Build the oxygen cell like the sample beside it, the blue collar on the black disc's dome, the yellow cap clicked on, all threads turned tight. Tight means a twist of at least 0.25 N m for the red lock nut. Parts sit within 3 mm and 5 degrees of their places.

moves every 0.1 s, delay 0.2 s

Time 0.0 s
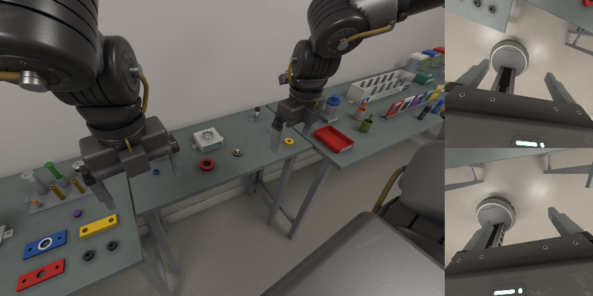C542 R544594360500600500584500554110e595497334 L464580310500600500584500554110e422486265

hold
B500500497
B500500490
B500500480
B500500469
R502500500 B500500459
L502500500 B500500450
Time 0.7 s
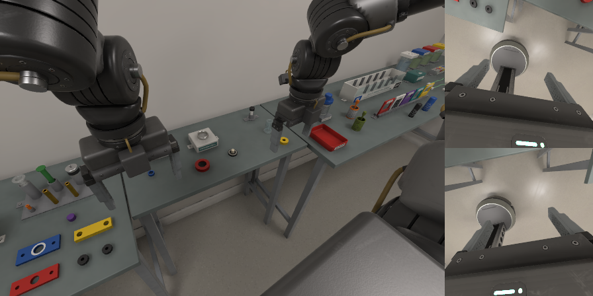C542 R544594360500600500584500554110e594497335 L464580310500600500584500554110e422486264

R502500499 B500500442
B500500436
B500500431
B500500426
B500500422
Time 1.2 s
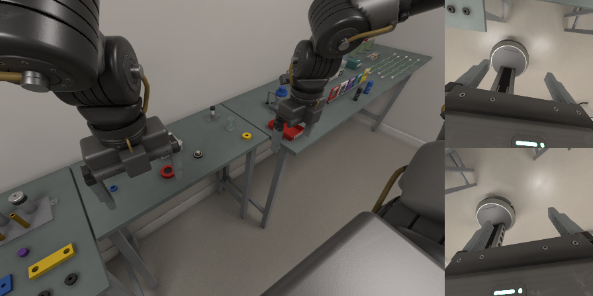C542 R545594359500600500584500554110e592498336 L464580310500600500584500554110e421487263

B500500418
L501499500 B500500417
B500500418
B500500421
L499500499 B500500424
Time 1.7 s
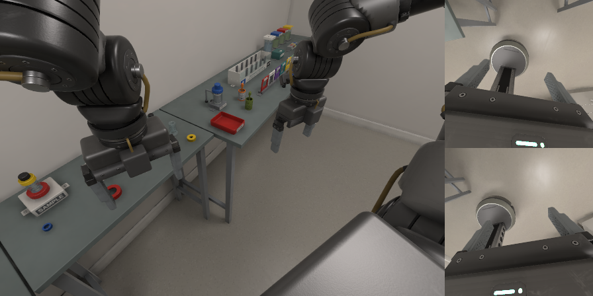C542 R545594359500600500584500554110e592498336 L464580310500600500584500554110e421487263

B500500427
B500500434
B500500441
B500500447
B500500455
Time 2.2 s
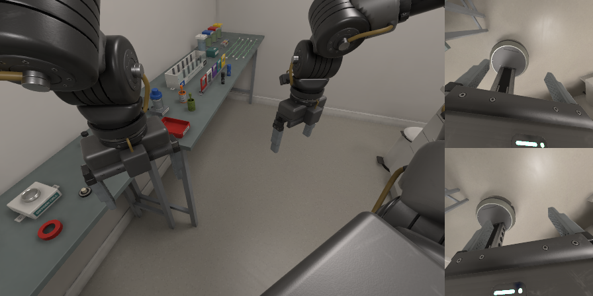C542 R544594359500600500584500554110e595498333 L464580310500600500584500554110e422487265

B500500465
R499500500 B500500476
R498499500 L498500499 B500500485
R497499500 B501500496
B507500508
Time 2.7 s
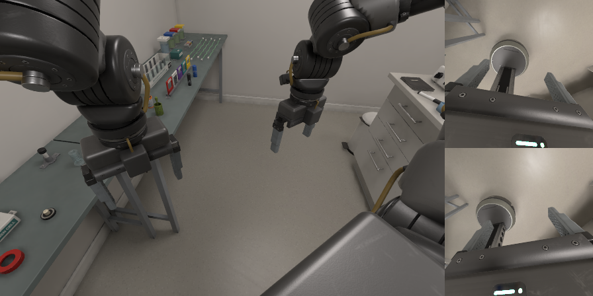C542 R544594360500600500584500554110e595498334 L464580310500600500584500554110e422487265

B517500523
R498501502 L497501502 B528501537
R496502504 B537502549
L495502503 B545502558
R496500501 B551503565
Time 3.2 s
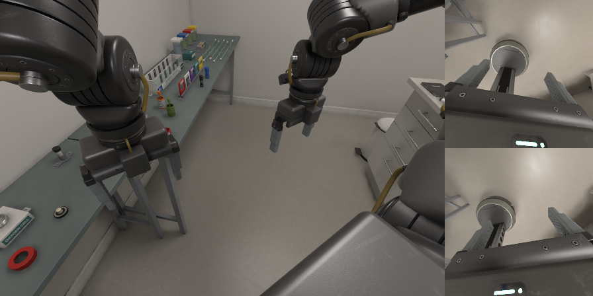C542 R544594360499600500584500554110e593498335 L463579310499600500584500554110e421487266

B555504572
L498500499 B557504575
B558504574
B558504573
B554504569
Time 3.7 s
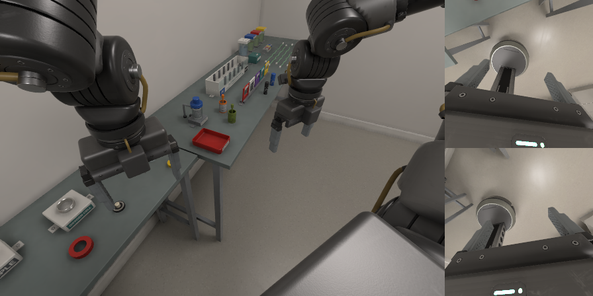C542 R544594360500600500584500554110e599497329 L463580310500600500584500554110e424486265

B548503561
B540502551
B530502538
B521501528
R503499498 L503499498 B510501512
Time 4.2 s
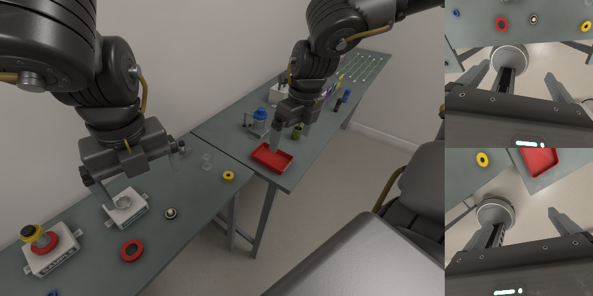C543 R544594359500600500584500554110e598497330 L464580310500600500584500554110e424486264

R504499498
hold
hold
hold
hold
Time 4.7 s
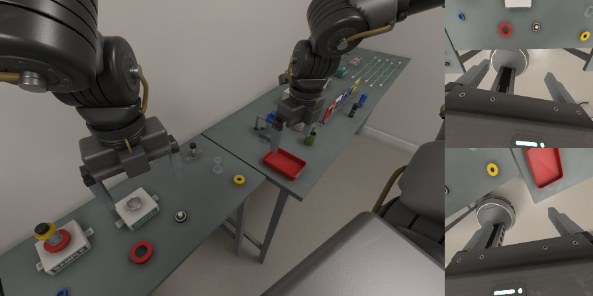C542 R544594360500600500584500554110e594497334 L464580310500600500584500554110e421487266

L499500501
hold
hold
hold
hold
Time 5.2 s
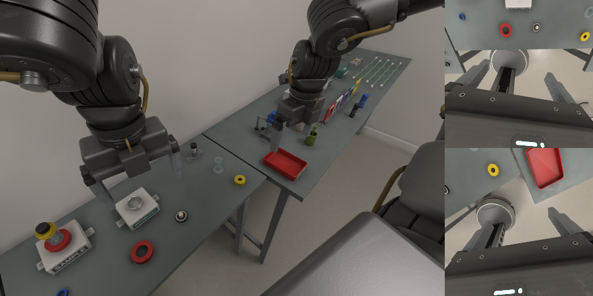C542 R544594360500600500584500554110e595497334 L464580310500600500584500554110e422487265

B500500500
hold
R501499500500500501500
R502499502500499502500
R503499504500498503500
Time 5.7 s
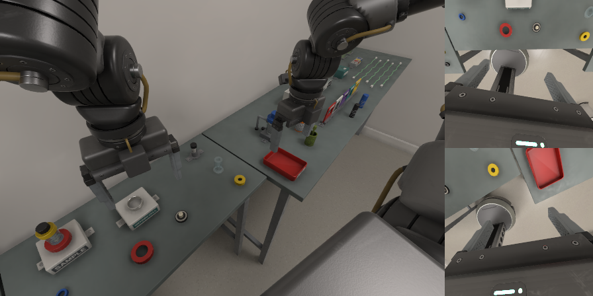C542 R544594360500600500584500554110e595497334 L464580310500600500584500554110e422486265

R504498505501498504500
R505498505501497505500e515505493
R506498506501496506500e517506492
R507498508501495507500e520510491
R507499509502494508500e524515491
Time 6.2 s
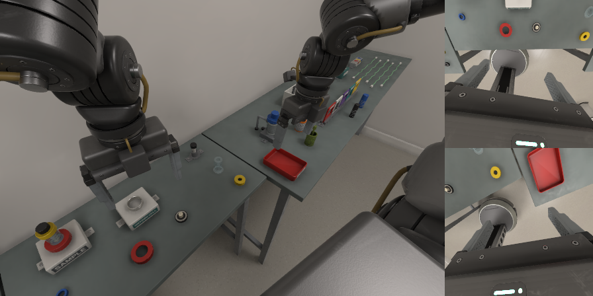C542 R546593362493600501582505557110e600500332 L464580310500600500584500554110e422487265

R508500510503493510500e526518490
R507501511503492511500e527521490
R507502511504491512500e527525490
R505504511504490512500
R502505511506488513500
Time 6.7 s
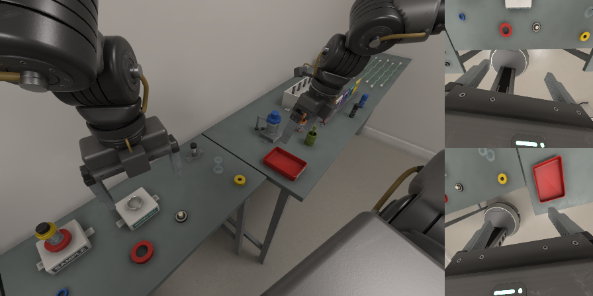C542 R550593367476597502573516567110e612507327 L464580310500600500584500554110e422486265

R499508512507487514500
R496509512508485515500
R492511513509484516500
R486512513511482516500e514547502
R479513513513481516500e510552506
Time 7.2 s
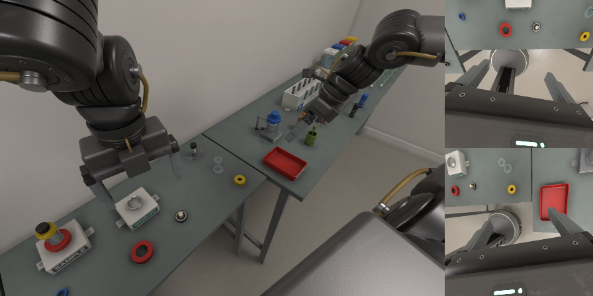C542 R550597373452588504550523583110e625525324 L464580310500600500584500554110e422487265

R473513513514480516500e502551511
R465512513516478517500e496551516
R458510512518477517500e490549519
R450508511521476516500e482545523
R443505509523475516500e474541528
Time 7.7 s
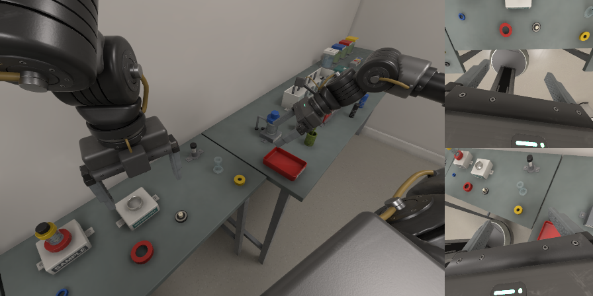C542 R537603379428569501512510599110e628550328 L464580310500600500584500554110e422486265

R436500508525474515500e466536531
R431496505527474515500e460530534
R426490502530474514500e454522535
R423486497532473514500e449512536
R422481493534472513500e443504536
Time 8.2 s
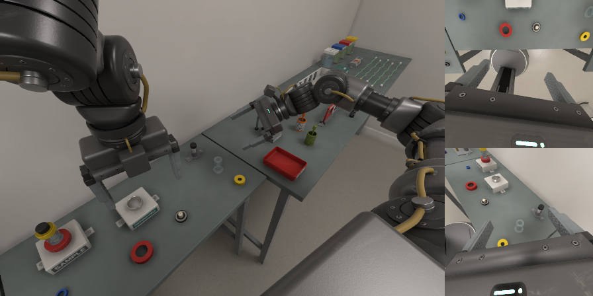C542 R506604383413549490471467590110e613570342 L464580310500600500584500554110e422486265

R422477489535472513500e440494534
R423478484537471511500e437484531
R431489478538470509500e438480526
R445504475536470506500e443481519
R457515473534470504500
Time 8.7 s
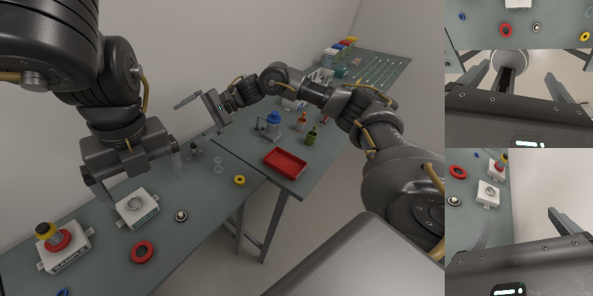C542 R470595379413541473452422540110e584571360 L464580310500600500584500554110e422486265

R466519475532470503500
R470518476531469503500
R473516478530468504500
R476515480530468504500
R479513483529468504500
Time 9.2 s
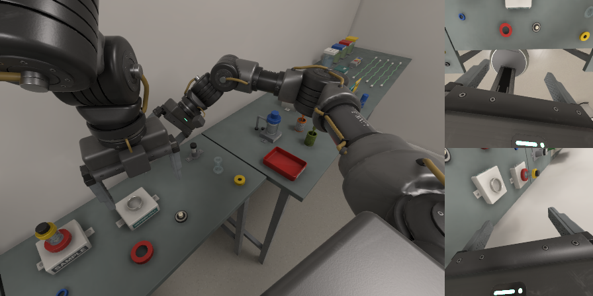C542 R446602365430556456461418457110e556561367 L464580310500600500584500554110e422487265

R484511486528468503500
R486509490526469503500e457474492
R489507493525470503500e460476489
R492505496524470502500e463476488
R496503500523470500500e464474486
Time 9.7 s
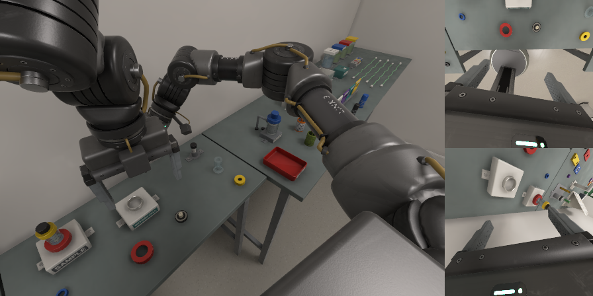C542 R437608358451575455504450413110e533548365 L464580310500600500584500554110e422486265

R500502504522471498500
R504500508520473497500
R506498511519475496500
R507495513518476495500
R508492514516478495500e478478482
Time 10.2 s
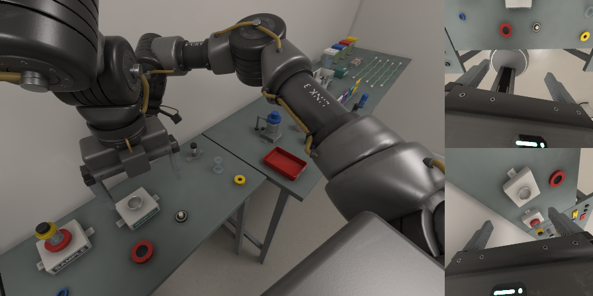C542 R437609360473590467549483414110e516535358 L464580310500600500584500554110e422487265

R508490514515480495500e481482484
R507489514513482495500
R506488513512484495500
R506488513510486495500
R505488511509488495500
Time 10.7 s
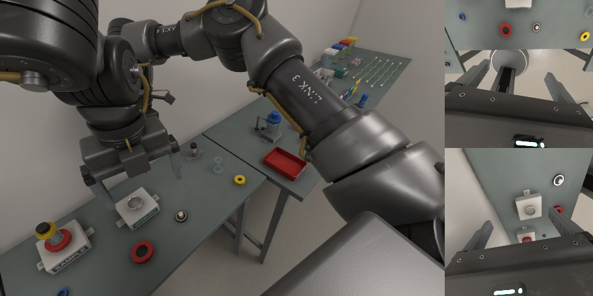C542 R440605367489598485576498435110e505524350 L464580310500600500584500554110e422487265

R504489509507489496500
R503490508506491496500
R503492506505493497500e493496493
R502494504504496498500
R502496503502498499500
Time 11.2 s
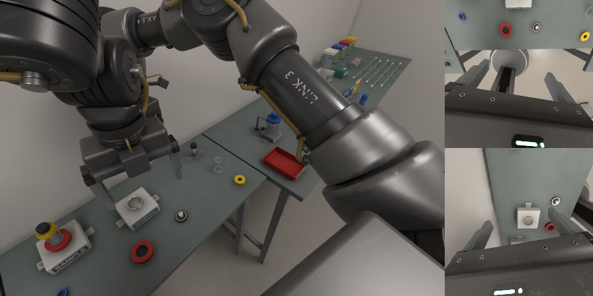C542 R443600372499600497587500451110e500517343 L464580310500600500584500554110e422487265

hold
hold
hold
R504508493500500500460 L491503495500497500500
R508517486500500500460 L481507489500494500500
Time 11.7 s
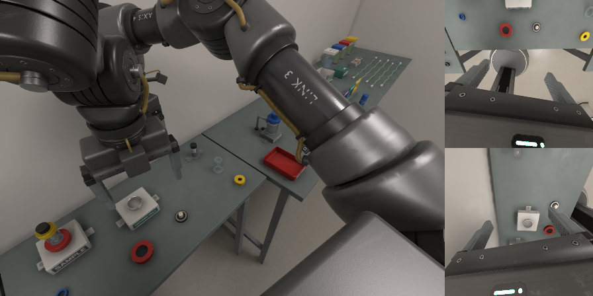C542 R443598373500600500589500454110e499517342 L464580310500600500584500554110e422487265

R513528478500500500460 L469512483500490500500
R517535472500500500460 L460515478500486500500
R519539468500500500460 L454517475500485500500
R521540467500500500460 L453518474500485500500
R520540467499500500473 L454518474500485500500e460508480
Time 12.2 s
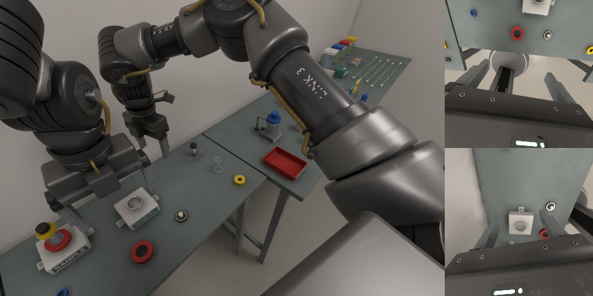C542 R449610363500600500589500453072e506519348 L450585303500600500575500566110e411488262

R521541468 L454518474500485500500e462508478
R521542467 L453518474500485500500e462510476
R521541468500499500500 L453518474499485500500
R519537470 L453518474499485500500
R516532474 L453518474500484501500
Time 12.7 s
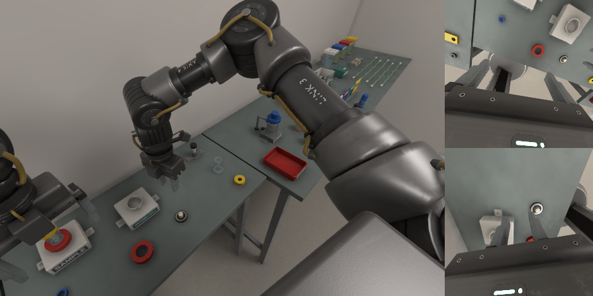C542 R458629349500600500589500453038e512529355 L429593291500600501557499582110e389492252

R511523481 L454517474500485501500e467515469
R509516487 L453517474500485501500e464521466
R505507494 L453517474500485500500e461530463
L454518474500485500500e461537462
L458516477500485500500e469533464
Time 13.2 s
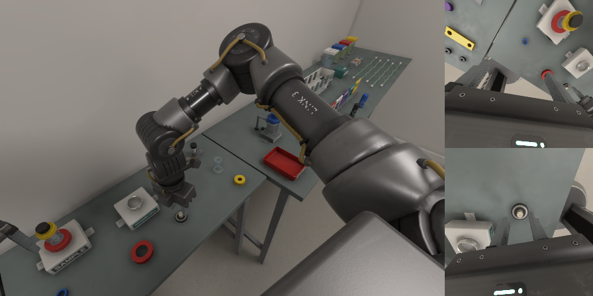C542 R466643337500600500589500454038e512539357 L406602278500600500533500594110e371501236

R500500500 L464514480499485501500
L474510485499488501500
L484506491500491501500
L491502496
hold
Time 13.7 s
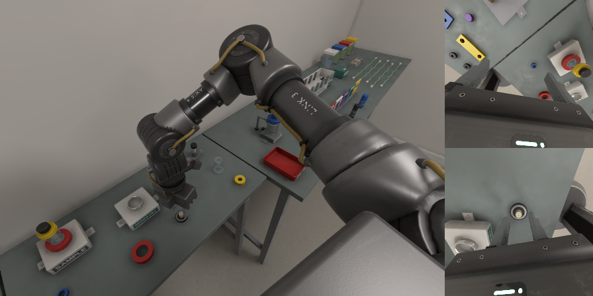C542 R466644337500600500589500454038e512540358 L387610267501600500509500600110e357516220

hold
L501500500
hold
hold
R500506500
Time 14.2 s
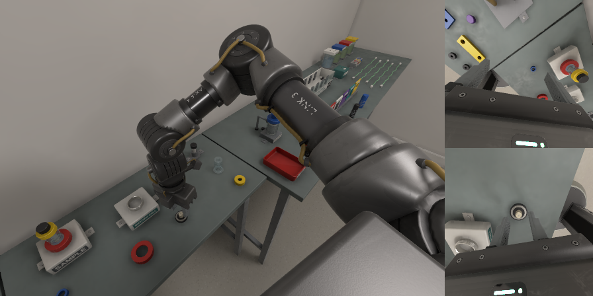C542 R466644337500600500589500454038e512540358 L384611266500600500505500600110e356517217

R500512500
R500513500
R500510500
hold
hold
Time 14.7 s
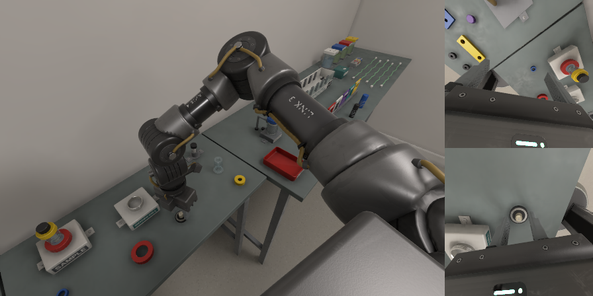C542 R466648337500600500589500454038e511542358 L384611266500600500505500600110e356517217

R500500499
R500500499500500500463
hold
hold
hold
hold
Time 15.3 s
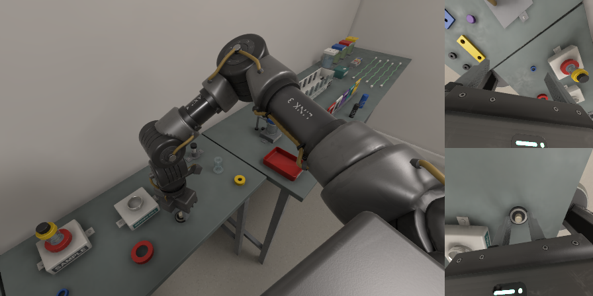C542 R466649336500600500589500454025e511544358 L384611266500600500505500600110e356517217

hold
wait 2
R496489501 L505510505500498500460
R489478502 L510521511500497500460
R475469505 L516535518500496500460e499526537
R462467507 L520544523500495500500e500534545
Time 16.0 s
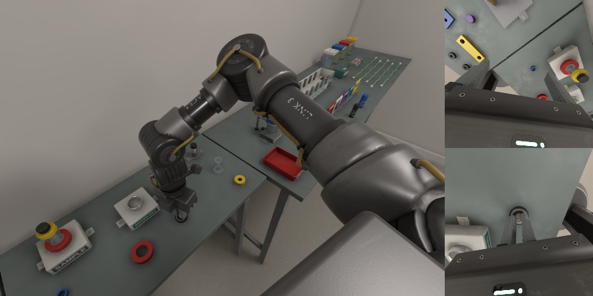C542 R466648337500600500589500454012e511543358 L385612266500600500504500600110e356517219

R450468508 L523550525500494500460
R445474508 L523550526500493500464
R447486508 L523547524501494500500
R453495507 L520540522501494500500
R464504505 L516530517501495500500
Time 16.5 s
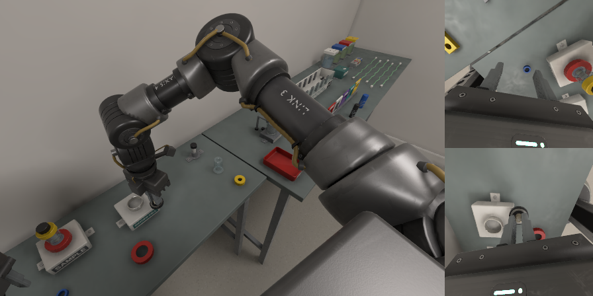C542 R446633340500600500589499454013e500534349 L395634277500600499495501600053e357533241

R477507503 L511519512500496500500
R490506502 L506509506
R497502501
L501499500501500500500
hold
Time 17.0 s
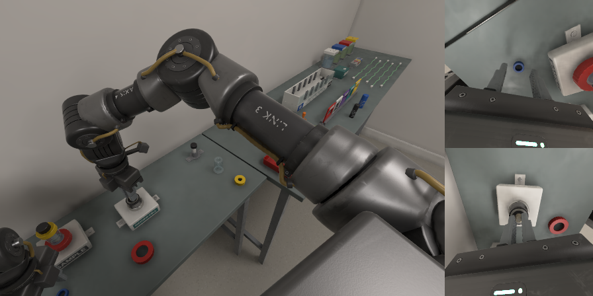C542 R431634342501600500589499454012e487538340 L402647285500600499487501599046e362544254

hold
R501505500 L500506500
R502509500 L500511500
R502512500 L500512500
R501511500 L500508500
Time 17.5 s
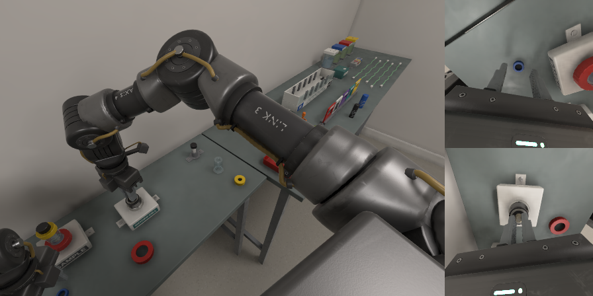C542 R430634342500600500589500454012e487538340 L402648285500600500487500599046e362545254

R500510500 L500504499
R500509500 Le501498501
hold
L501500500
R500501500
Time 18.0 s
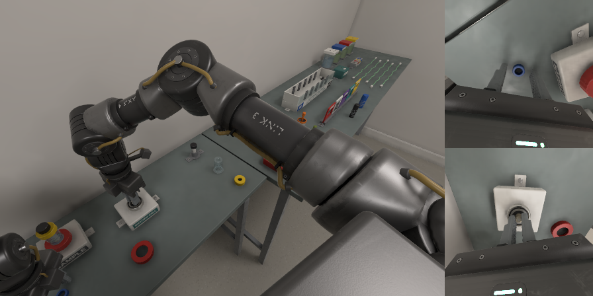C542 R431640342500600500589500454012e486542341 L401652285500600500487500599046e362547254

L500500500500500500460
L500500500500500500460
L500500500500500500460
hold
L500500500500500500468
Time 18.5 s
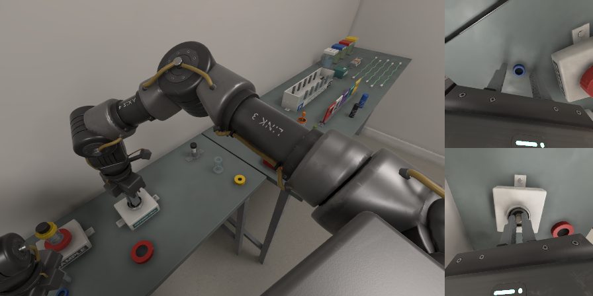C542 R431640342500600500589500454012e486542341 L402652285500600500487500599039e362547255

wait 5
R500501500500500500516
hold
hold
hold
R501495500
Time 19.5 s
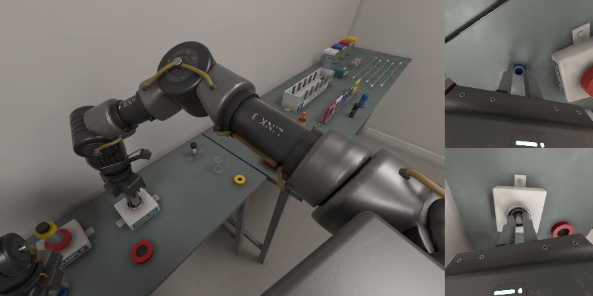C542 R431640342500600500589500454023e486542341 L402651285500600500487500599023e362547255

R502486501
R509481506500501500525
R521484514
R533489523500500500500 L501496502
R541493528 L503488506
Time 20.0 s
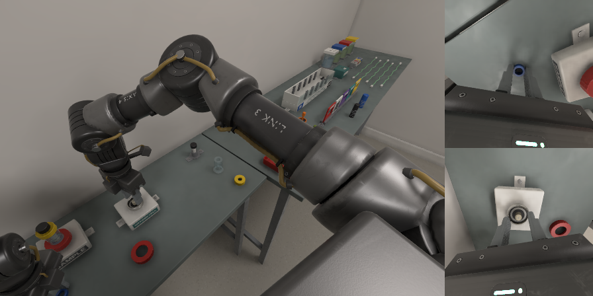C542 R432636343500600500589500454042e488539342 L402652285500600500487500599023e362547255

R545494531 L508481516500499500500
R547496531 L515479527500498500500
R548497532e541489519 L520479538500497500500
R548498532e542491517 L523480544500495500500
R547499532e541494515 L523482545500494500500
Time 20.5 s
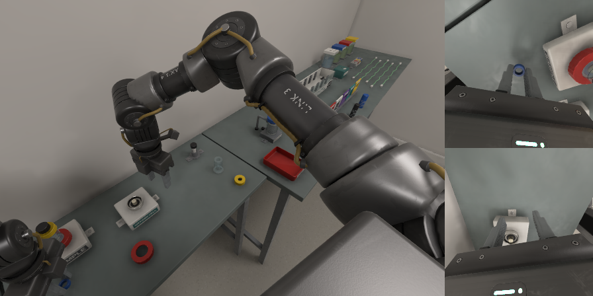C542 R452632356500600500589500454053e507533354 L404645291500600500486500599023e365542258

R546500532 L523484546500494500500
R547501532e543504514 L524485547500494500500
R547502531e544508513 L525487547501494500500
R545504530 L525490547501494500500
R539504526 L524493548501494500500
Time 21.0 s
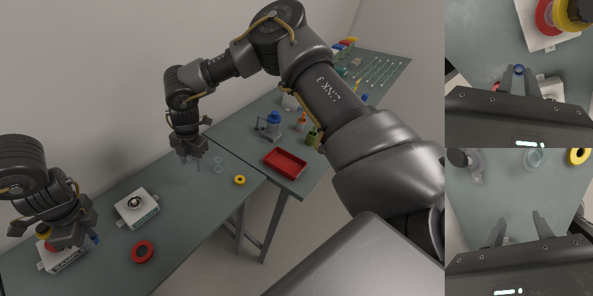C542 R475632373500600500589500454053e528531361 L416637313500600499476501597023e380538273

R531504521 L523496545500494500500
R522503515 L520499539500494500500
R512502508 L515501530501494500500
R505501503 L510502522501495500500
L506502513
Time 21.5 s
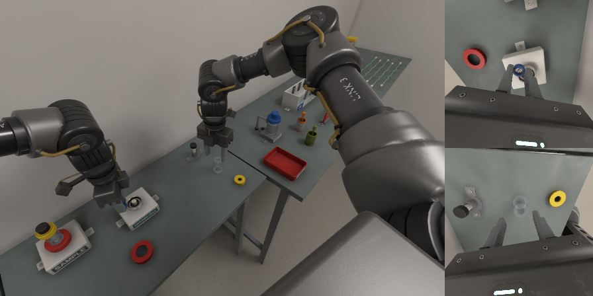C542 R493634385500600500589500454053e543534364 L427634336500600499466501594023e400539287

hold
hold
hold
R500506498 L500505499
R499513497 L499509499
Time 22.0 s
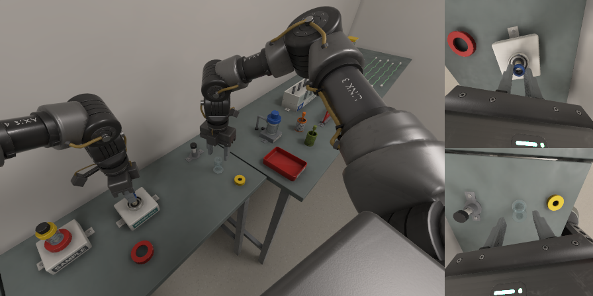C542 R494634386500600500589500454053e544534365 L431634342500600500462500592023e407541290

R499519498 L499511499
R500519500 L499510500
R501516500 L500510500
R500511500 L501510500
L501506500
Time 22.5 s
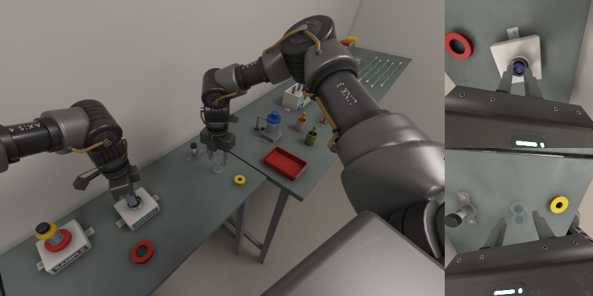C542 R494640385500600500589500454053e543538365 L430638342500600500462500593023e407544290

hold
hold
R500500500500500500460
R500500500500500500460
R500500500500500500460
R500500500500500500460
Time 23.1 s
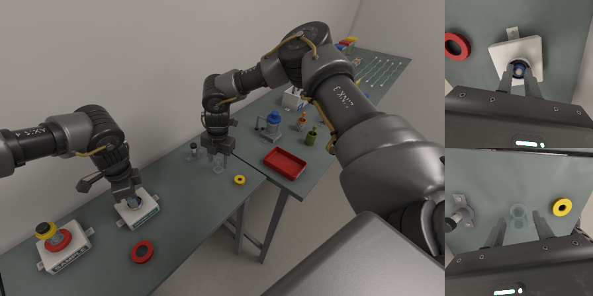C542 R494643385500600500589500454053e542540366 L430640342500600500462500593023e407546291

R500500500500500500468
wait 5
L500501500500500500515
hold
hold
hold
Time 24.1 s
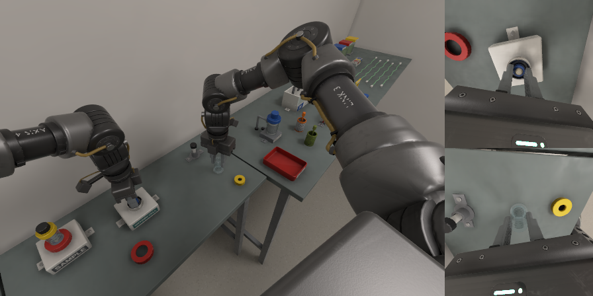C542 R494643385500600500589500454030e543540366 L430640342500600500462500593023e407546291

R499500500 L499501500
hold
L499496499
L499487499
R498496499 L495478493
R495488496 L487476481
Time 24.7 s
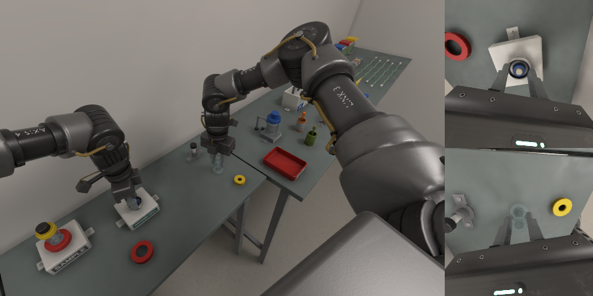C542 R494643385500600500589500454030e542540366 L430640342500600500462500593038e407545291

R486482490 L477477469
R473479482 L470478461
R463480475 L468480458
R458481472 L467482456
R457484471 L468482456e461481463
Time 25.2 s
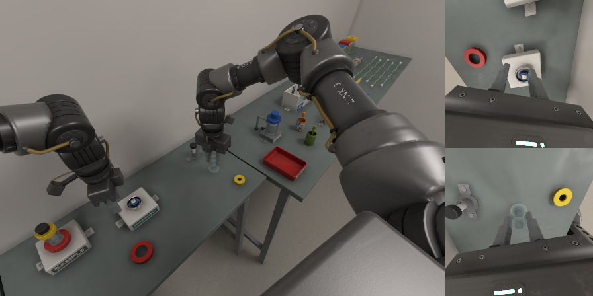C542 R489638381500600500589500454030e539536365 L422629331500600500462500593038e393536282

R456485470 L468483455e464481461
R456486470 L468485455
R455488470 L466486455
R455490470 L466488455
R455491470 L467490455
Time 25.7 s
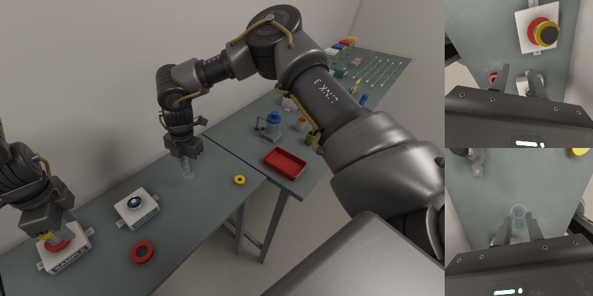C542 R467629367500600500589500454030e522532360 L406621309500600501462499593038e373527263

R455493470 L469492457
R455494469 L472494461
R458497472 L478497469
R462500474 L484499478
R470502481 L491500488
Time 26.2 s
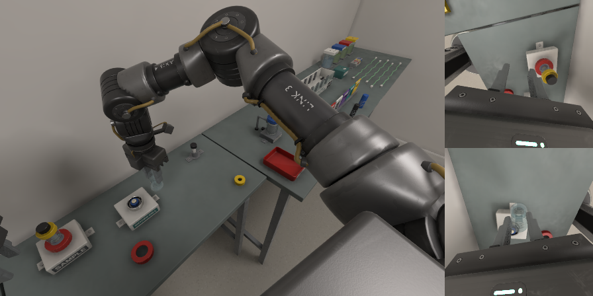C542 R445625352501600500589500454030e501532350 L391616288500600501462500593038e359525240

R480503487
R489502493 L500500500
R496501497
hold
hold
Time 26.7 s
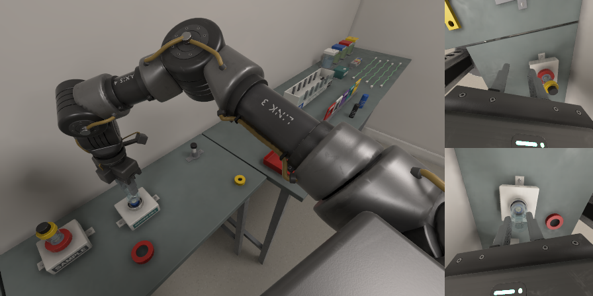C542 R431626342500600500589500454030e489534341 L386616281500600500462500593038e356525233

R500504500
R500508500
R501510500
R501509501
R500507500
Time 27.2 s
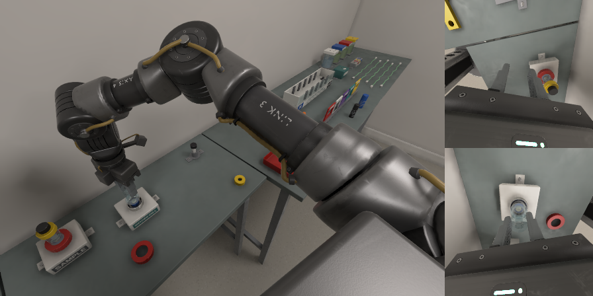C542 R431628342500600500589500454030e488535341 L386616281500600500462500593038e356525233

R500507500
R500507500
R500507500
hold
hold
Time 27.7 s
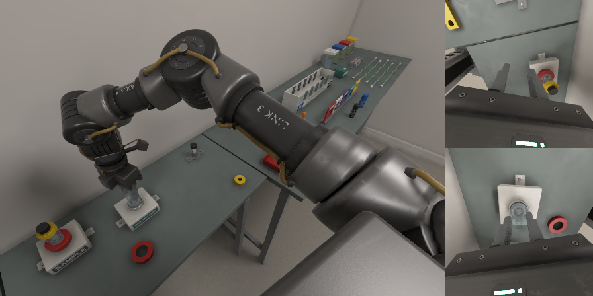C542 R431632342500600500589500454030e488538341 L386616281500600500462500593038e356525233

R501501500500500500515
hold
hold
R500500500
R500498500
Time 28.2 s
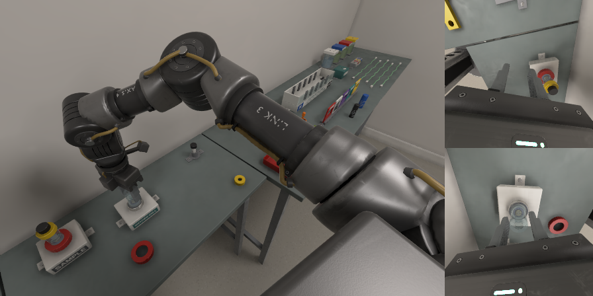C542 R431633342500600500589500454045e488539341 L386616281500600500462500593038e356525233

R500489500
R500479500
R504474501
R511475503500500500518 L502500500500499500540e502496501
R526482509 L508504503500493500540
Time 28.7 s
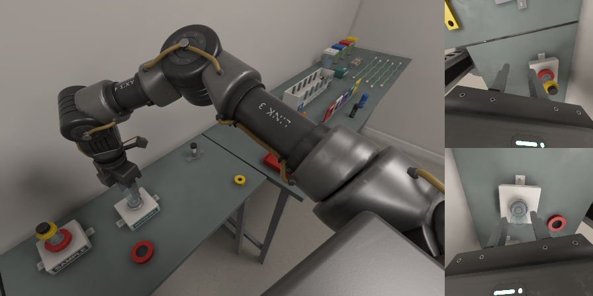C542 R431629342500600500589500454045e488536341 L386616281500600500462500593038e356525233

R540491515 L517508508500486500540
R551499519e546489528 L529515515500482500540
R553503520 L538519519500482500500
R554506519 L543522521500482500500
R553509519 L545522521500482500500
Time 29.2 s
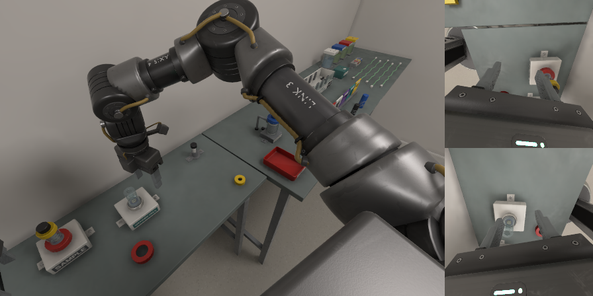C542 R448622348500600500589500454063e502529350 L394620285500600500445500584076e359526239

R553511518 L545523521500482500500
R552512518 L544523522500482500500
R553514518 L545523521500482500500e532518543
R552516519 L545523521500482500500e534517540
R552518518 L545523521501482500500
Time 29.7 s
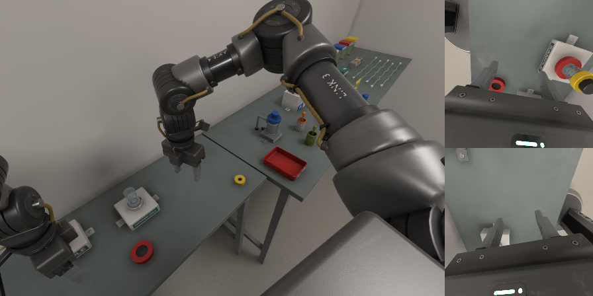C542 R474627358500600500589500454063e527529360 L416631296500600500422500563080e370535262

R551520518 L543522521501482500500
R549522517 L538519519500482500500
R546523516 L532517516500482500500
R542523514 L524513511501482500500
R535521512e534522501 L516508507501481500500
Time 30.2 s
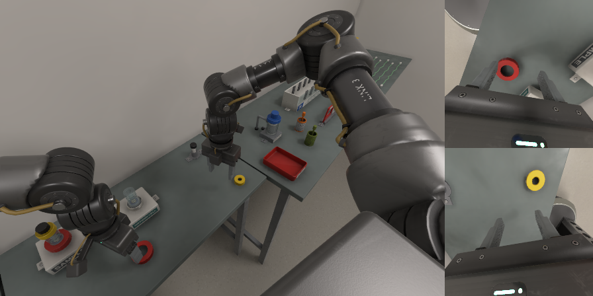C542 R497635366500600500589500454063e550535365 L436641306500600500408500538080e388545280

R526517509e525518500 L508504503500473500500
R517512506 L503502501500465500500
R508506503 L500500500500456500500
L498499500501449500500e498498499
L499500499500446500500e499493500
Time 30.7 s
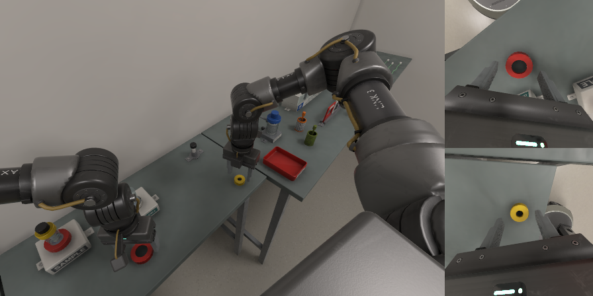C542 R514645372500600500589500454063e564543365 L443645309500600500401500488080e394551285

L500499500500445500500
L501500500500445500500e499500500
L500500500500445500500e500499500
L499500500500445500500
L500500500500446500500e497506499
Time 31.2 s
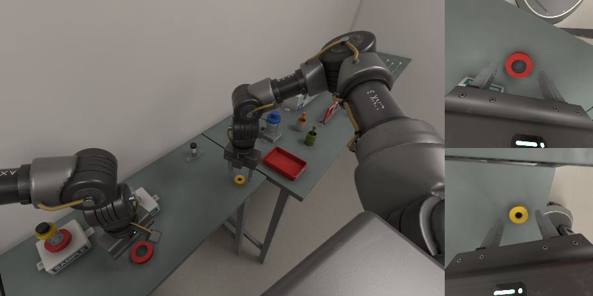C542 R514646372500600500589500454063e565544366 L443645309500600500451500413080e394551285

L500500499500446500500e500498500
L500500499500446500500e503495501
L500499500500445500500
L500500500500445500500e499500500
L500500500500446500500e502497501
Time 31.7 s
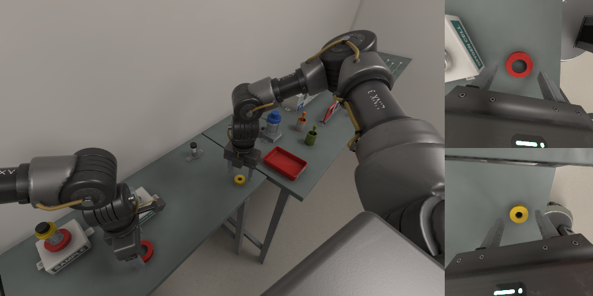C542 R514646372500600500589500454063e565544365 L443645309500600500542500409080e394550285

L500500500500448500500
R500500500 L500500499500458500500
L500500499500472499500
L500500500500487500500
L500500500500495500500
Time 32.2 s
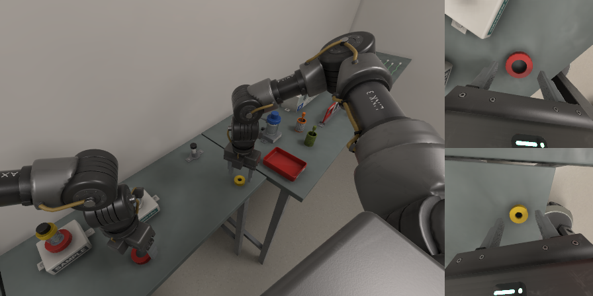C542 R514646372500600500589500454063e565544366 L443646309500600500596500471080e394552285

hold
hold
hold
L500509500e503504501
L500516500e502509502
L500517500e502511502
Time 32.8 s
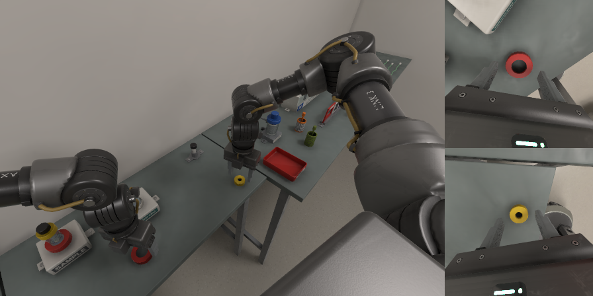C542 R514646372500600500589500454063e565544366 L443646309500600500598500479080e393553285

L500513500
L500507500
hold
hold
L500500499500500500460
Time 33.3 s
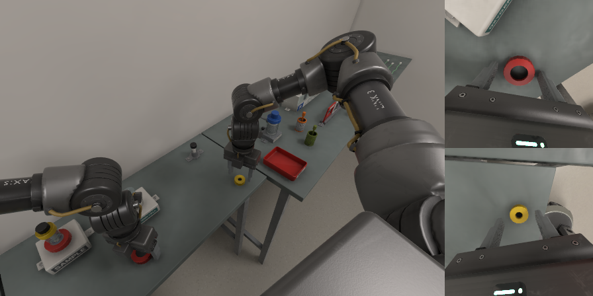C542 R514646372500600500589500454063e565544365 L443652309500600500598500479080e394557285

L500500500500500500460
L500500500500500500460
L500500500500500500460
L500500499500500500490
L500500500500500500490
L500500500500500500490
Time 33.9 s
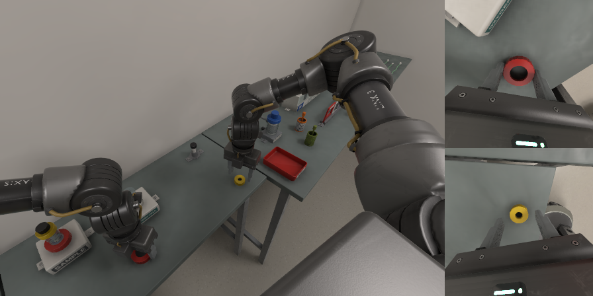C542 R514646372500600500589500454063e565544366 L443652309500600500598500479057e394557285

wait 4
L500488500
L499475502
L497460509e499461498
L494452515e503449497
L491449525e505451496
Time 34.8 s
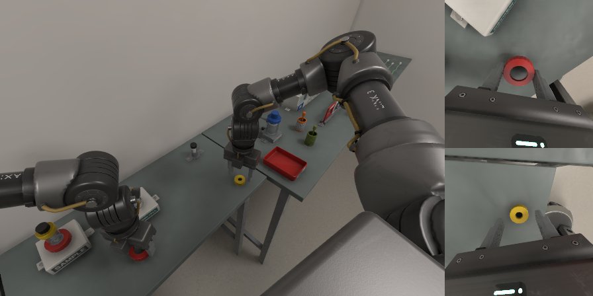C542 R514646372500600500589500454063e565544366 L443646310500600500598500479057e394554285

L488452533
L484462541
L482470546
L482483547
L484496542
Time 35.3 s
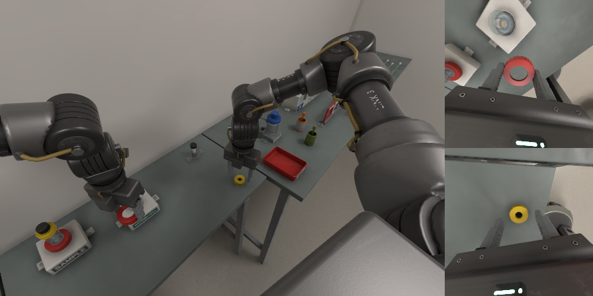C542 R514646372500600500589500454063e565544366 L437623326500600500598500479057e397534284

L488505532
L491508520
L495506509
hold
L500501500
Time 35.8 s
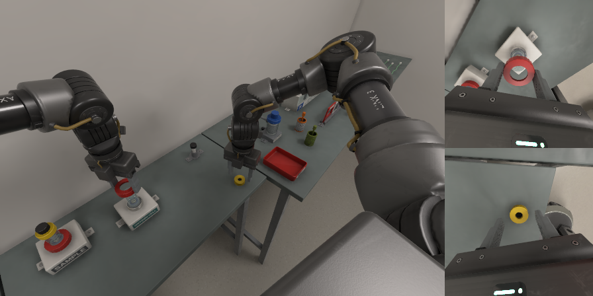C542 R514646372500600500589500454063e565544365 L430622342500600500598500479057e406534288

hold
hold
L500507499
L500513499
L499514499
L499511500e501503501
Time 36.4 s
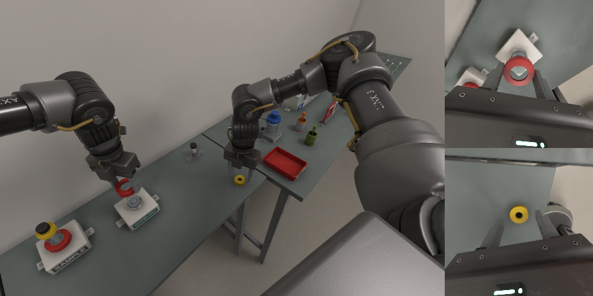C542 R514646372500600500589500454063e565544366 L430623342500600500598500479057e406535289

L500509500e501503501
L501508500
L500510500
L500514500
L500518500
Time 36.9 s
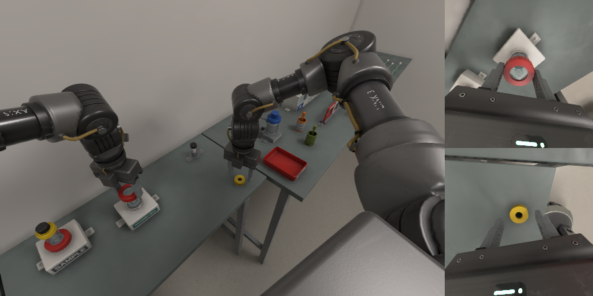C542 R514646372500600500589500454063e565544366 L430629342500600500598500479057e406538289

L500520499
L500517499
L500513500
L500509500
L500507500
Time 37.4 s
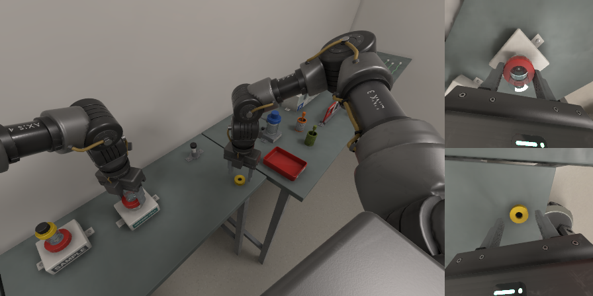C542 R514646372500600500589500454063e565544366 L430638342500600500598500479057e406545290

hold
L500502500
hold
hold
L500502500500516500500
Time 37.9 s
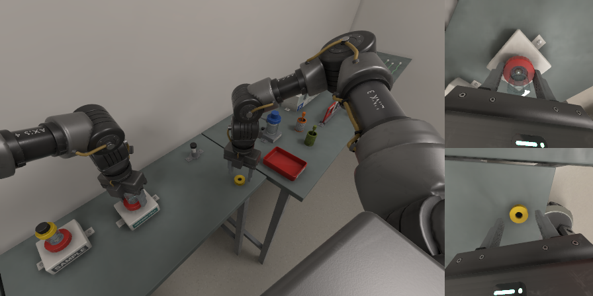C542 R514646372500600500589500454063e565544366 L430640342500600500598500479057e407547291

L500502500500533500500
L500502500500547500500e507487501
L500502500500554500500
L500502500500558500500e505493501
L500502500500559500500e500500500
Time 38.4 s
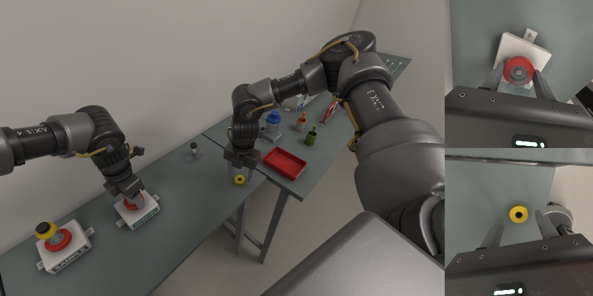C542 R514646372500600500589500454063e565544366 L430640342500600500583500444057e408544291

L500502500500560500500e499502500
L500502500500560500500
L500502500500560500500e500500500
L500502500500559500500e499503500
L500502500500559500500e499503500
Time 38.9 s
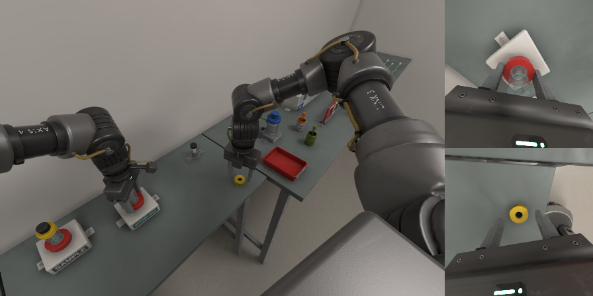C542 R514646372500600500589500454063e565544366 L430641342500600500496500400057e409541291

L500502500500559500500e500500500
L500502500500560500500e500500500
L500502500500560500500e500501500
L500502500500560500500e499503500
L500502500500560500500
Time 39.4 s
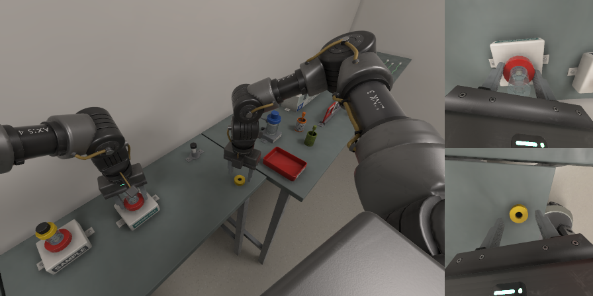C542 R514646372500600500589500454063e565544366 L430641342500600500408500461057e409542291

L500502500500560500500e500500500
L500502500500559500500e500501500
L500502500500559500500e499503500
L500502500500560500500e500500500
L500502500500559500500e499502500
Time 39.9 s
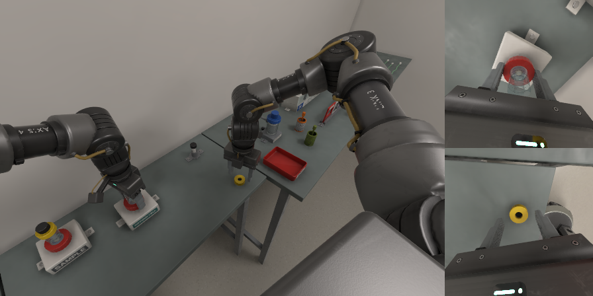C542 R514646372500600500589500454063e565544366 L430641342500600500419500558057e409541291

L500502500500559500500e499502500
L500502500500560500500e499503500
L500502500500559500500
L500502500500550500500
L500502500500540500500
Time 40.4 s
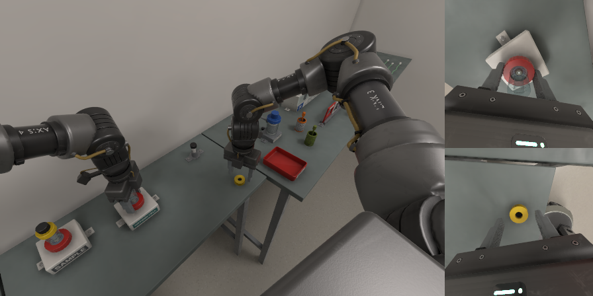C542 R514646372500600500589500454063e565544366 L430641342500600500508500600057e409541291

L500502500500524500500
hold
hold
hold
L500502500500500500510
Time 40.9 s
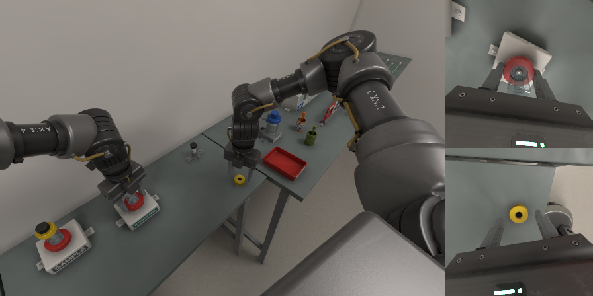C542 R514646372500600500589500454063e565544366 L430641342500600500552500585057e411538291

hold
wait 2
L500499500500491500500
L500499499500474500500
L500499500500458500500
L499500500500447500500
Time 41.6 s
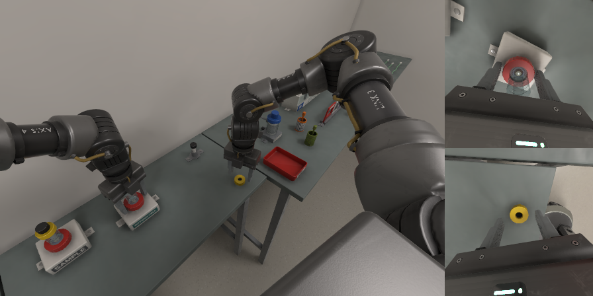C542 R514646372500600500589500454063e565544365 L430641342500600500549500587067e411539291

L500500500500443500500
L500500499500442500500
L500499500500441500500
L500499500500441500500
L500500500500441500500
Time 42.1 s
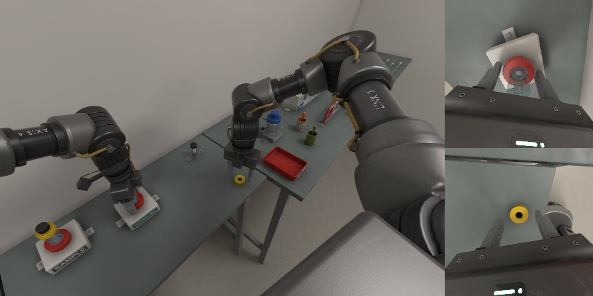C542 R514646372500600500589500454063e565544365 L431641342500600500464500593067e408545291

L500500500500441500500e497507500
L500500499500441500500e500501499
L500499499500441500500e501498500
L500500499500442500500e500502499
L500497501500440500500e501500500
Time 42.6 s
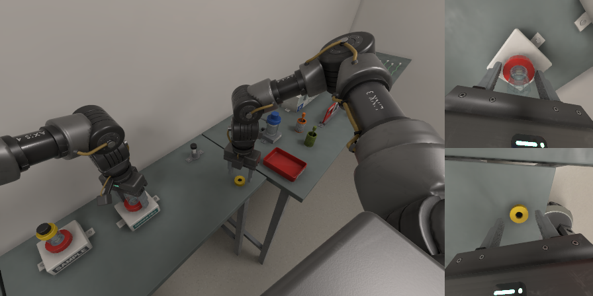C542 R514646372500600500589500454063e565544366 L430641342500600500401500517067e406550290

L500502499499441500500e501501501
L500498501500441500500e500497500
L500501499500441500500e500499500
L500500499500441500500e500500499
L499499500500441500500e502499500
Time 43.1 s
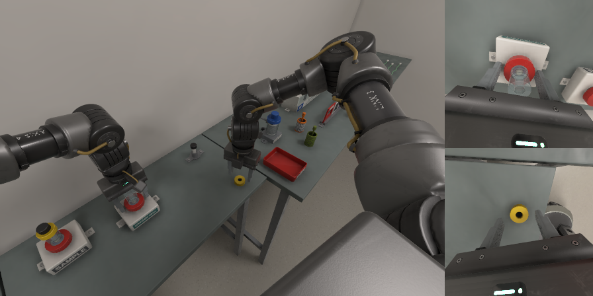C542 R514646372500600500589500454063e565544366 L431641342500600500434500425067e406550291

L500501499500441500500e500501500
L500498501500440500500e500498500
L500501499500440500500e501502500
L500500500500449500500
L500499501500465500500e500498500
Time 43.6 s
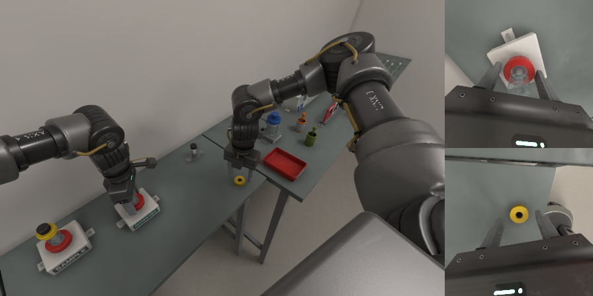C542 R514646372500600500589500454063e565544366 L430641342500600500530500405067e406550291

L500501499499481500500
hold
hold
hold
L500501500500500500460
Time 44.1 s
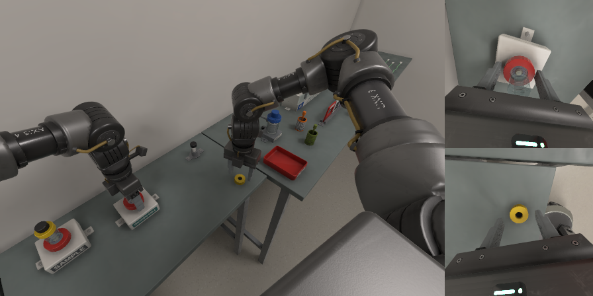C542 R514645372500600500589500454063e565543365 L430640342500600500576500435067e406549291

L500500500500500500460
L500500500500500500460
L500500500501500500490
L500500500501509500490
L500500500500524500490
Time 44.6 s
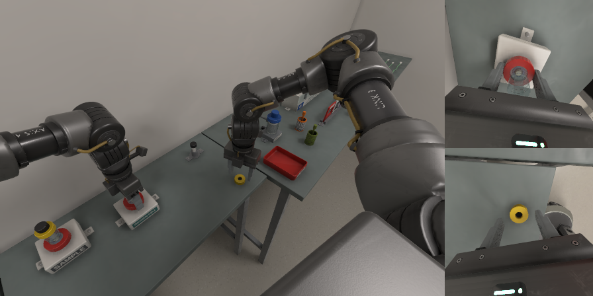C542 R514645372500600500589500454063e565543366 L431640342500600499576500435057e406549291

L500500500500538500500
L500500500500548500500e505486501
L500500500500552500500
L500500500500554500500
L500500500500554500500
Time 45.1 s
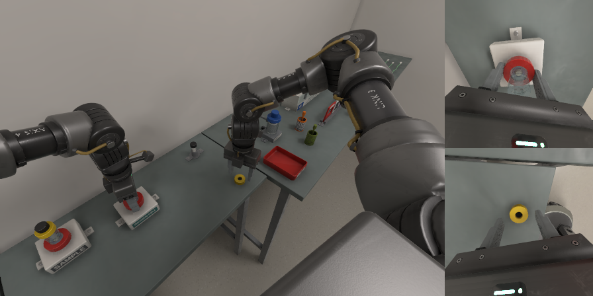C542 R514645372500600500589500454063e565543366 L430640342500600500539500408057e407546291

L500500500500554500500
L500500500500554500500e502495500
L500500500500555500500e500500500
L500500500500555500500e498500499
L500500500500554500500e500501500
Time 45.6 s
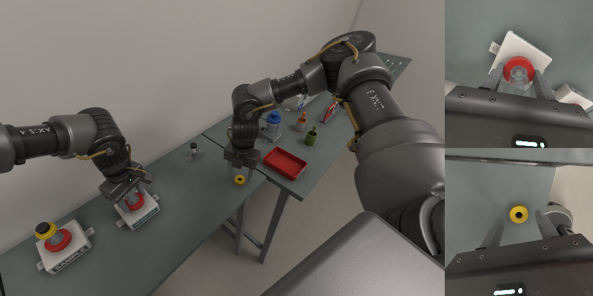C542 R514646372500600500589500454063e565544366 L430641342500600500448500415057e410541291

L500500500500555500500e499502500
L500500501500555499500
L500500501500555500500e500500500
L500500501500554500500e498500499
L500500501500554499500e498500499
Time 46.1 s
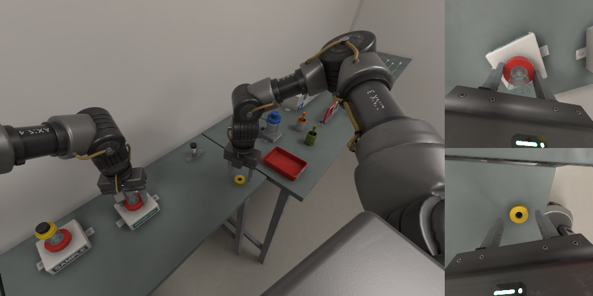C542 R514646372500600500589500454063e565544366 L430641342500600500401500484057e410541291

L500500500500554499500e500500500
L500500500500555499500e499502500
L500500500500555499500e499500500
L500500500500554499500e500499500
L500500500500554500500e500500500
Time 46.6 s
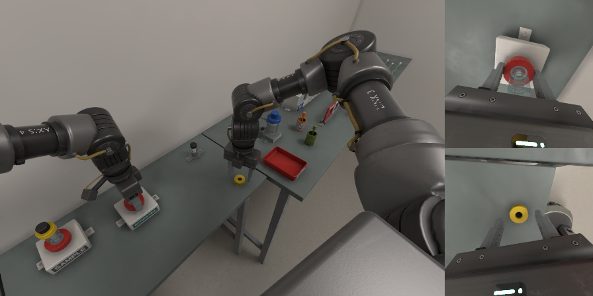C542 R514646372500600500589500454063e565544366 L430641342500600500429500571057e409541291

L500499500500555500500
L501499500500555500500e505494501
L501499500500551500500
L500499500500543500500
L500499500500531500500
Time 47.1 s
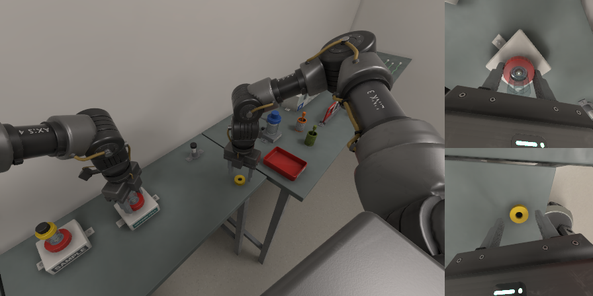C542 R514646372500600500589500454063e565544366 L430641342500600500516500599057e410540291

L500499500500515500500
L500499500500504500500
hold
hold
hold
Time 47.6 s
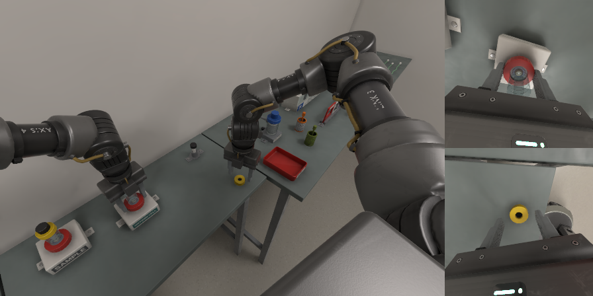C542 R514646372500600500589500454063e565544366 L430641342500600500565500576057e412537291

hold
hold
hold
L500498500500500500511
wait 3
L500501499500491500500
L500501499500474500500
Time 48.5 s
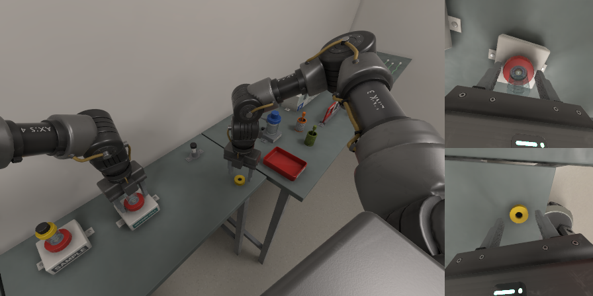C542 R514646372500600500589500454063e565544366 L430641342500600500565500576068e412537291

L500500500500459500500
L500499500500450500500
L500500500500446500500
L500500500500445500500
L500500500500445500500
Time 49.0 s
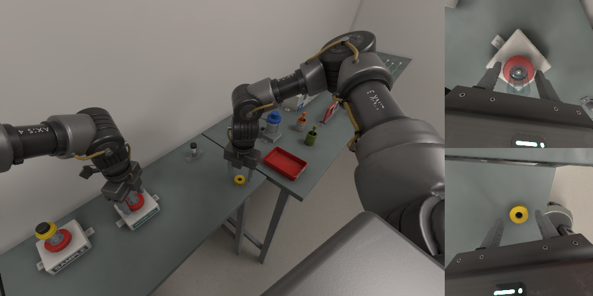C542 R514646372500600500589500454063e565544366 L431641342500600500511500599068e410541291

L500500499500445500500
L500500499500445500500
L500500500500445500500
L500500500500445500500e497509500
L500500500500444500500e499504500
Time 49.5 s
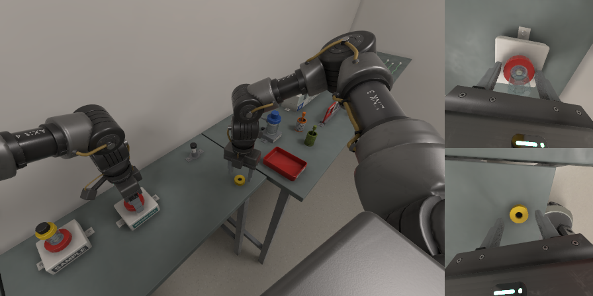C542 R514646372500600500589500454063e565544366 L431641342500600500425500566068e406548291

L500500500500445500500e500500500
L500500499500445500500e501499500
L500499500500445500500e500499500
L500500500500444500500e500498500
L500501500500444500500
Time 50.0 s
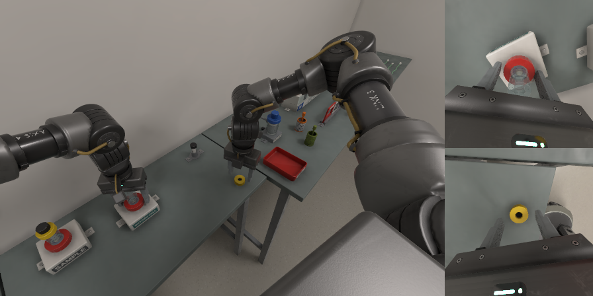C542 R514646372500600500589500454063e565544366 L431641342500600500403500476068e406551291

L500499500500445500500e500500500
L500500499500445500500e500500500
L500499499500444500500e501498500
L500500500500445500500e499499500
L499500500500445500500e500499500
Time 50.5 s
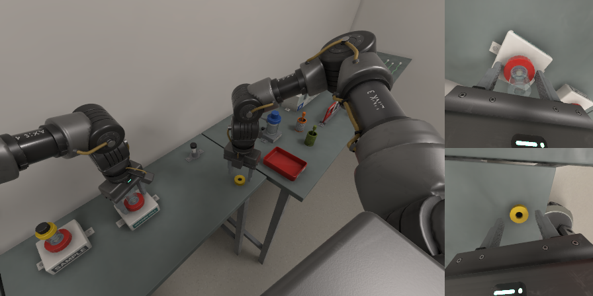C542 R514646372500600500589500454063e565544366 L431641342500600500465500406068e406550291

L500500500500445500500e499500500
L500500500500444500500e499499500
L500500500500453500500
L500499500500466500500
L500500500500481499500
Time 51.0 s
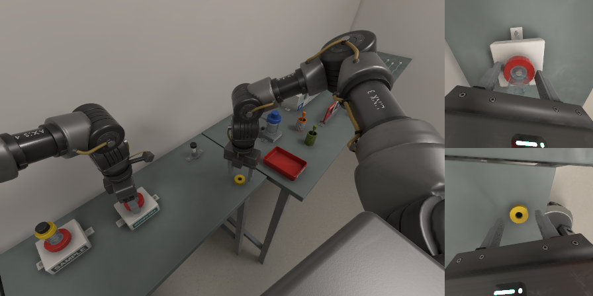C542 R514645372500600500589500454063e565543366 L430641342500600500556500417068e406550291

L500500500500492499500
hold
hold
L500500499500501500460
L500500499500501500460
L500500500500500500460
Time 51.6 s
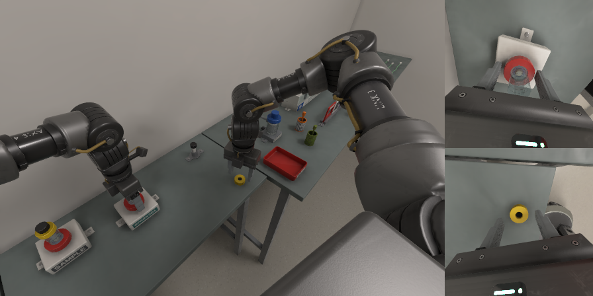C542 R514645372500600500589500454063e565543366 L430640342500600500574500433068e405551290

L500500500500500500460
L500500500500500500490
L500500500500500500490
L500500500500508500490
L500500500500523500500e504490501
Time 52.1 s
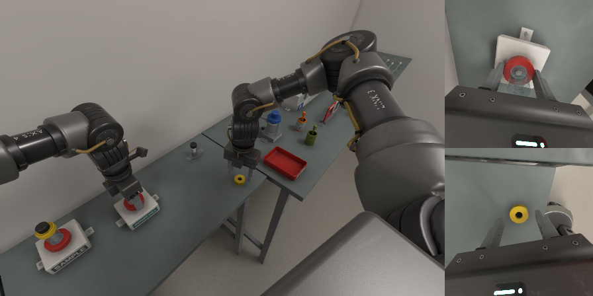C542 R514645372500600500589500454063e565543366 L430640342500600500574500433057e405551290

L500500500500538501500
L500500500500548501500
L500500500500553500500
L500500500500554500500
L500500500500554500500
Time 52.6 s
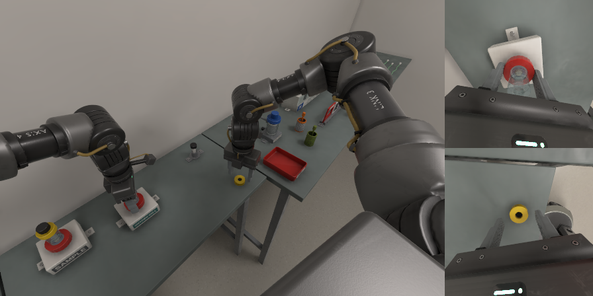C542 R514646372500600500589500454063e565544366 L430641342500600500527500404057e407548291

L500500500500554500500
L500500500500554500500
L500500500500555500500e502496500
L500500500500554500500
L500500500500554500500e498500499
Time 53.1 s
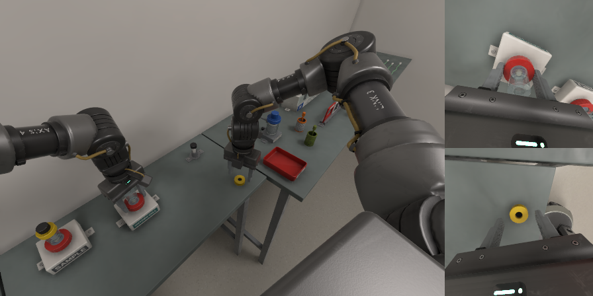C542 R514646372500600500589500454063e565544366 L430641342500600500446500416057e409542291

L500500500501555500500e499501500
L500500500500555500500e499502500
L500500500500555500500e500500500
L500500500500555500500e499502500
L500500500500554500500
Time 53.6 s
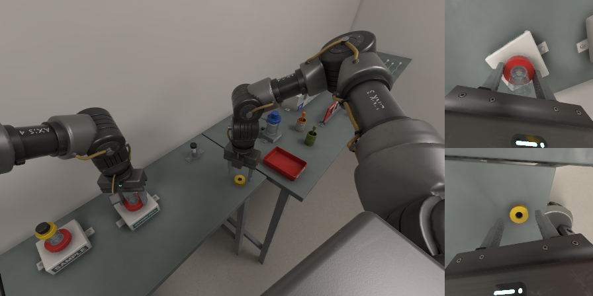C542 R514646372500600500589500454063e565544366 L430641342500600500400500505057e409542291

L500500500500555500500e500500500
L500500500500555500500e500500500
L500500500500554499500e499502500
L500500500500554499500e499501500
L500500500500555500500e499502500
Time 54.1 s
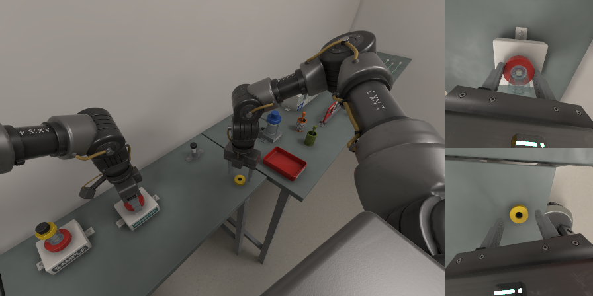C542 R514646372500600500589500454063e565544366 L430641342500600500446500584057e409541291

L500500500500555500500
L500500500500555500500
L500500500500550500500
L500500500500543500500
L500500500500530500500
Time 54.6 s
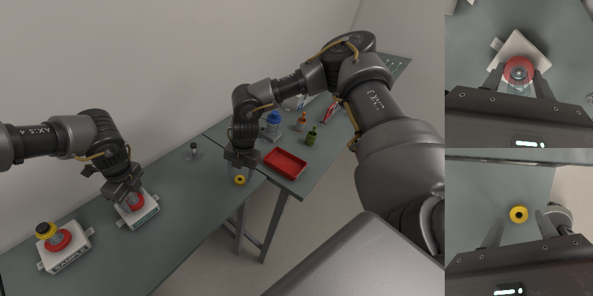C542 R514646372500600500589500454063e565544366 L430641342500600500537500593057e410540291

L500500500500515500500
hold
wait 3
L500500500500500500510
hold
hold
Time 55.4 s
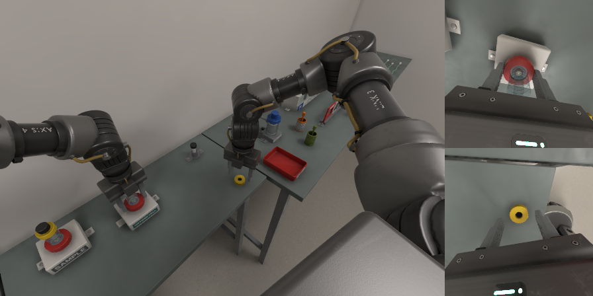C542 R514646372500600500589500454063e565544366 L430641342500600500567500574057e413537291

hold
R500504500 L500500500500491500500
R500512499 L500499500500474500500
R500516499 L500500500500458500500
R499514499 L500500500500449500500
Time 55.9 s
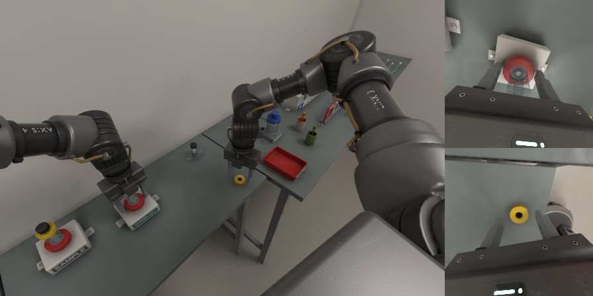C542 R514646372500600500589500454063e565544366 L430641342500600500566500575067e412537291

R500509500 L500500499500445500500
R500504500 L500500499500445500500
L500500500500445500500
L499500500500445500500
L500500500500445500500
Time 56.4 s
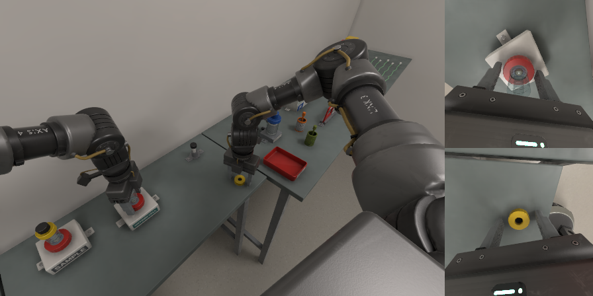C542 R514652372500600500589500454063e564548366 L431641342500600500494500600067e408543291

L500500500500444500500
L500500499499445500500
L500500499500445500500e498505499
L500500500500445500500e500500500
L500499500500444500500e500499500
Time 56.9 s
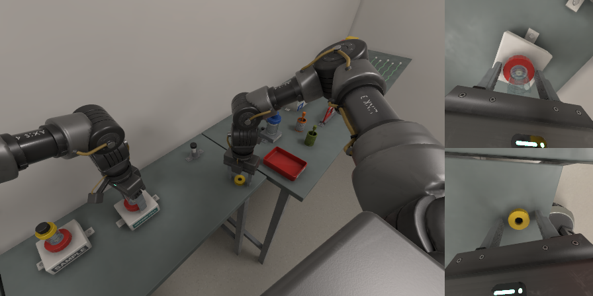C542 R514652372500600500589500454063e564548366 L430641342500600500410500543067e406550291

L500498501500444500500e500498501
L500501499500444500500
L500500500500445500500e500500500
L500501499499445500500e500499500
L500499500500445500500e501497500
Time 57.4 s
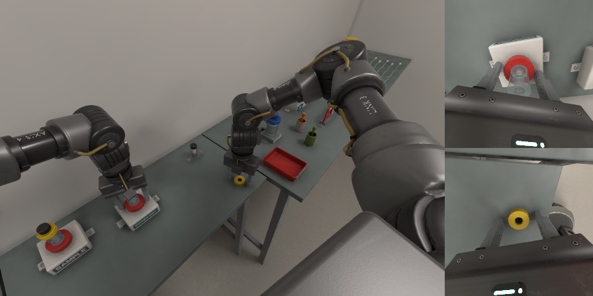C542 R514653372500600500589500454063e563548366 L430642342500600500413500451067e405552291

L500500499500444500500e501499499
L500499500500445500500e500499500
L500501499499445500500e500503501
L500498501500445500500e500498501
L500501499500444500500
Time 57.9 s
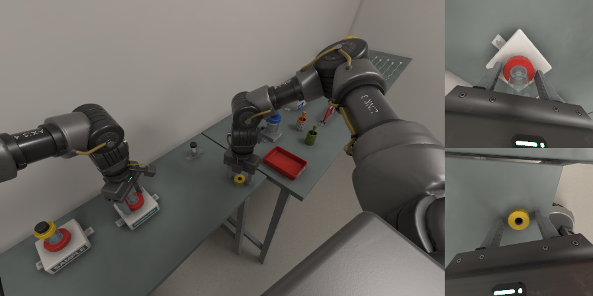C542 R514651372500600500589500454063e564547366 L430641342500600500491500400067e405550291

L500500500500452500500e500499500
L499501500500466500500
L500499500500481500500
hold
hold
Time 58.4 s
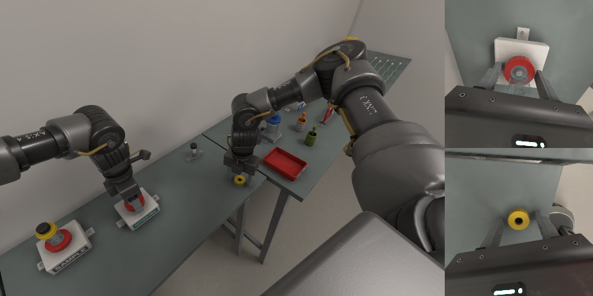C542 R514652372500600500589500454063e564548366 L430641342500600500568500427067e406551291

hold
L500500500500500500460
L500500500500500500460
L500500500500500500460
L500500500500500500460
L500500500500500500490
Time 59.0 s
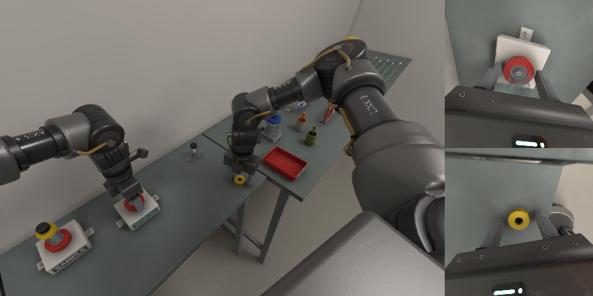C542 R514652372500600500589500454063e564548366 L430641342500600500573500432063e405551290

L500500500500500500490
L500500500500508500490
L500500500500523500500
L500500500500539500500e505488501
L500500500500549500500
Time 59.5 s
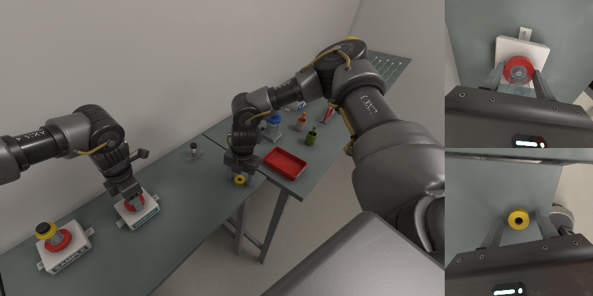C542 R514652372500600500589500454063e564548366 L430641342500600500568500426057e405551291

L500500500500553500500
L500500500500555500500
L500500500500555500500
L500500500500556500500
L500500500500556500500e503493500
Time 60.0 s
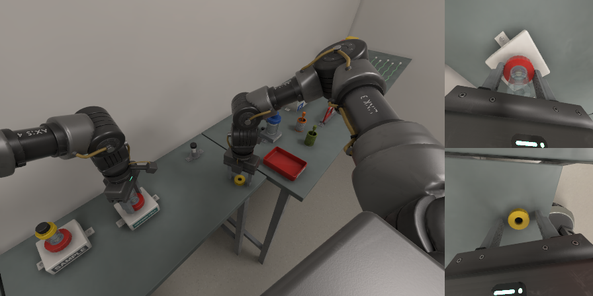C542 R514652372500600500589500454063e564548366 L431641342500600500487500401057e408545291

L500500500500556500500e502496500
L500500500500556500500e500500500
L500500500501556500500e500499500
L500500500501556500500e500499500
L500500500500556500500e500500500
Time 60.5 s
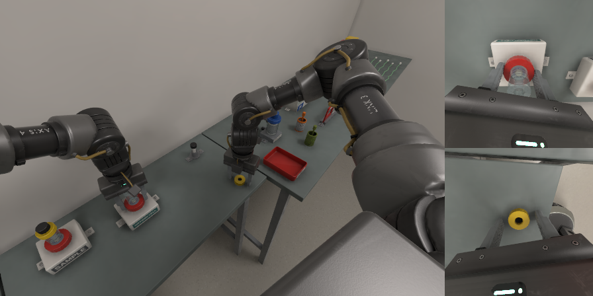C542 R514652372500600500589500454063e564548366 L431641342500600500416500446057e409542291

L500500500500556500500e499502500
L500500500500556500500e499502500
L500500500500555500500e500500500
L500500500500556500500e500500500
L500500500500556500500e501498500
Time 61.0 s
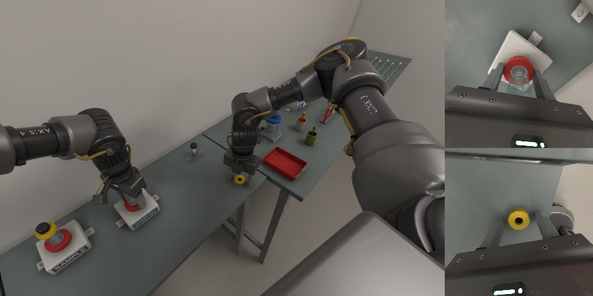C542 R514652372500600500589500454063e564548366 L430642342500600500412500548057e409542291

L500500500500556500500e500500500
L500500500500556500500e500500500
L500500500500556500500e500500500
L500500500500555500500
L500500500500555500500e504492500
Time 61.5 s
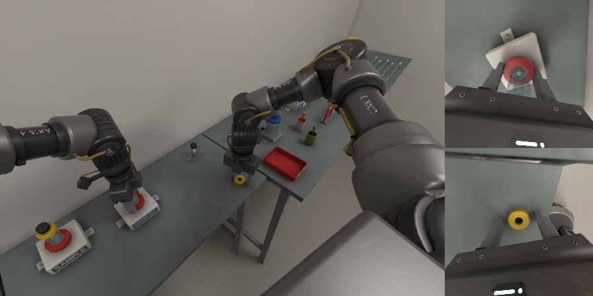C542 R514652372500600500589500454063e564548366 L430642342500600500490500600057e409542291

L500500500500549500500
L500500500500537500500
L500500500500522500500
L500500500500512500500
hold
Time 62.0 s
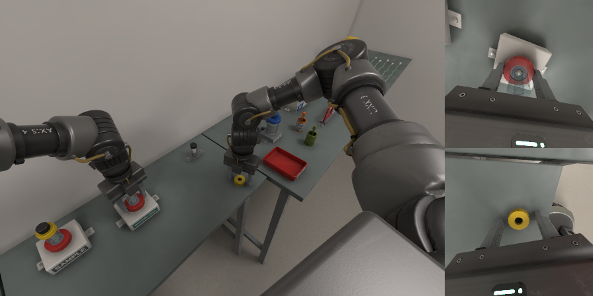C542 R514652372500600500589500454063e564548366 L430642342500600500560500580057e411539291

hold
R500500500500500500460
R500500500500500500460
R500500500500500500460
R500500500500500500460
R500500500500500500460
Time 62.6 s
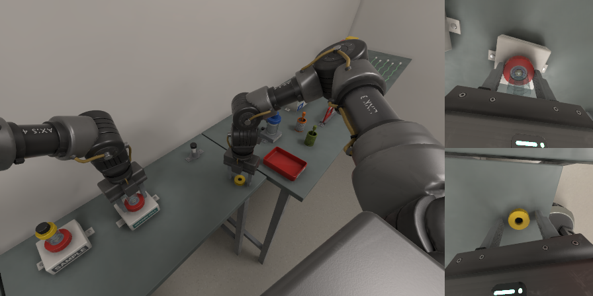C542 R514652372500600500589500454057e564548366 L430642342500600500566500575057e412538291

R500500499500500500490
R500500499500500500490
R500500500500500500490
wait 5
L500500500500506500500
L500500500500510500500
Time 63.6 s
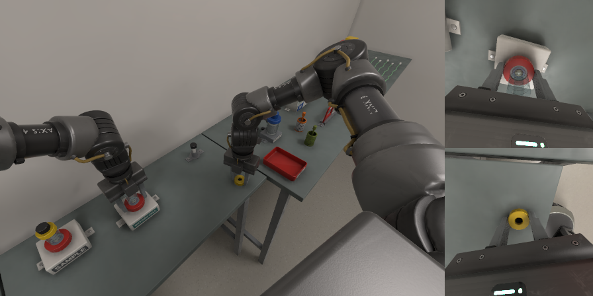C542 R514652372500600500589500454039e564548366 L430642342500600500567500574057e412538291

L501500500500510500500
hold
hold
L500499500500502500514
hold
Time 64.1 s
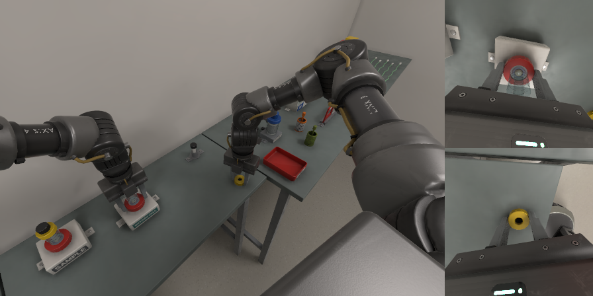C542 R514652372500600500589500454039e564548366 L430642342500600500573500569057e413538292

hold
hold
L500499500
L500490500
R499498499 L500478500
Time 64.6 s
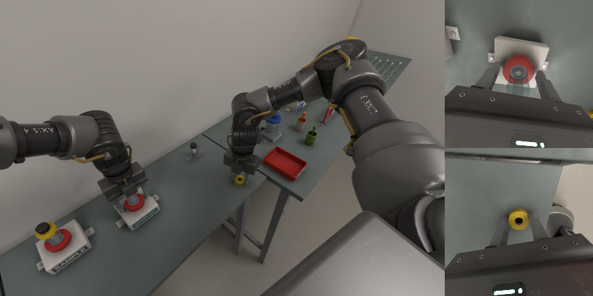C542 R514652372500600500589500454039e564548366 L431641342500600500574500568071e413537291

R496491498 L499466500500497500500
R490482496 L499461498500492500500
R477475491 L497464494500487500500
R464472487 L493470488500483499500
R454472484 L484478475500481499500
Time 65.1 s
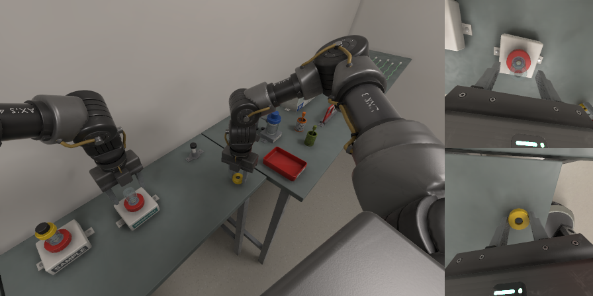C542 R511648371500600500589500454039e563546366 L430628342499600500569500572071e412529289

R451473483e458481498 L475483462500480500500
R452474482e458482496 L471488454500480500500
R451475482e458483494 L471490451499481500500
R451478482e456486492 L470492450499481500500
R450479483e455487489 L470494450499481500500
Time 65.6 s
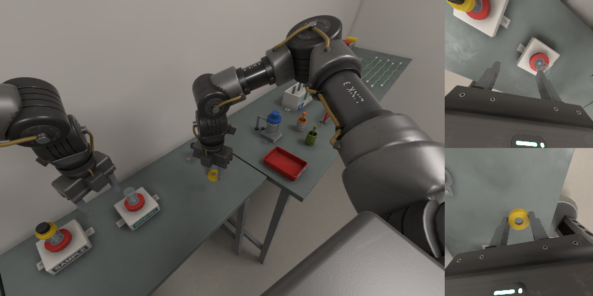C542 R489634363500600500589500454039e545537365 L421618326500600501541499591071e397519278

R450481482e455489487 L469497450500480500500
R448483481 L470499450500480500500
R448485481 L472501454499481500500
R447487482 L476503460499481500500
R447491482 L483504471499485500500
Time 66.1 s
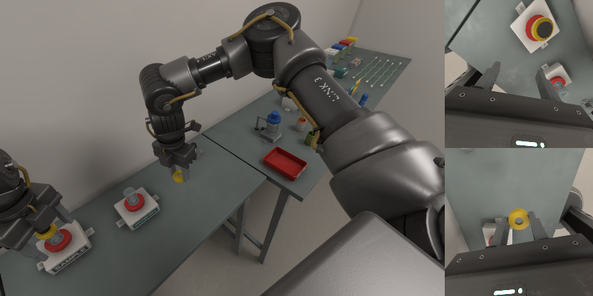C542 R463624354501600500589499454039e522531360 L406616301500600501508499600071e376516259

R448494482500500501500 L489504481500489500500
R453499483 L494502490500494500500
R459503486
R470505489
R481504493
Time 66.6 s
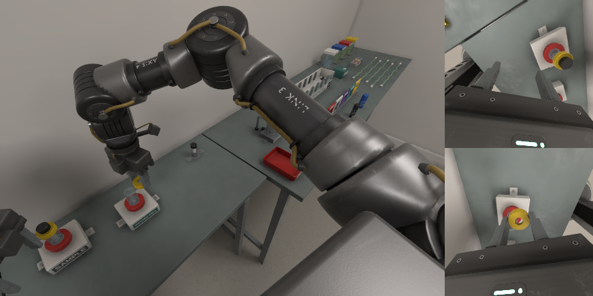C542 R438621345500600500589500454039e498531347 L399618289500600500488500599071e366517247

R491502497
R497501499
hold
hold
hold
hold
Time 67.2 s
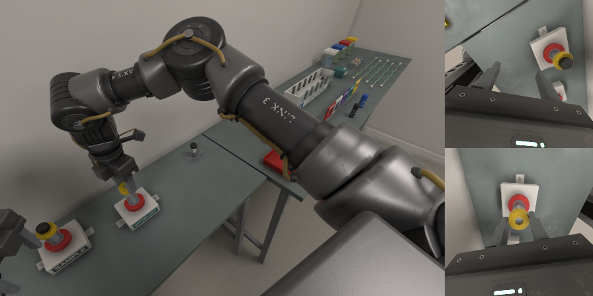C542 R430623342500600500589500454039e489534341 L399618289500600500488500599071e366517247

hold
L500501500
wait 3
R501504501
R501509501
R501511501
R500509500
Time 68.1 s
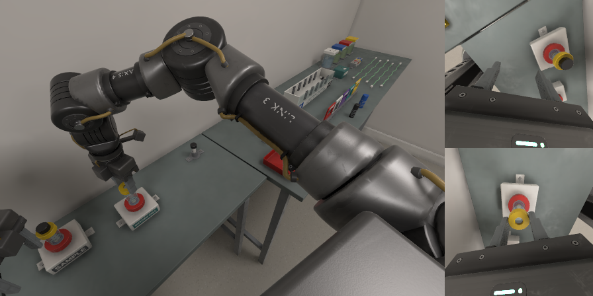C542 R431623342500600500589500454039e489534341 L399618290500600500488500599071e366517247

R500508500
R500507500
hold
hold
R500503500
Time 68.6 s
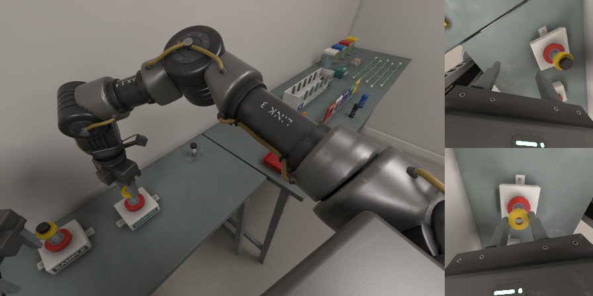C542 R431627342500600500589500454039e489537342 L399618290500600500488500599071e366517247

hold
hold
R500503500500500500510
R501503500500500500509
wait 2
R500495500
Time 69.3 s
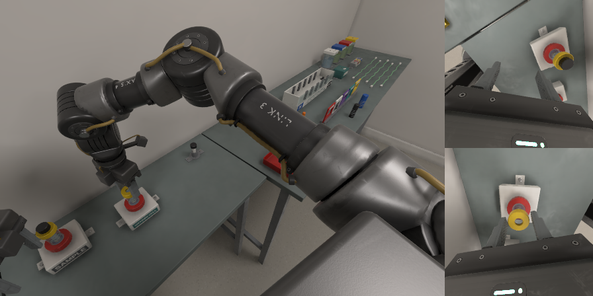C542 R431628342500600500589500454049e489537342 L399618290500600500488500599071e366517247

R500487499
R500485499
R500490500
hold
hold
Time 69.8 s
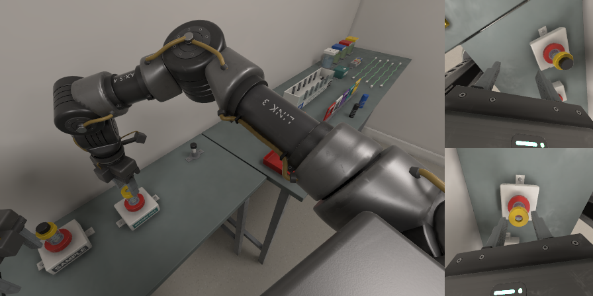C542 R431624342500600500589500454048e489535342 L399618290500600500488500599071e366517247

R500500500
R500499500500500500468
hold
R500500500
hold
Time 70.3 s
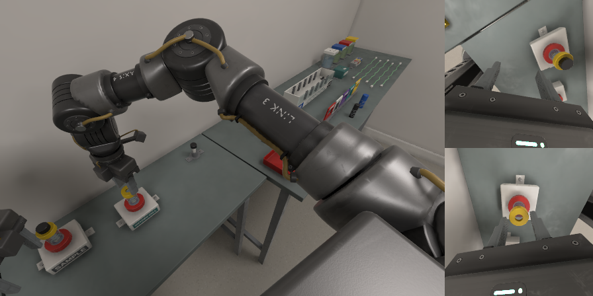C542 R431624342500600500589500454037e489534342 L399618289500600500488500599071e366517247

hold
hold
R500501499
R500504499
R500505500
hold
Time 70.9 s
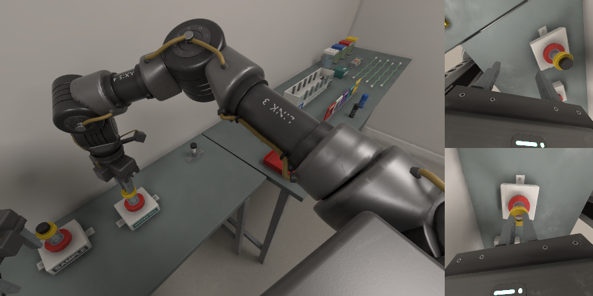C542 R431624342500600500589500454016e489534341 L399618289500600500488500599071e366517247

hold
R500506500
R500509500
R500513500
R500515500
hold
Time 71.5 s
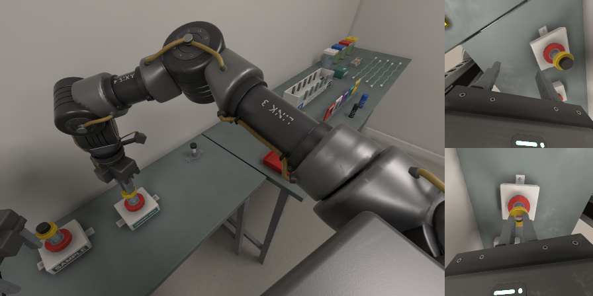C542 R430625342500600500589500454016e489535342 L399618290500600500488500599071e366518247

hold
R500505500
R501496502
R506490509
R512487519500500500532
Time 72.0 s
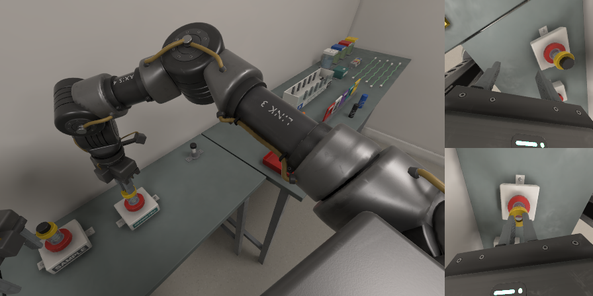C542 R430625343500600500589500454016e488536342 L398618290500600500488500599071e366518248

R521491531
R527498542
R530503549
R530506550
R530507549
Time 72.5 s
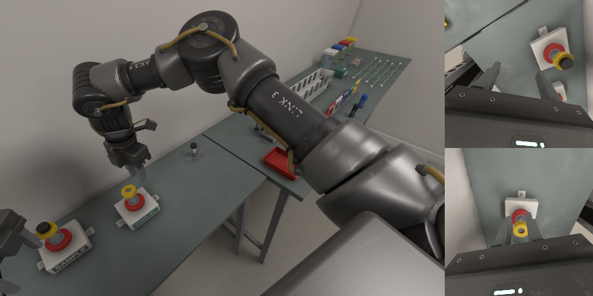C542 R438621354500600500589500454034e496532347 L399618290500600500488500599071e366517247

R530508548
R530509548
R530510549
R530512548
R529513547
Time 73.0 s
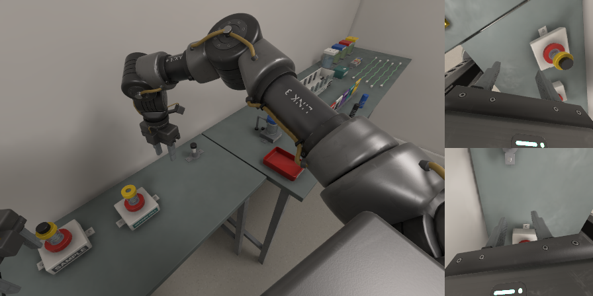C542 R453625379500600500589500454048e506535354 L399618290500600500488500599071e366517247

R526513543
R522512537
R516510527
R511508518
R505504509
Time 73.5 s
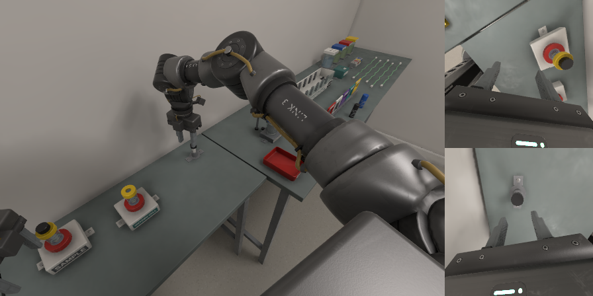C542 R466631401500600500589500454048e508543356 L399618289500600500488500599071e366517247

hold
R501500500
hold
hold
R500508499
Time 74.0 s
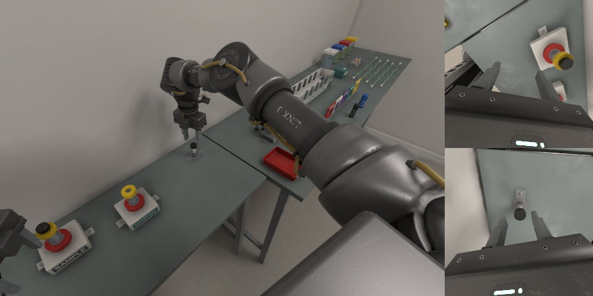C542 R469634406500600500589500454048e507546356 L399618289500600500488500599071e366517247

R501515497
R501518497
R500513499
hold
R500502500
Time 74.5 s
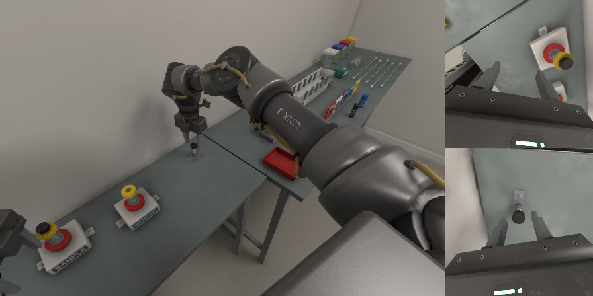C542 R470638405500600500589500454048e508549357 L399618289500600500488500599071e366517247

hold
R500500500500500500460
R500500500500500500460
R500500500500500500460
R500499500500500500469
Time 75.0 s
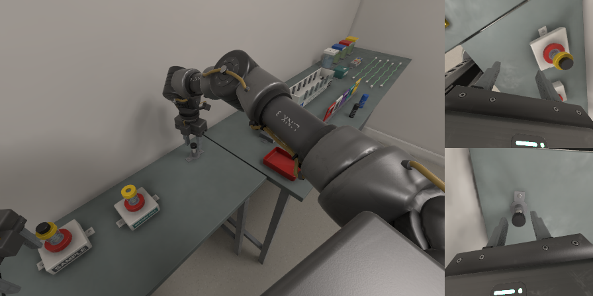C542 R470640405500600500589500454046e508550357 L399618290500600500488500599071e366517247

hold
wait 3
R500491500
R500481499
R499473498
R497472494
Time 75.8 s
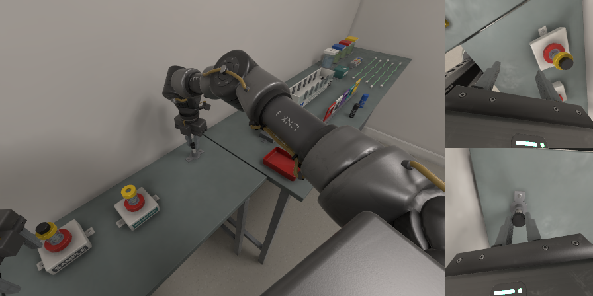C542 R470640405500600500589500454025e508550357 L399618289500600500488500599071e366517247

R490472483
R482475471
R476476462
R474477458
R473479456
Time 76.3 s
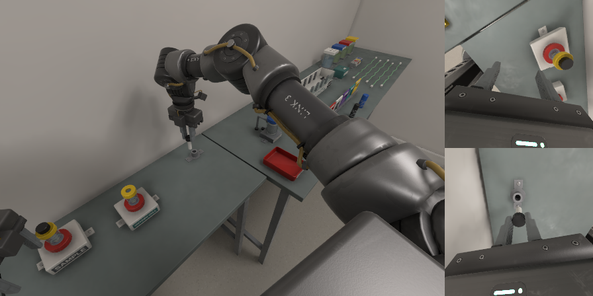C542 R466626399500600500589500454025e510538356 L399618289500600500488500599071e366517247

R473481456
R472482455
R472484455
R472485455
R472487454
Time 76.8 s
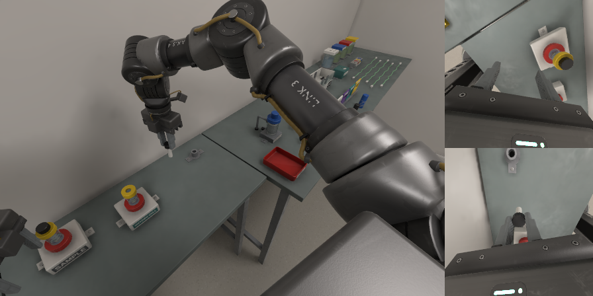C542 R452615377500600500589500454025e507528352 L399618289500600500488500599071e366517247

R471490454
R472493455
R475497459e479495482
R478499465e481495482
R484501474
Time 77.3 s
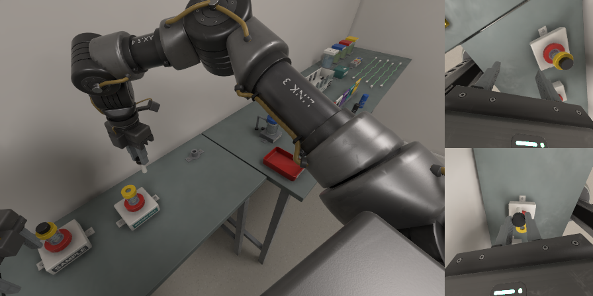C542 R439610357500600500589500454025e497524344 L399618289500600500488500599071e366517247

R490502483
R495501492
hold
hold
hold
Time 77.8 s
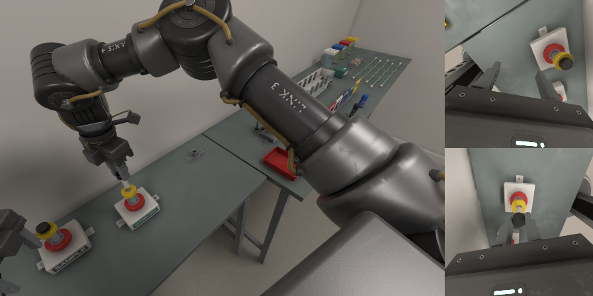C542 R431610342500600500589500454025e491523338 L399618290500600500488500599071e366517247

R500505500
R500510499
R500512499
R500512500
R500515500
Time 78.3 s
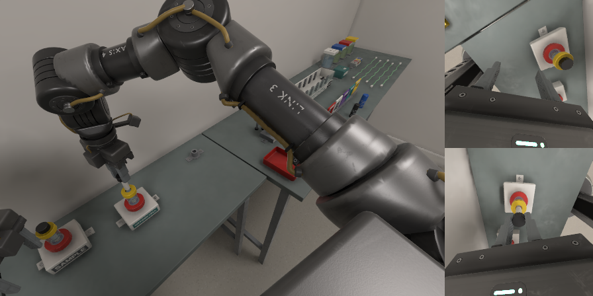C542 R431612342500600500589500454025e490524339 L399618290500600500488500599071e366517247

R500519500
R501521500
R500520500
R500516500
R500511500
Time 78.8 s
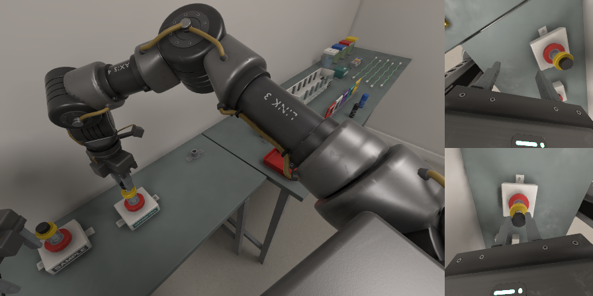C542 R431620342500600500589500454025e489529340 L399618289500600500488500599071e366517247

hold
hold
hold
R500501500500500500515
hold
hold
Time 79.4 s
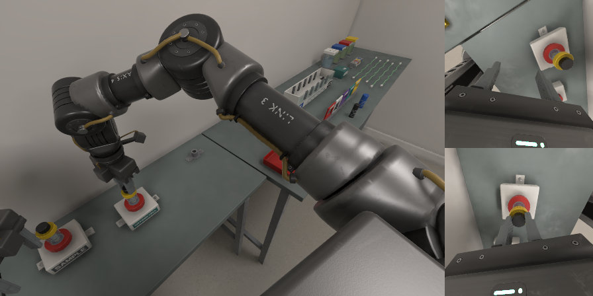C542 R430624342500600500589500454025e488533340 L399618290500600500488500599071e366517247

hold
R501498500
R501489499
R503479499
R514474497
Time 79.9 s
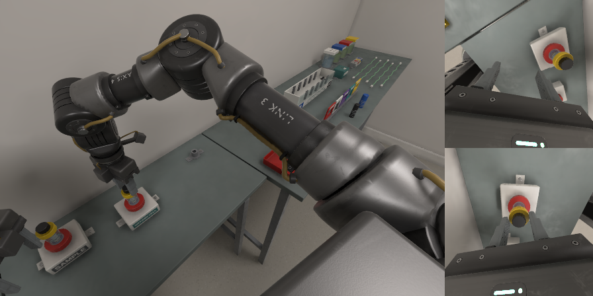C542 R431625342500600500589500454040e489533340 L399618289500600500488500599071e366517247

R528475494
R543479491
R551483489
R552488489
R546493489
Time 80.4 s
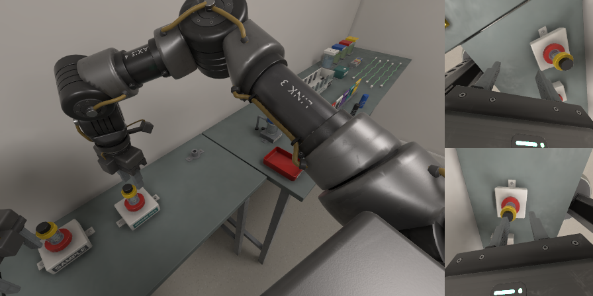C542 R441614340500600500589500454040e499524345 L399618290500600500488500599071e366517247

R535497491
R523500494
R512501497
hold
hold
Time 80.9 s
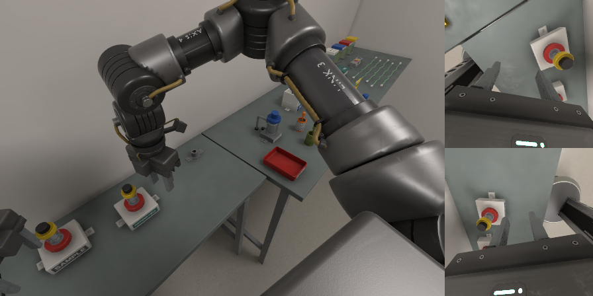C542 R460610335500600500589501454040e515519353 L399618290500600500488500599071e366517247

hold
hold
hold
hold
hold
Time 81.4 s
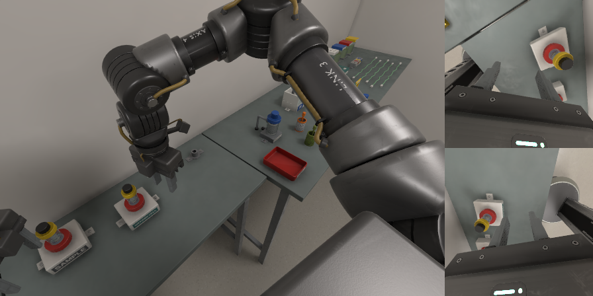C542 R462610335500600500589500454040e516519353 L399618289500600500488500599071e366517247

hold
hold
hold
hold
hold
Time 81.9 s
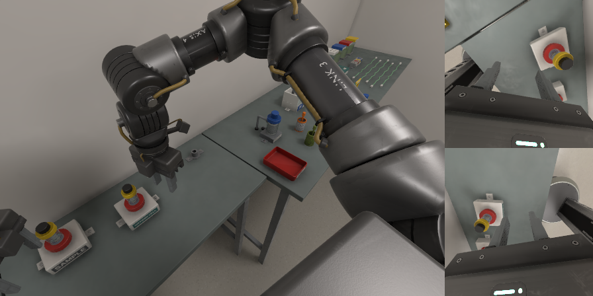C542 R462610335500600500589500454040e516519353 L399618289500600500488500599071e366517247

done
